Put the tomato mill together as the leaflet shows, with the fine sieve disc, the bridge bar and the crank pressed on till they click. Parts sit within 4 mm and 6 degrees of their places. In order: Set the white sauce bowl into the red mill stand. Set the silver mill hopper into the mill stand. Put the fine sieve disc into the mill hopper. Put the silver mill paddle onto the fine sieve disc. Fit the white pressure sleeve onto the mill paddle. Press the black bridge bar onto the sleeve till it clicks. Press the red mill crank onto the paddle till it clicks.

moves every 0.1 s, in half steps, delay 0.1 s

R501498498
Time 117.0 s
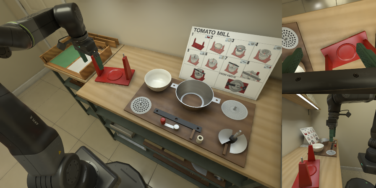C550 R425607390500600500420500560110e409520303

B503495496
B509484486
B515471476
R508500498 B518465471
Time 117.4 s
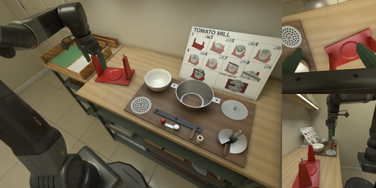C550 R433607389500600500422501562110e413520303

B516468474
B510481484
hold
hold
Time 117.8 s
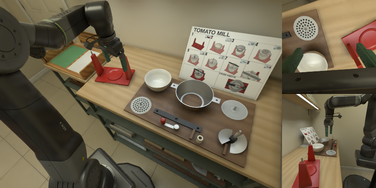C550 R455607384499600500426500567110e430520299

hold
hold
hold
hold
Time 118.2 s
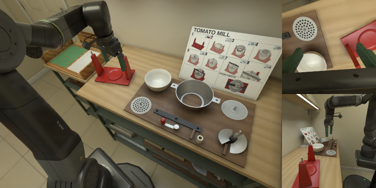C550 R453607384500600500426500567110e429520299

hold
R524514496502512501460
R548532493507524502460
R562540492507532502460
R565542489507534502500
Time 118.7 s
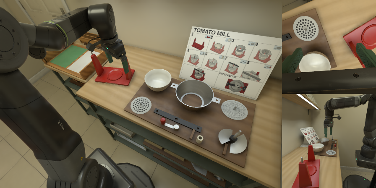C550 R458611384499600502432498573110e431520300

R568542490509534504460
R568542490509534504464
R568542490509534502500
R566544491507534502500
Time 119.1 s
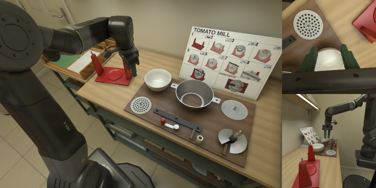C550 R473620382497600508453491588040e436522303

R566542491507534502500
R566542491509534502500
R568542490509534502500
R566542491509534502500
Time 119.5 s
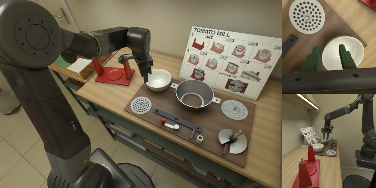C550 R487630381498599515478485596040e443524307

R562540492509532502500
R554534492507528502500
R531518494504516501500
hold
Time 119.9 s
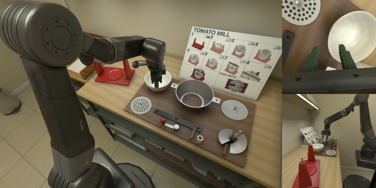C550 R501639379500598520501480598040e450527311

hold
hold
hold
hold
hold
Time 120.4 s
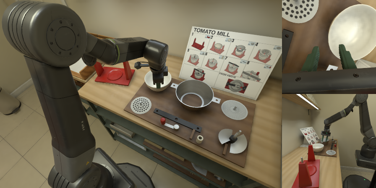C550 R502640379501598521503479598040e451527312

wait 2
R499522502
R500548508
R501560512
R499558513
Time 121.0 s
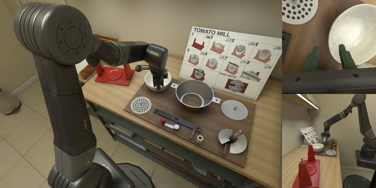C550 R502646380501598521503479598040e453529315

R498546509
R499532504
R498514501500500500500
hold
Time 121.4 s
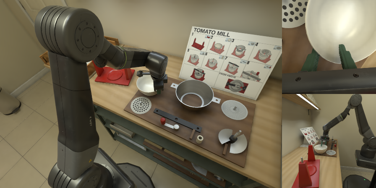C550 R502656382500598521503479598040e456534322

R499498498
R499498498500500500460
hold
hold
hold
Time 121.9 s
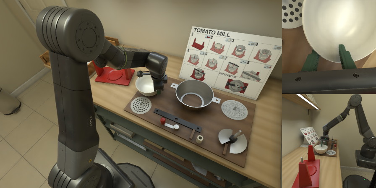C550 R502656382500598521503479598029e456534322

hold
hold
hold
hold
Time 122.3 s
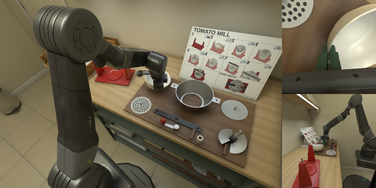C550 R502655383501597523503477597003e456533321

R498476494
R498442494
R499410498
R496394499
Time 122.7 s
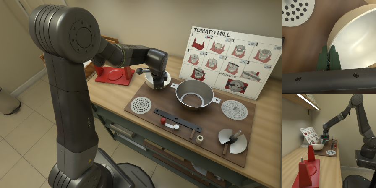C550 R503647382500598520503480598002e453529316

R481392507
R461400517501500502500
R442412524499500504500
R429422529
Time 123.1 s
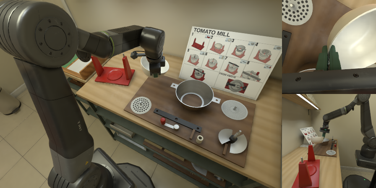C550 R497624385500598520504480598002e445524307

R422426533501500504500
R420428534502500506500
R419434536500498506500
R413444538500498506500
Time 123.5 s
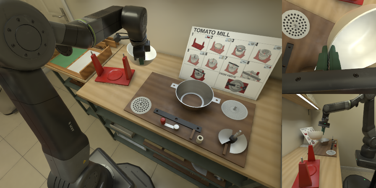C550 R480609392497598520504480598002e438522304

R405462540500500506500
R401478541500500506500
R398490544500498506500
R398494546502498506500
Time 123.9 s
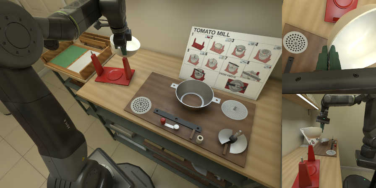C550 R462602400493598519504482598002e434522305

R398498544502500506500
R400496543500500506500
R411496538500500506500
R428496532502500506500
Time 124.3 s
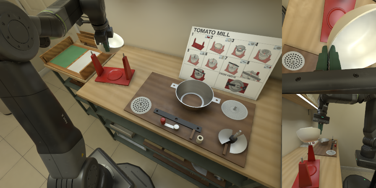C550 R439601411489598518505483598002e428524311

R459496515
hold
hold
R501498498
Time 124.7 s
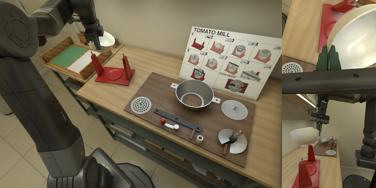C550 R429601415487598518505482598002e425525314

hold
R499498498
R501514498
R501542498501500502500
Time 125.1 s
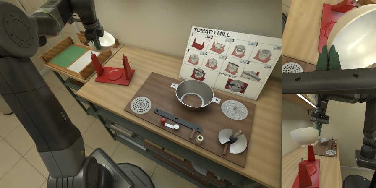C550 R429601415487597518505482598002e425525314

R499568498
R499584496501500502500
R499592496503500503500
R501594498
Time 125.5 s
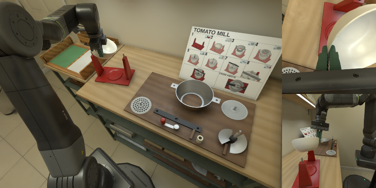C550 R429615415486597518505483598002e425527318

R501592498
R499592498501500502500
R499588496501500504500
R499580498
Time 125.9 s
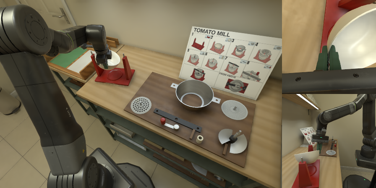C550 R429636415484597518505482598002e425531326

R499562498
R501538496
R501522496
R501516498
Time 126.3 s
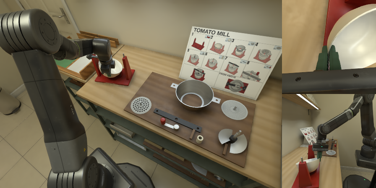C550 R429651415483597519506482598002e425536333

R499510498
R499506496
hold
R499504498498500501500
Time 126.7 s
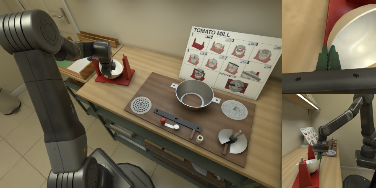C550 R429652415483596520506480598002e425536333

hold
hold
R501498498498500492500
R503490497498500484500
R505482497498500478500
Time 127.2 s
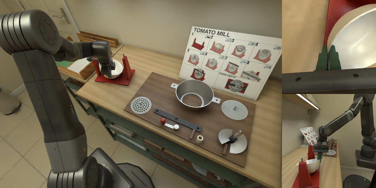C550 R429652415489597519505481598002e424536333

R506478498500500471500
R508484498502500468500
R506490498501500467500
R506494498501498467500
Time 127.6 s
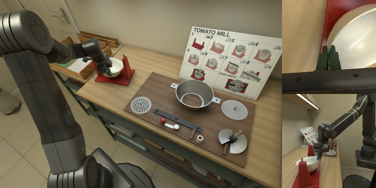C550 R430649415508598519501481598002e420535331

R506496498502498468500
R506494498503500474500
R503496497503500481500
R503496497501500489500
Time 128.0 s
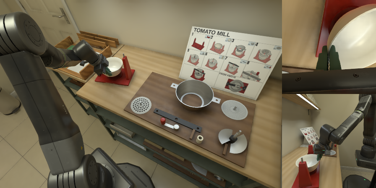C550 R431648415529593520496480598002e415536332

hold
hold
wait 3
R501500498
hold
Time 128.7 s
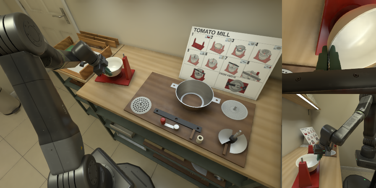C550 R432648415532593520496480598002e414536332

R501498498
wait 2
R499510498
R499522498502500499500
R501524498
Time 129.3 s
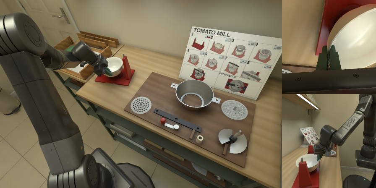C550 R432649415532593520496480598002e414537332

R501518498
R501512498
R499510498
R499506498
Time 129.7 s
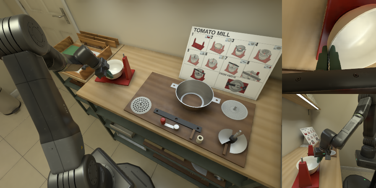C550 R432654415532592521496480598002e413538335

hold
hold
R501498498500500500527
hold
hold
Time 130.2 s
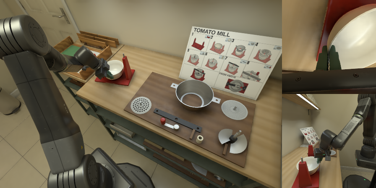C550 R432655415532592521496480598002e413539335

hold
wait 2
R497496497
R490474492
R485446490500500500540
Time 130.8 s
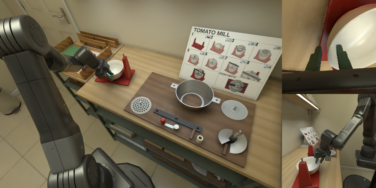C550 R431654415532592521496480598029e413538334

R490420494496500507540
R499404504490502515540
R509398518487502522540
R515398527484502525540
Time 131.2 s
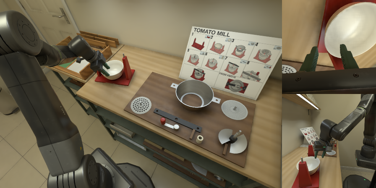C550 R430639415527595518497483598055e415533328

R520398528482504526531
R519400526484504525500
R516410523485502523500
R513424519489502520500
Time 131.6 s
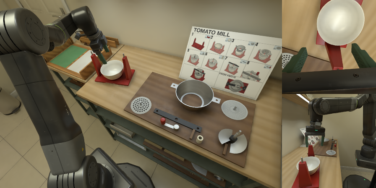C550 R433617421509599506502494600100e421533329

R509456510
R504486501499500502500
hold
hold
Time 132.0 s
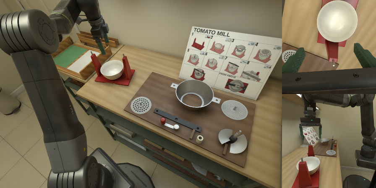C550 R435607424500600500502500600100e424536332

R532508471504506499500
R564516444506512498500
R580518427510512497500
R580520427510512497500
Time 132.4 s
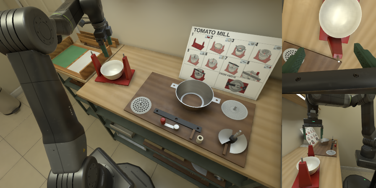C550 R442609418501600502507498600100e426532327

R578520429510514497500
R578520429507514496500
R580520427507512496500
R580520427510512497500
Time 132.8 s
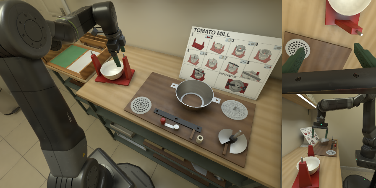C550 R459614403503600509516490598100e432525314

R580520429510514497500
R580520429507514496500
R580520429507514496500
R580520429509512495500
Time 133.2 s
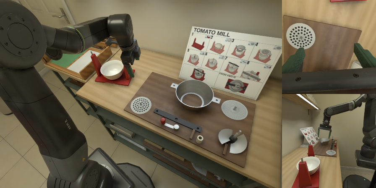C550 R479619386507598516527483595100e437521302

R578520429509512495500
R578520429509514495500
R580520429507514496500
R580520429508512498500
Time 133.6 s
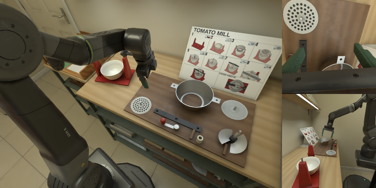C550 R497624371511597522536475590100e441520295

R578520429508512498500
R578520429509514495500
R580520429509514495500
R578520429507514496500
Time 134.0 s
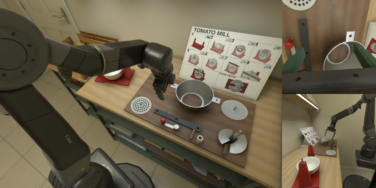C550 R512628358515595527542469585100e445520293

R577520432507514496500
R570518438507512496500
R544510461
hold
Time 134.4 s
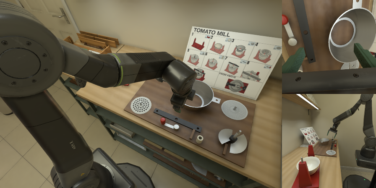C550 R529633343519593531550463579100e452521291

hold
hold
R498500499
hold
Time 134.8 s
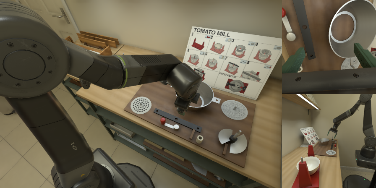C550 R531633341520593531550463578100e453521291

hold
R496500501
hold
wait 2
R503520505500500500460
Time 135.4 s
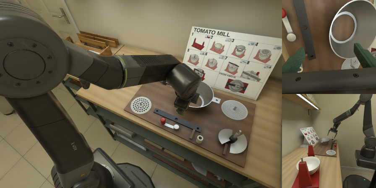C550 R531633341520593531550463578100e453521291

R510542514500500500460
R514560521500500500460
R514566523502500499460
R512560522502500499476
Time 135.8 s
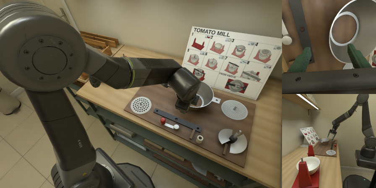C550 R533642344520593531550463578064e459524296

R509548518
R505536511
R503526505
R503512503
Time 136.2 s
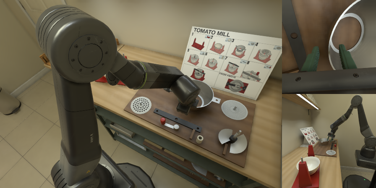C550 R535653348520593532550463578040e467529304

hold
R498498499
R498498499500500500460
hold
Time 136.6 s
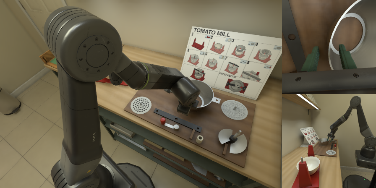C550 R536655349520593532550463578040e468530305

hold
hold
hold
hold
hold
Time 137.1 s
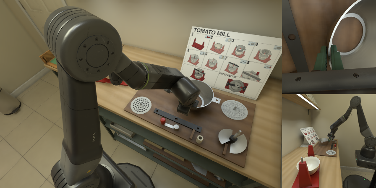C550 R536655349520593532550463578004e468530305

hold
hold
hold
R498474499
R490446503
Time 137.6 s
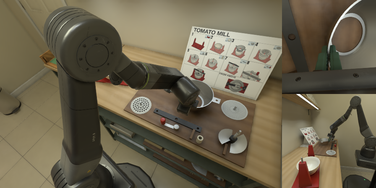C550 R536655349520593531550463578004e468530305

R468428519501498498500
R441428534501494498500
R423434545501494498500
R418442549504494499500
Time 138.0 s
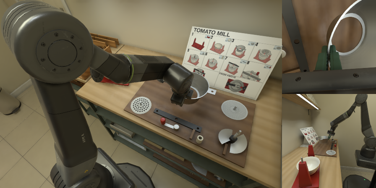C550 R525639355519593531548464580004e454524299

R416446549504494499500
R418446549502494499500
R418446549502492499500
R418446549
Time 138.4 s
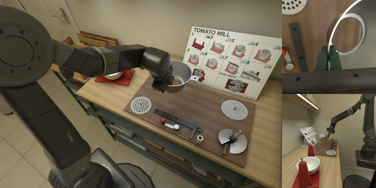C550 R509629365518593531545464582004e445521295

R416446549504494499500
R416446549504492499500
R418446549502492501500
R418444549502494501500
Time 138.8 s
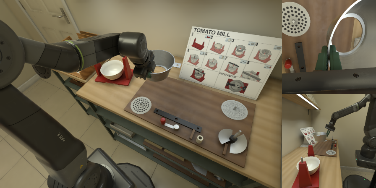C550 R490618376516593532540464584004e436518290

R418446549504494499500
R418446549504494499500
R416454549502494499500
R413462552502492499500
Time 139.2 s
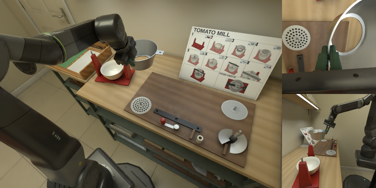C550 R472607386515593533537464585004e431518288

R409478555502492501500
R407488556504494501500
R407496554504494499500
R407498554502492499500
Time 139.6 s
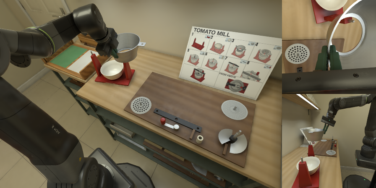C550 R452603399513593534533463587004e428518292

R407500554502492501500
R411500553502492501500
R419498546502494499500
R434498538504494499500
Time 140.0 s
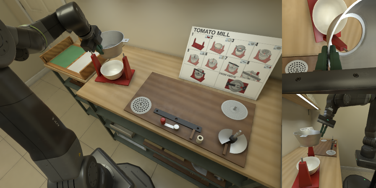C550 R432604410511593534528464589004e423521301

R463498522
R489496505
hold
hold
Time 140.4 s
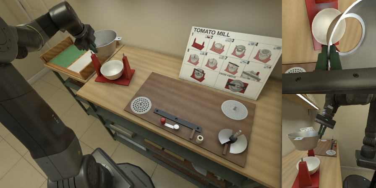C550 R425604415511593535526463589004e420522306

hold
hold
R504494499
R506494498
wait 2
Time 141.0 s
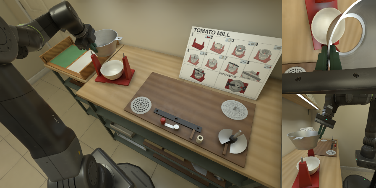C550 R425604415511593535526463589004e420522306

hold
R501522498504500499500
R501550498
R499572498
R499580498
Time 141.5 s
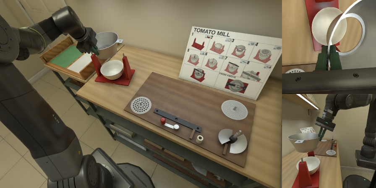C550 R425611415511593536526462589004e420523309

R501570496
R501550496
R501528496
R501518498
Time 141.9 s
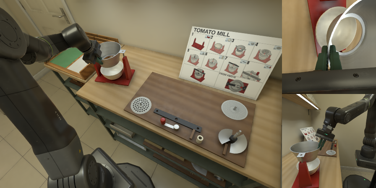C550 R425625415511593536526463589004e419525313

R501520498
R501526498
R499524498
R499518498
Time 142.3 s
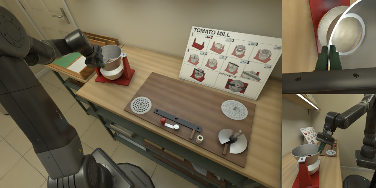C550 R425631415511593536526463589004e418527317

R501508498
R501500498
hold
hold
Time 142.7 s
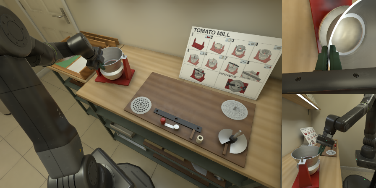C550 R425634415511593536526462589004e418527317

R501498498498500501524
hold
hold
hold
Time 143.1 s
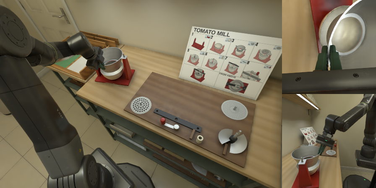C550 R425633415511593535526463589004e418527317

hold
hold
hold
hold
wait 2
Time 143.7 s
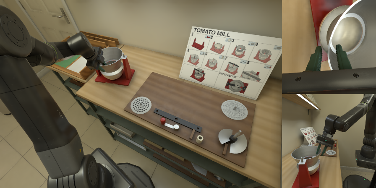C550 R426634415511593535526463589028e418527317

R498486492
R496462485
R509450473500498500506
R535454462498492499500
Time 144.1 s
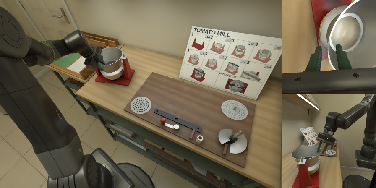C550 R425629413511593536526463589028e418526315

R565472458496488499500
R585494461494486500500
R595510462493484498500
R599516461493482498500
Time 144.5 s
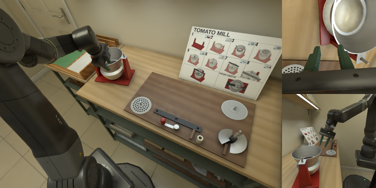C550 R440625404508594533517466592034e424522306

R599514461493482498500
R599514461493484498500
R597514461493484498500
R597514461493484498500
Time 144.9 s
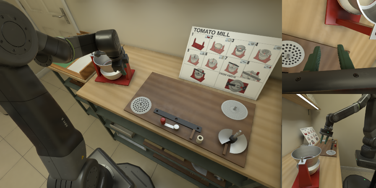C550 R464628395505596529502471596034e433522306

R598514463493484498500
R598514463493482498500
R599514461493482498500
R599514461493484498500
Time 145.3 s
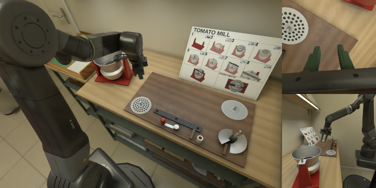C550 R483631388502597525491475596034e439523307

R597516461493484498500
R597514461493484498500
R597514461493484498500
R597514461493482498500
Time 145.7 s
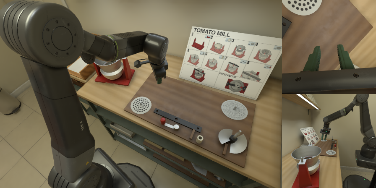C550 R508635379500598520477480595034e453528312

R597514461493482498500
R597514461493484498500
R597514461493484498500
R597514461493484496500
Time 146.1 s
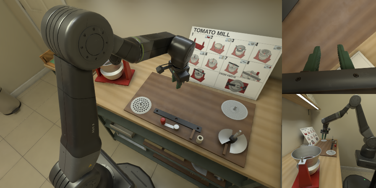C550 R530639371499599515464485592034e466534314

R597514461493484496500
R595514462493484498500
R597514461493482498500
R597514461493482498500
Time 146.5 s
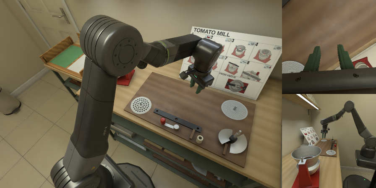C550 R549642364498599510454490588034e476539316

R597514461493484498500
R597514461493484498500
R595514462495484497500
R596514464495484497500
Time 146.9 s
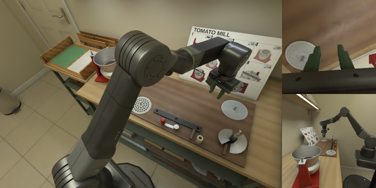C550 R570645356498600505443495582034e491550317

R598514463493482498500
R598514463493482498500
R573512470495488497500
R533504485
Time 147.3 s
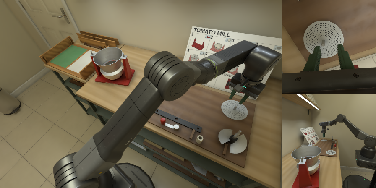C550 R592649348499600501433499574034e506566317

hold
R496496501499500498500
hold
R496512501
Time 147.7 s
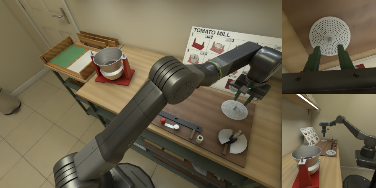C550 R594649347500600500432500573034e509570317

R497534503
R497552505
R499560502
R498554501
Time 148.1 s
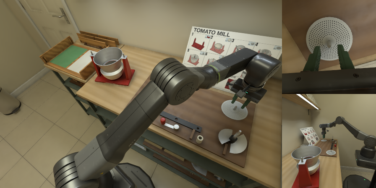C550 R594659348500600500432500573034e510574318

R498538501
R496522501
hold
hold
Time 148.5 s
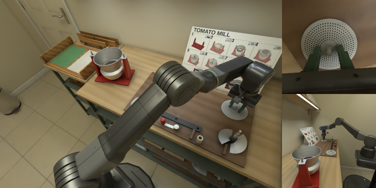C550 R594665348500600500432500573034e511576319

R498496499500500500466
R498498499
hold
hold
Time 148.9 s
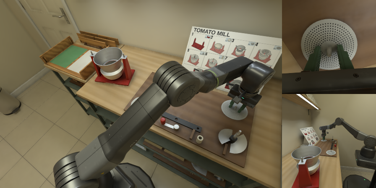C550 R594665348500600500432500573021e511576319

hold
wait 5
R494496502
hold
hold
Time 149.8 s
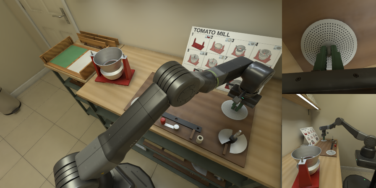C550 R594665348500600500432500573009e511576319

hold
R496470501
R488446503
R458438520
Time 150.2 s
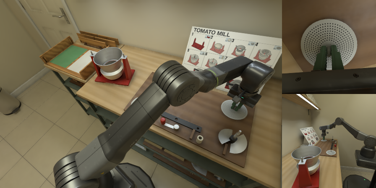C550 R594663348500600500432500573009e510575319

R427446536
R411452547
R405462548
R403466549
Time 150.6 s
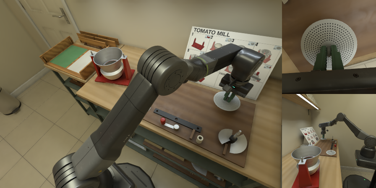C550 R578651356500600500432500573009e497558321

R403466549
R405464548
R405466548
R403466549
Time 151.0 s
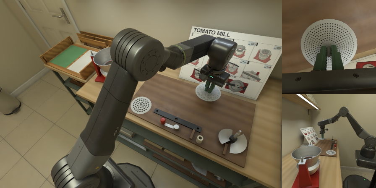C550 R560645366500600500432500573009e486550323

R403466549
R405464548
R405466548
R405466548
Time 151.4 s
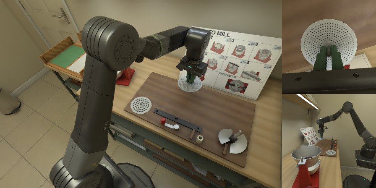C550 R537637378500600500432500573009e469540324

R405466546
R405466546
R405466548
R407466548
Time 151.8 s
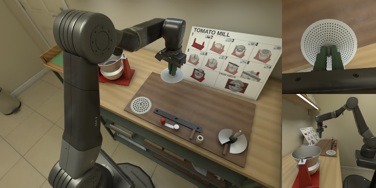C550 R518631387500600500432500573009e460536324

R407466548
R405466548
R405466546
R407466546
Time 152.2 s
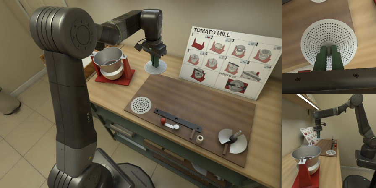C550 R498624398500600499432500573009e450534325

R407466546
R407468548
R405470548
R405476548
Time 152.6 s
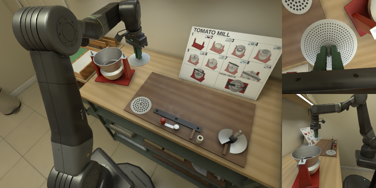C550 R477617409500600500432500573009e441533327

R403484549
R403492547
R403496547
R403498549
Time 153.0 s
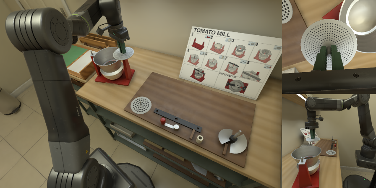C550 R456613420500600499432501573009e432536332

R405498548
R416498541
R430498533
R461498517
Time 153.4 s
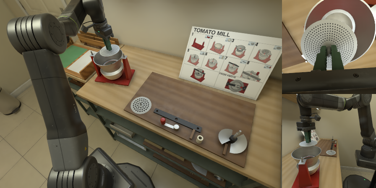C550 R435613431500600499432501573009e424541340

R488498503
hold
hold
hold
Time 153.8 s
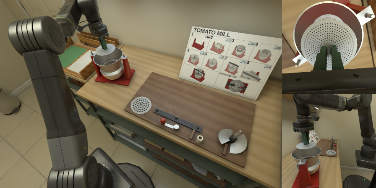C550 R430614433500600500432500573009e422543342

hold
R501496496
R503498495
hold
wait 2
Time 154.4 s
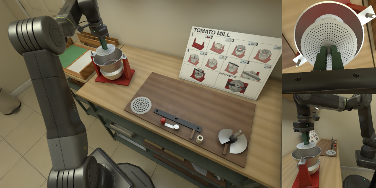C550 R431614433500600500432500573009e422543341

R501524496
R501556498
R501582498
R501592498
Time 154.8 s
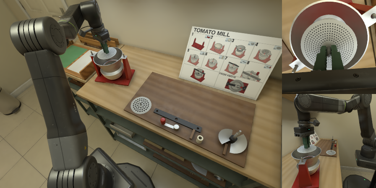C550 R431622433500600500432500573009e422544342

R501580498
R499560498
R499538496
R499524496
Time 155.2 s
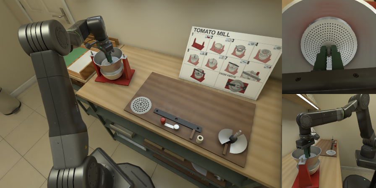C550 R431640433500600500432500573009e421548347

R501516498
R501514498
hold
R499500496
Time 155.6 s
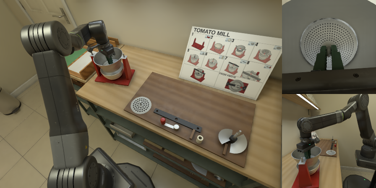C550 R431643433500600500432500573009e421549348

hold
hold
R499498498500500500517
hold
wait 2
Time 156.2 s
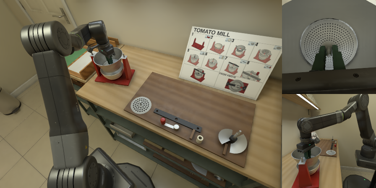C550 R431643433500600500432500573026e421549348

R501494496
R501472496
R501444498
R501416498
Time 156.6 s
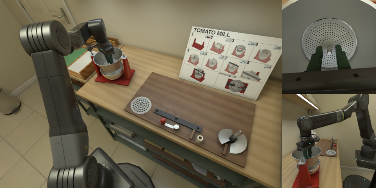C550 R431639433500600500432500573026e421548347

R508404492500500500510
R533422468
R562454444
R577480432
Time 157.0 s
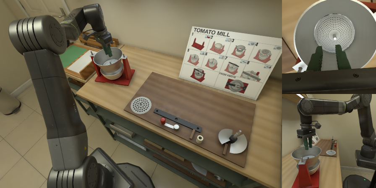C550 R436622429500600500432500573035e423542341

R580496427
R581502424
R584502426
R584504426
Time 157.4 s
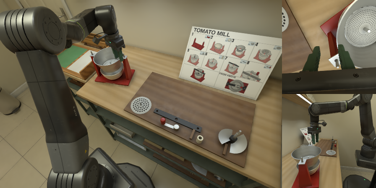C550 R454621413500600500432500573036e431534330

R582506426
R581506424
R581506424
R584508426
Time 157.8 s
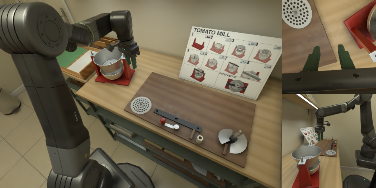C550 R472623398499600500432500573036e437529320

R582508426
R582508426
R582506426
R582508426
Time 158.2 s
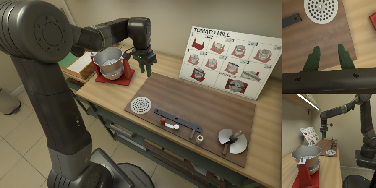C550 R490625382499600500432500573036e443526313

R582508426
R582508426
R582506426
R580508427
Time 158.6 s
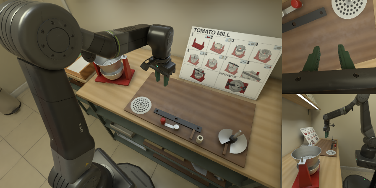C550 R508627366499600500432500573036e450526308

R580508427
R582508426
R582508426
R580508427
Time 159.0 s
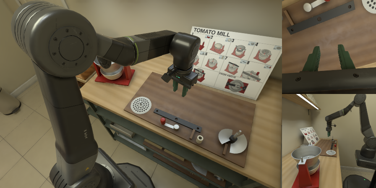C550 R527629350499600500432500573036e458527305

R580508429
R580508427
R580508427
R580508427
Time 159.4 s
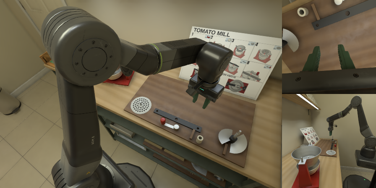C550 R547632333499600500432500573036e471530301

R580508429
R580508429
R580508429
R580508429
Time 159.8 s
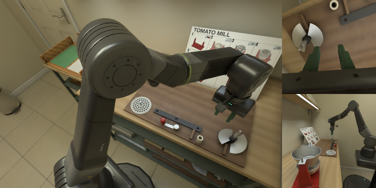C550 R565634317499600500432500573036e484536297

R572508435
R543504459
hold
R496496499
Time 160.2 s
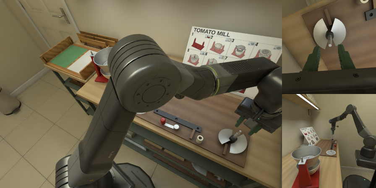C550 R576635308499600500432500573036e491541294

hold
hold
hold
R496500501
R495498503
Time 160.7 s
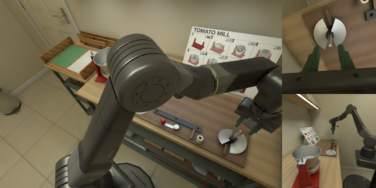C550 R575635308500600500432500573036e491540294

hold
R496498501
hold
hold
R499518502
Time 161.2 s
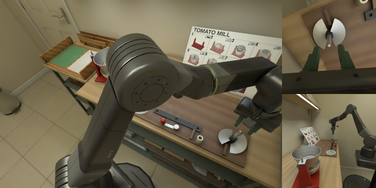C550 R575635308500600500432500573036e491540295

R501538502
R501552502
R498554501
R496554501
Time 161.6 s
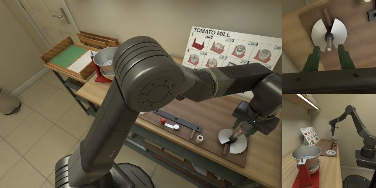C550 R576642309500600500432500573036e494543296

R496550501
R498538501
R498528499
R498512499
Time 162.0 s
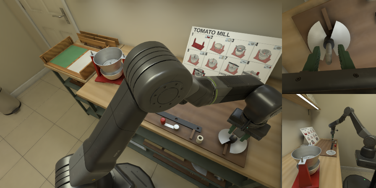C550 R576654309500600500432500573036e497546297

hold
hold
R498498501502500499464
hold
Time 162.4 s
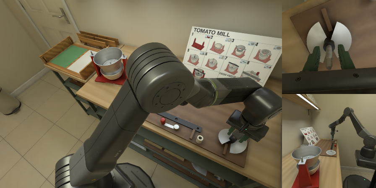C550 R576655309500600500432500573036e498547297

hold
hold
hold
hold
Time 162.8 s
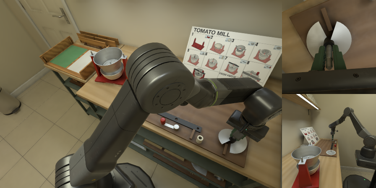C550 R576655309500600501432499573011e498547297

hold
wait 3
R496472501
R489448505
R466440526499508498500
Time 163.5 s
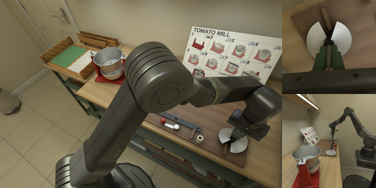C550 R575652309500600501432499573011e497546297

R441448549500516500500
R426456563500520500500
R421464567500522500500
R419468567500522500500
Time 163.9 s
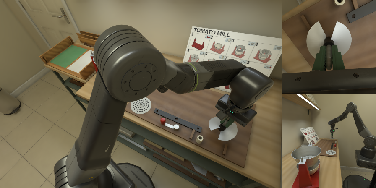C550 R563642320501600500441500581011e486538299

R419468567501522502500
R419468567501522502500
R421468567500522500500
R421470567500520500500
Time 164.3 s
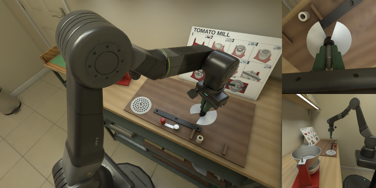C550 R543634337501600500458500591011e469530302

R419470567501520502500
R419468567502522501500
R421468567502522499500
R421470567500522500500
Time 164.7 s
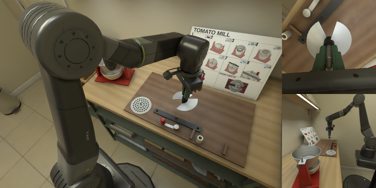C550 R526628351501600500473500596011e458526304

R421470567501522502500
R421468567501522502500
R420468565502522499500
R420470565502522499500
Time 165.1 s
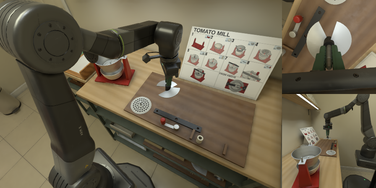C550 R511622365500600500488500599011e452525305

R420468565501520502500
R421468567501520502500
R423470566500522500500
R421470567502522499500
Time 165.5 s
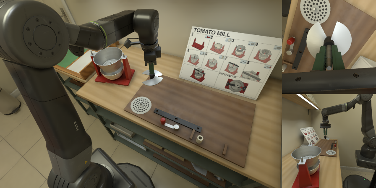C550 R493616379500600500504500600011e444524308

R420468565502522501500
R422468564501522502500
R423470566500522500500
R421470567500522500500
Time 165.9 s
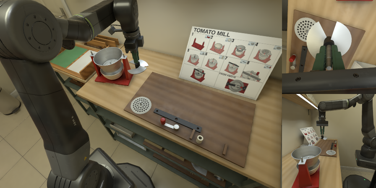C550 R474609396500600500523500597011e437526314

R420470565502520501500
R420478565502520501500
R421482567500522500500
R419490567500522500500
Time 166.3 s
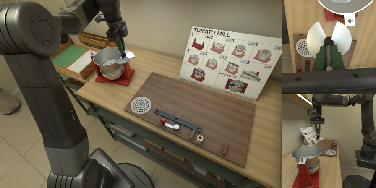C550 R458604409500600500537500593011e433528320

R419496567502522501500
R420498565502524501500
R422498564500522500500
R431498558500518500500
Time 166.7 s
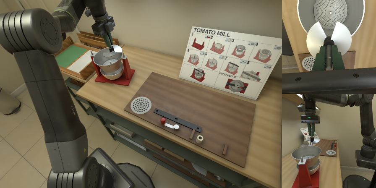C550 R441603425500600500553500585011e427535332

R444500546500516500500
R469498523
R491498505502502501500
hold
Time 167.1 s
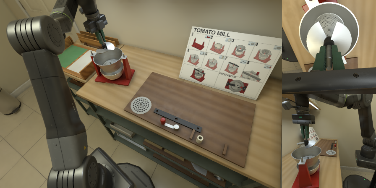C550 R431604433501600500560500580011e422542341

hold
hold
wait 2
R503496495
hold
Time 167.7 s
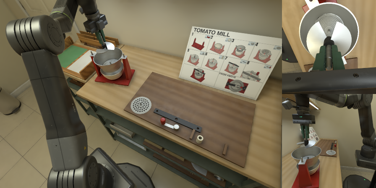C550 R431604433500600500560500580011e422542340

hold
hold
R499522498
R499548498
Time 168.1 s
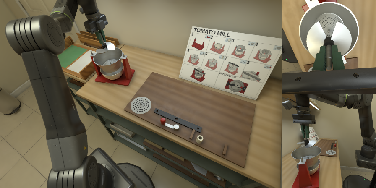C550 R431604433500600500560500580011e422542340

R499570496
R501578496
R501568496
R501548496
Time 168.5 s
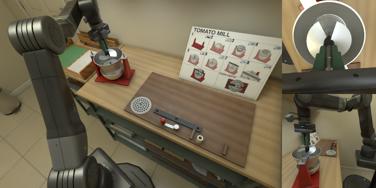C550 R431618433500600500560500580011e422543342

R499528496
R499518498
R499520498
R499528498
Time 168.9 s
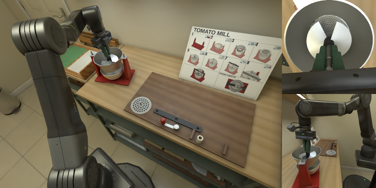C550 R431626433500600500560500580011e422544343

R499526498
R499520496
R499508496
R499500498
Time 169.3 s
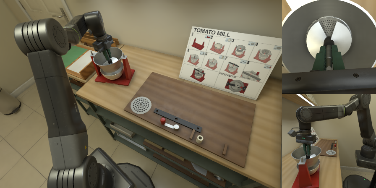C550 R431632433500600500560500580011e421546345

hold
hold
R501498498500500500517
hold
hold
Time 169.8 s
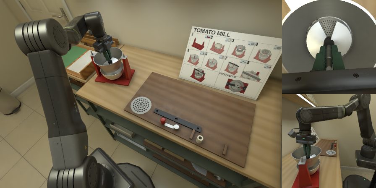C550 R431632433500600500560500580011e421546345

hold
R499498496
hold
R499482496
R499456498
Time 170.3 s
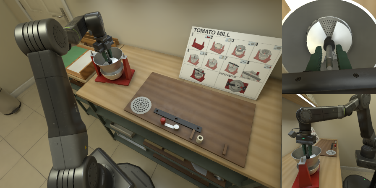C550 R431631433500600500560500580028e421545344

R506432492500500500518
R514422482
R531440463500502500500
R552482438500504500500
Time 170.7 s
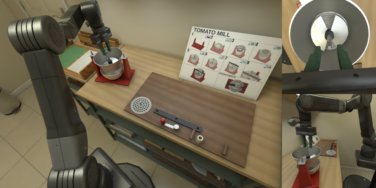C550 R434617429500600500560500580046e423540339

R569512424500504500500
R571520419
R569520419500504500500
R569518419
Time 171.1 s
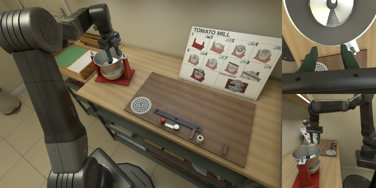C550 R447621415500600500562500578046e428534330

R569518419
R569518419499504498500
R571518419
R571518417500504500500
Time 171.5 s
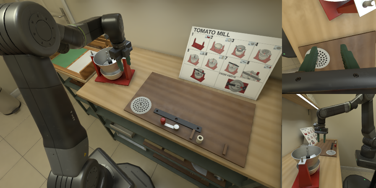C550 R463625398500600500564499577046e434528319

R569520419
R569520419498504501500
R569518419
R569520419499502498500
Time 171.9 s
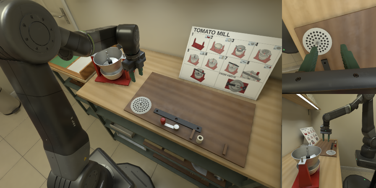C550 R478630380499600500566500575046e439525311

R570520421499504498500
R570518421
R570518421500504500500
R569520419
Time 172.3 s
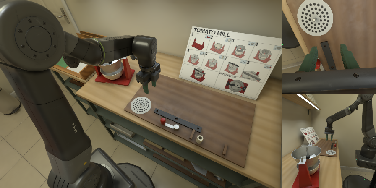C550 R494634363500600500568500574046e444523305

R569520419499502498500
R570520421499504498500
R570520421
R570520421499504498500
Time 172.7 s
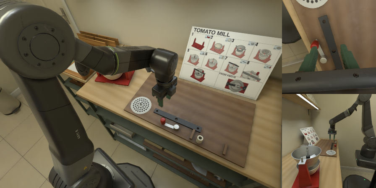C550 R509639346500600501570500572046e451523301

R568520420
R568520422498502499500
R570518421498504501500
R570520421
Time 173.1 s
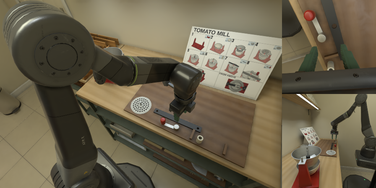C550 R525643329500600500571500570046e459525298

R570520421499504498500
R568520422
R552514438499502498500
R523506471
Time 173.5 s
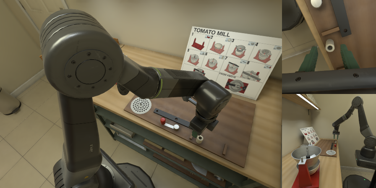C550 R541648311500600501573500568046e473529294

hold
hold
R498498501
hold
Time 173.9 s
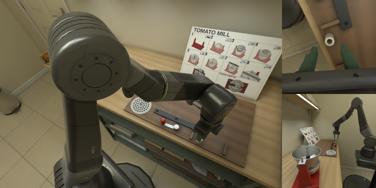C550 R542648310500600500573500568046e473529294

hold
R496500501
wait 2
R498498501
hold
R498502501
R498522501
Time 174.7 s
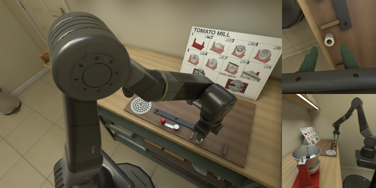C550 R542649310500600500573500568046e473529294

R500542500
R500554500
R498554501
R498542501
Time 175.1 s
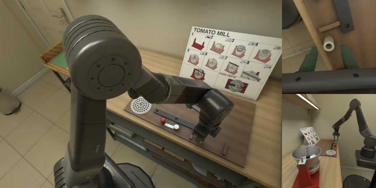C550 R542658311500600500573500568046e479534297

R498528499
R498514499
hold
hold
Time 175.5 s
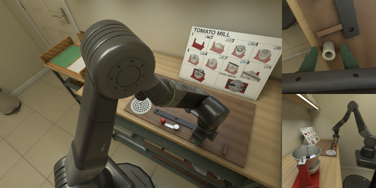C550 R542664311500600500573500568046e482535299

R498498499500500500460
R498498499500500500460
R498498501500500500460
R498498501500500500460
R498498501500500500477
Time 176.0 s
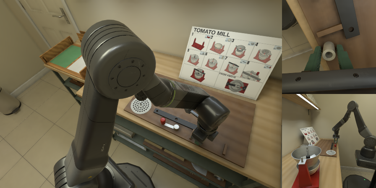C550 R542664311500600500573500568023e482535299

R498498499
hold
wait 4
R498474501
R493450506
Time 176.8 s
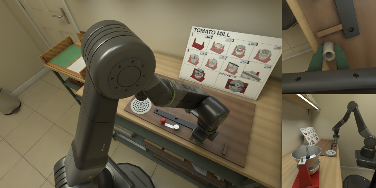C550 R542663311500600500573500568023e482535299

R470442529500498500500
R448448553500496500500
R436458569500496500500
R432466572500496500500
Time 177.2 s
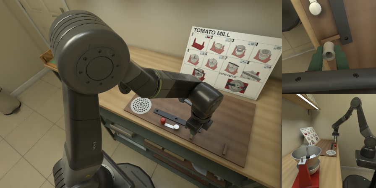C550 R534652319500600500572500570023e472530298

R430470572500496500500
R431470574501496502500
R431470574502496501500
R431470574502494501500
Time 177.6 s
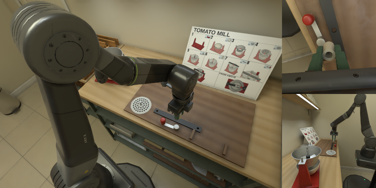C550 R520645335500600499570500572023e460526301

R431470574500494500500
R431470574500496500500
R431470574502496501500
R431470574502496501500
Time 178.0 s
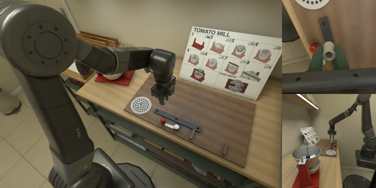C550 R505639352501600500567500574023e451524303

R433472574501496502500
R433470574500494500500
R433470574
R431470574501496502500
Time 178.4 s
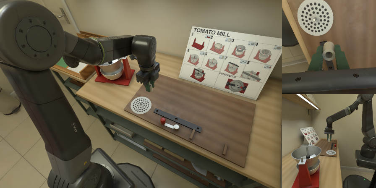C550 R490633368501600500564500577023e444523305

R430470572501494502500
R432470572
R432470572502496499500
R433470574502494501500
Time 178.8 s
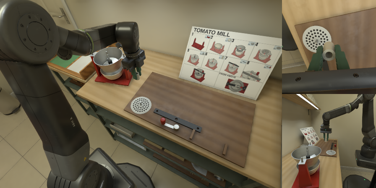C550 R473625387501600500561500579023e437525312

R433470574501494502500
R433472574
R432472572500496500500
R432470572500494500500
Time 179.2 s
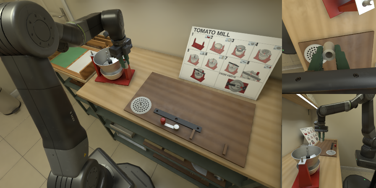C550 R460620401500600499559500581023e434527318

R432470572
R432470572502496501500
R434470571502494501500
R434468571
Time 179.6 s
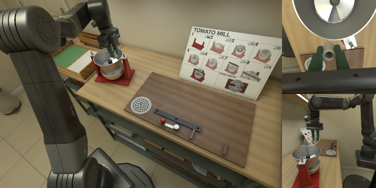C550 R443613420500600500555500583023e427534331

R432470572500496500500
R437472567500494500500
R463482539
R489492511
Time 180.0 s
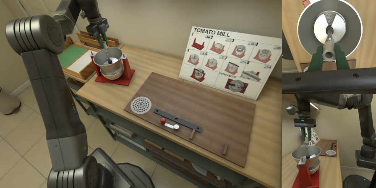C550 R431608433500600499553501585023e422541340

hold
hold
hold
hold
R501500496
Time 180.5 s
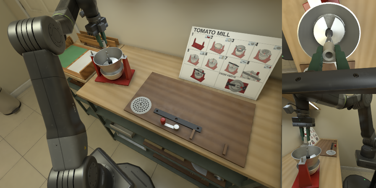C550 R431607433500600500553500585023e422543341

R502500493
hold
hold
R499496498
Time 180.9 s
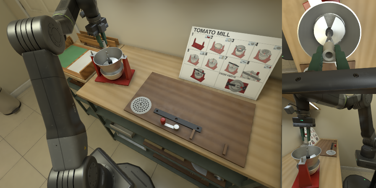C550 R431608433500600499553500585023e422542341

hold
R499508498
R501528498
R501536498
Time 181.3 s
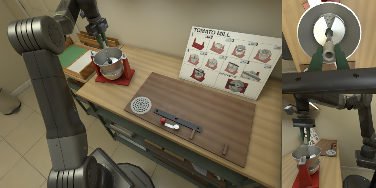C550 R431609433500600500553500585023e422542341

R501530496
R501524496
R499526496
R499532498
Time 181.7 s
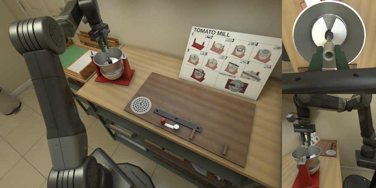C550 R431616433500600500553500585023e422543342

R499540498
R501544498
R501544496
R499538496
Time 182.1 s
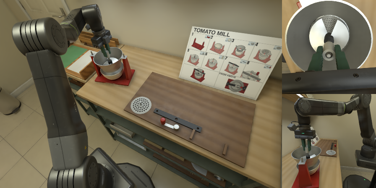C550 R431626433500600499553500585023e422545344

R499530496
R499520498
hold
hold
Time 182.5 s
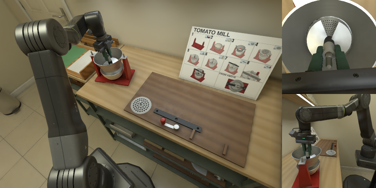C550 R431632433500600500553500585023e421546345

R501498496
hold
R501498498500500500517
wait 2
R499498496
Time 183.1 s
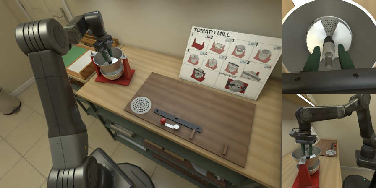C550 R431632433500600499553500585040e421546345

R499482496
R499454498
R506432492502500499506
R516422481
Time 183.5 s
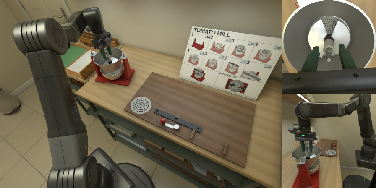C550 R431626433500600500553500585046e421545344

R535440460
R556482437
R571512423
R574520420
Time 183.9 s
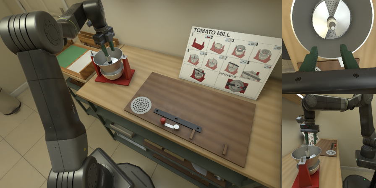C550 R442618421500600500553500585046e427536332

R574520420
R574522420
R572524421
R572526421
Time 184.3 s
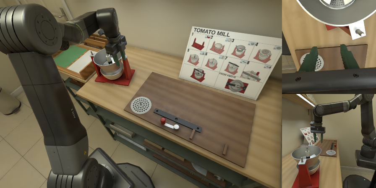C550 R457623406500600500553500585046e431531324

R572526421
R572526421
R572526423
R572526423
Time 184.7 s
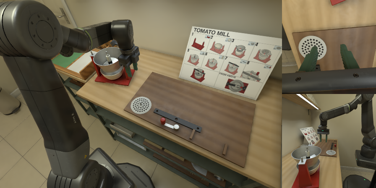C550 R472629390500600500553500585046e437527316

R572528421
R572528421
R572528423
R572528423
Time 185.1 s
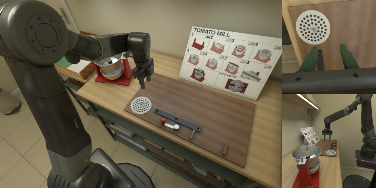C550 R488635373500600500553500585046e443525310

R572528423
R571526423
R571526423
R572528421
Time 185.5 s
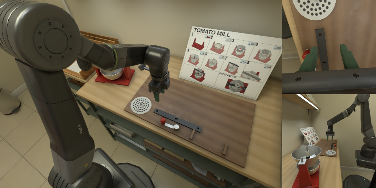C550 R506642354500600500553500585046e452525306

R571528425
R566526429
R548518446
R520508474
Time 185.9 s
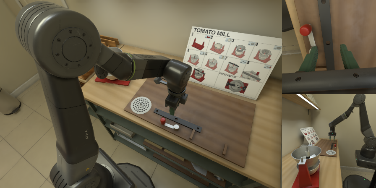C550 R519648340500600501553500585046e459527304

hold
hold
hold
hold
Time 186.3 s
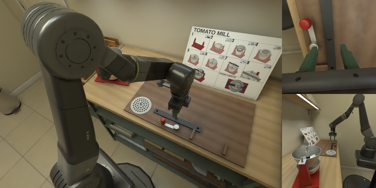C550 R521648339500600500553500585046e461527304

hold
R498498501
hold
R498498501
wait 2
R498526499500500500492
R499554498
R500570500
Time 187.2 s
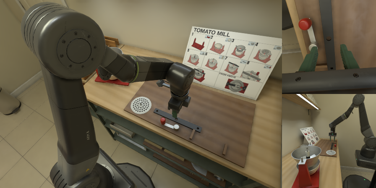C550 R520652339500600500553500585046e464529307

R500568500
R498554499
R498534499
R498514499
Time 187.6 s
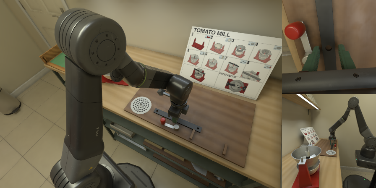C550 R521665339500600500553500585038e470534313

hold
hold
R499500498500500500462
hold
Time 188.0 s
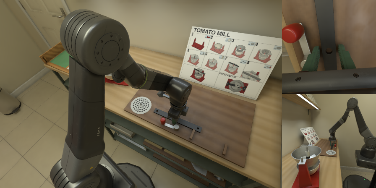C550 R521667339500600500553500585038e470535313

hold
hold
hold
hold
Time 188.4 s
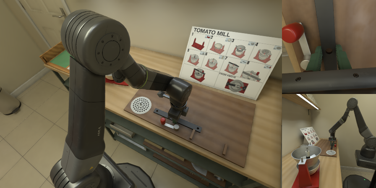C550 R521667339500600500553500585027e470535313

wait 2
R498472501
R493444506500498500500
R470432529
R447436551500496500500
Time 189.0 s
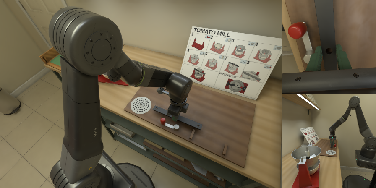C550 R518657342500600500552500585027e464531309

R435444565500494500500
R432450570501494502500
R430452571501494502500
R430452571500494500500
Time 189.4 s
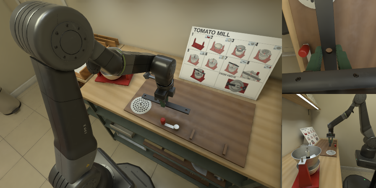C550 R506647355500600500549500587027e455527309

R430452571500494500500
R430452571502494501500
R430450571502494501500
R430450571500494500500
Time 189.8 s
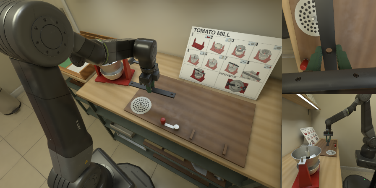C550 R488636373500600500544500590027e444525310

R430452571500494500500
R432454570501494502500
R432454570501494502500
R430456572
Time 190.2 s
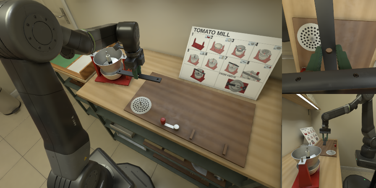C550 R475627387500600500541500591027e439525312

R428460573502494499500
R427466574502494499500
R427470574501494502500
R427474575501494502500
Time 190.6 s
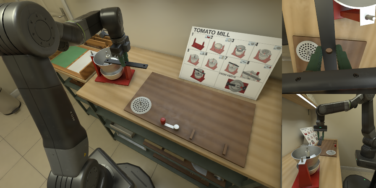C550 R459619403501600500537500593027e433528319

R425478576500494500500
R425478576500492500500
R425480576502492501500
R428484573502494501500
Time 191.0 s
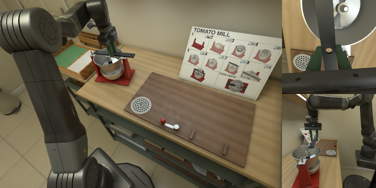C550 R443614421501600499532501595027e428534330

R439490560
R454494545500496500500
R475496523
hold
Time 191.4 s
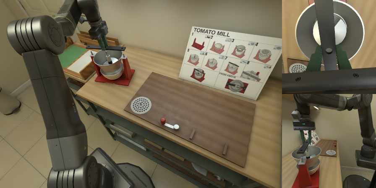C550 R431612433500600499529500596027e422542341

R501496496
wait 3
R501498496
hold
hold
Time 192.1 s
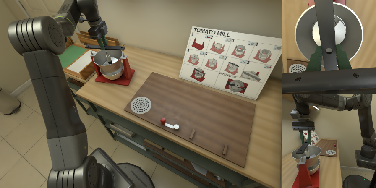C550 R430612433500600500529500596027e421543342

hold
R501514496
R501528496
R501528496
R501518496
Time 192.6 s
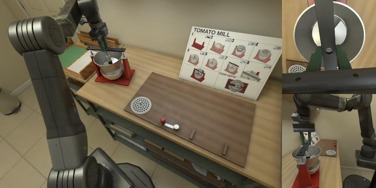C550 R431616433500600500529500596027e421543342

R501514496
R499514498
R499520498
R499526498
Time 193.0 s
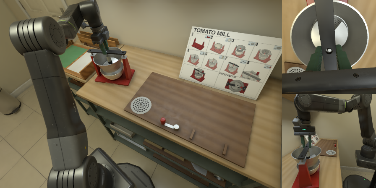C550 R431620433500600500529500596027e421544343

R501524496
R501516496
R501506498
hold
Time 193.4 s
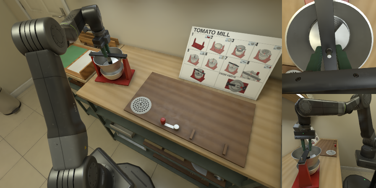C550 R431625433500600500529500596027e421544343

R499500496
hold
R499502496
R501506496
R501512496
R501518496
R501524496500500500500
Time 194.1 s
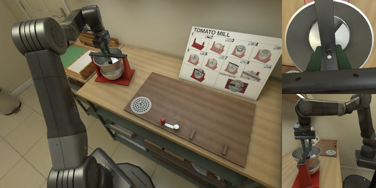C550 R431625433500600500529500596027e421544344

hold
R501522496
R501514496
R501506496
R501498496
R501492496
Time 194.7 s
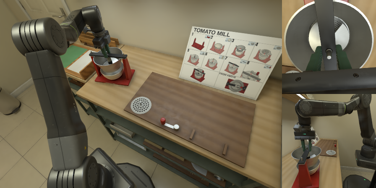C550 R431626433500600500529500596027e421544343

R501490496
hold
hold
R501490496500500500517
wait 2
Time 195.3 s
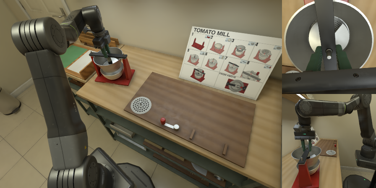C550 R431626433500600500529500596027e421544343

hold
hold
hold
R499488498
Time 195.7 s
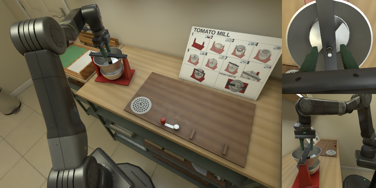C550 R431624433500600501529499596044e421544343

R499460498
R511446480500496500504
R535456453500490500500
R556482431500486500500
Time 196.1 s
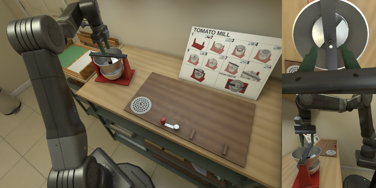C550 R433617430500600500526500596048e422542341

R566506420500482500500
R567522416500482500500
R567526416500482500500
R568526415500480500500
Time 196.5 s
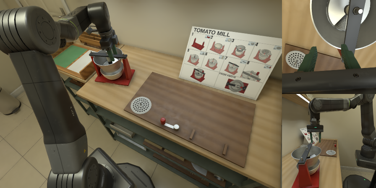C550 R447619414500600501514499599048e428533328

R568526413500480500500
R568526413498482499500
R568526415498482499500
R568528415500482500500
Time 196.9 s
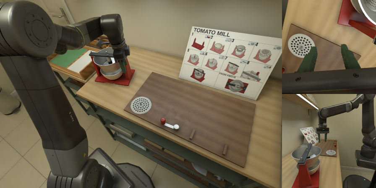C550 R462625395500600500499500600048e433527317

R568528415500482500500
R568526415499480498500
R567526416499480498500
R567526416500482500500
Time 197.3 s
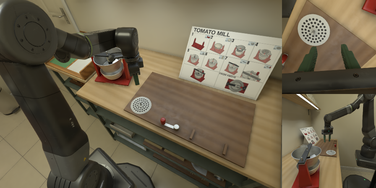C550 R477631377500600500484500599048e438524309

R568528415500482500500
R568526415499482498500
R567526416499482498500
R567528418498482499500
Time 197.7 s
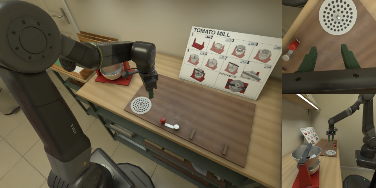C550 R492637359500600501471499596048e443523303

R567528418498482499500
R567528418500480500500
R568526415500480500500
R567526418499482498500
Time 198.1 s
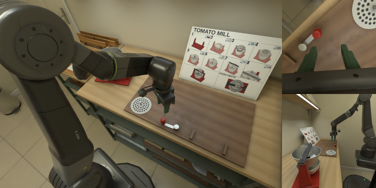C550 R507644341499600501457499590048e450523300

R564526421499482498500
R548520440498486499500
R523508471
hold
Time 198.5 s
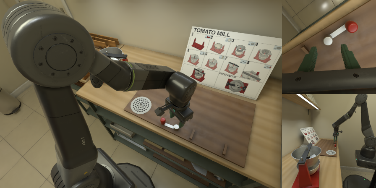C550 R519649327499600500447499585048e459525298

hold
hold
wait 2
R499500502
hold
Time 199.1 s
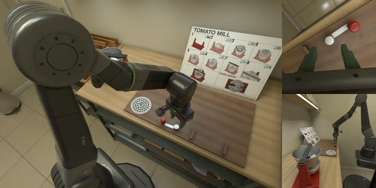C550 R519649327500600500447500585048e459525298

hold
hold
R498524499500502500500
R498548501500504500500
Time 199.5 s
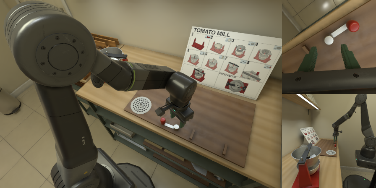C550 R519649327500600500447500585048e460525298

R498560501
R498560501
R498550499
R500534500
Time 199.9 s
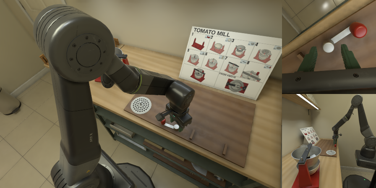C550 R519661327500600500449500586048e466529304

R500516500
R498504499
hold
R498498499502500499460
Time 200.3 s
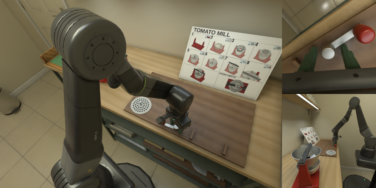C550 R519666327500600500449500586048e469532307

R499498498502500499460
R499498498500500500460
hold
R498500501500500500460
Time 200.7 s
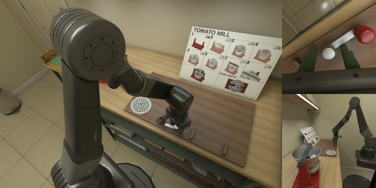C550 R519666327500600500449500586029e469531307

hold
hold
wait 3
R498472501
R493448504500496500500
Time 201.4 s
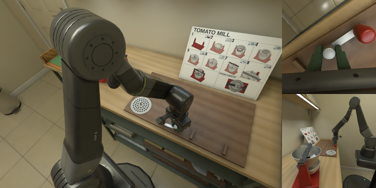C550 R519665327500600500449500586025e468531306

R480444518500482500500
R470456533500468500500
R466468542500462500500
R464476543500462500500
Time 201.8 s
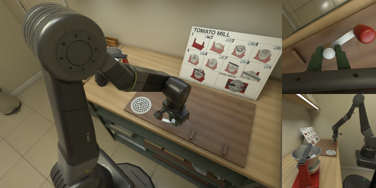C550 R515655331500600500438500578025e461527303

R463480541500462500500
R463480541500462500500
R463480541501462502500
R463480541501462502500
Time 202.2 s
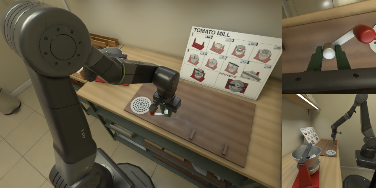C550 R508651341501600500418501557025e455525304

R465480540500462500500
R465480540502462499500
R465480540502462501500
R463478539501464502500
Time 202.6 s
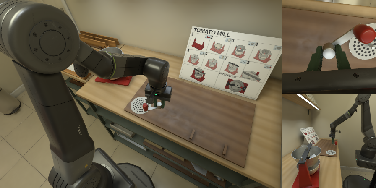C550 R500647350501600500405501531025e450524305

R463480541500462500500
R465480540500462500500
R465480540500462500500
R465480540501462502500
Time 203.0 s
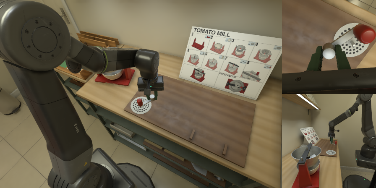C550 R492643359500600500400500502025e446524306

R463480541501462502500
R465480540500462500500
R465480538500462500500
R465480538500462500500
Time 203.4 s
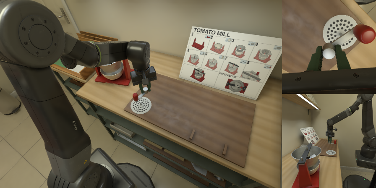C550 R485638368500600500404500473025e442524308

R465480540500462500500
R465480540501464502500
R463480541501464502500
R465480540502462499500
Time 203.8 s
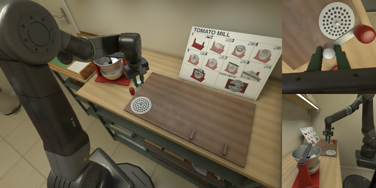C550 R477634378500600499415500447025e439525310

R465480538500462500500
R465480538500462500500
R465480540500462500500
R465480540500462500500
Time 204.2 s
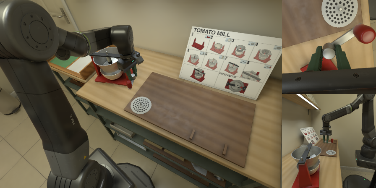C550 R468630388501600500437500423025e436526314

R465480540501462502500
R465480538501462502500
R465480538500462500500
R465480538500462500500
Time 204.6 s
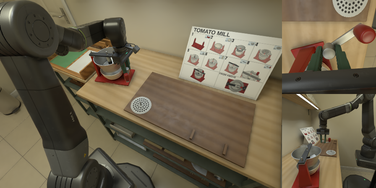C550 R461626397500600500462500408025e433528319

R465480540502462499500
R467480540502462499500
R467478538500462500500
R465480538500462500500
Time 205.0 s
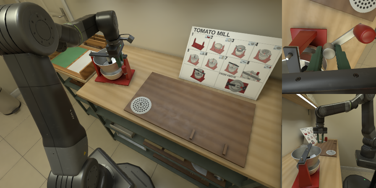C550 R454622405501600500486500401025e431529322

R465480540500464500500
R465480540500464500500
R467480538501462502500
R467480538501462502500
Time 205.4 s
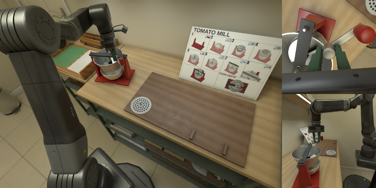C550 R446618415501600500515500401025e428533328

R465480538500462500500
R468480535502464499500
R480488520502478499500
R495494503
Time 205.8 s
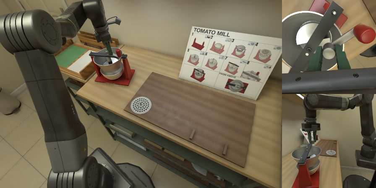C550 R439614424500600500543500409025e425536334

hold
hold
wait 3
R501496496
hold
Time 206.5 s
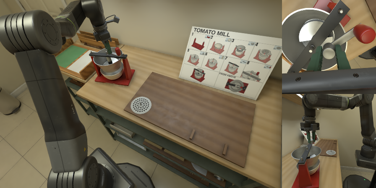C550 R438614424500600500545500411025e425537334

hold
R501498496
hold
R493494506500490500500
R478486525500476500500
R468482535500466500500
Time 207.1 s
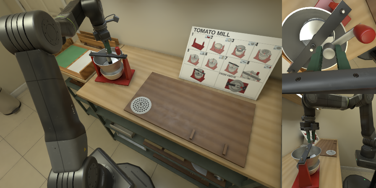C550 R436613427500600500552500415025e424538336

R467480538500464500500
R476484527500472500500
R488492509
R498496499
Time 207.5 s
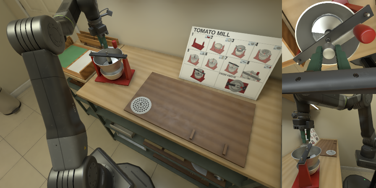C550 R431610433500600500568500427025e422542341

hold
hold
R499514496
R497530497
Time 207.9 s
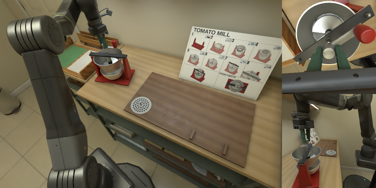C550 R431610433500600500568500427025e422542341

R497532497
R499522496
R501518496
R501520498
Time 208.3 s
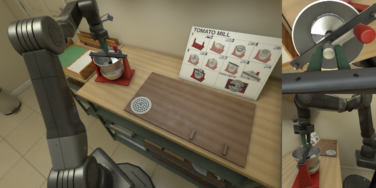C550 R430617433500600500568500427025e421543341

R501520498
R499518498
hold
R501500496
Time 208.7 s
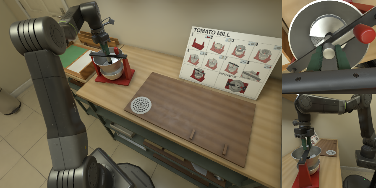C550 R430621433500600500568500427025e421544342

hold
hold
R499506498
R499512498
R499518498
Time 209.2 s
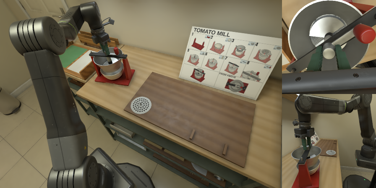C550 R431621433500600500568500427025e421543342

R499524498
hold
hold
R499514496
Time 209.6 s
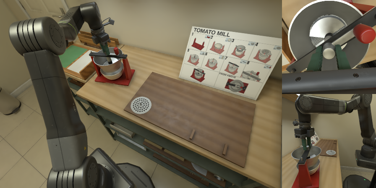C550 R431622433500600501568500427025e421544343

R499506496
R499498496
R499492496
R499490496
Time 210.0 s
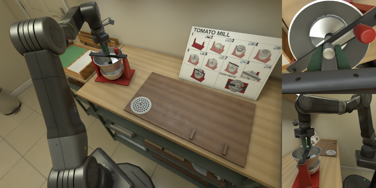C550 R430622433500600500568500427025e421544342

hold
R501492496
hold
R501492496500498500517
hold
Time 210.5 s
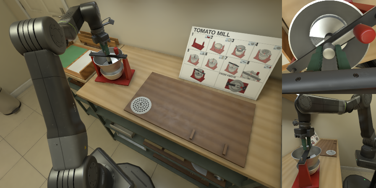C550 R430621433500600500568500427025e421543342

hold
hold
R499498498
R499476498
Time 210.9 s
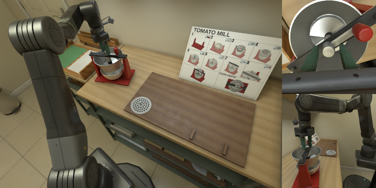C550 R430620433500600500569500427042e421543342

R498448492500500500540
R492430469501500502540
R484426442500500500540
R478430419500500500528
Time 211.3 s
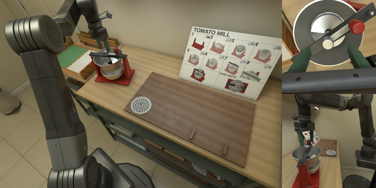C550 R430611431500600500569500427082e421540338

R474440412
R478452419
R480464435
R490480463
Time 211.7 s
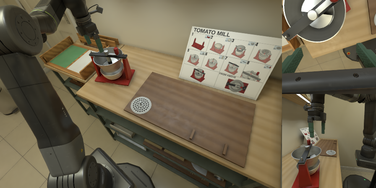C550 R425598413500600501569501427110e421529321

hold
R501500498
hold
hold
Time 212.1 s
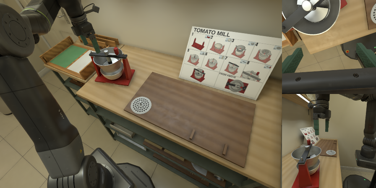C550 R423596409500600500569500427110e421527317

hold
hold
hold
hold
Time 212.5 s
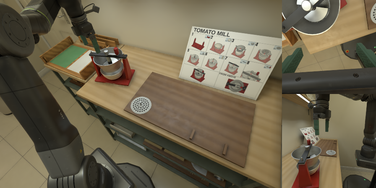C550 R423596409500600500569500427110e421527317

hold
hold
hold
hold
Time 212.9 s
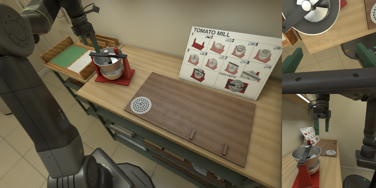C550 R423596409500600500569500427110e421527317

done
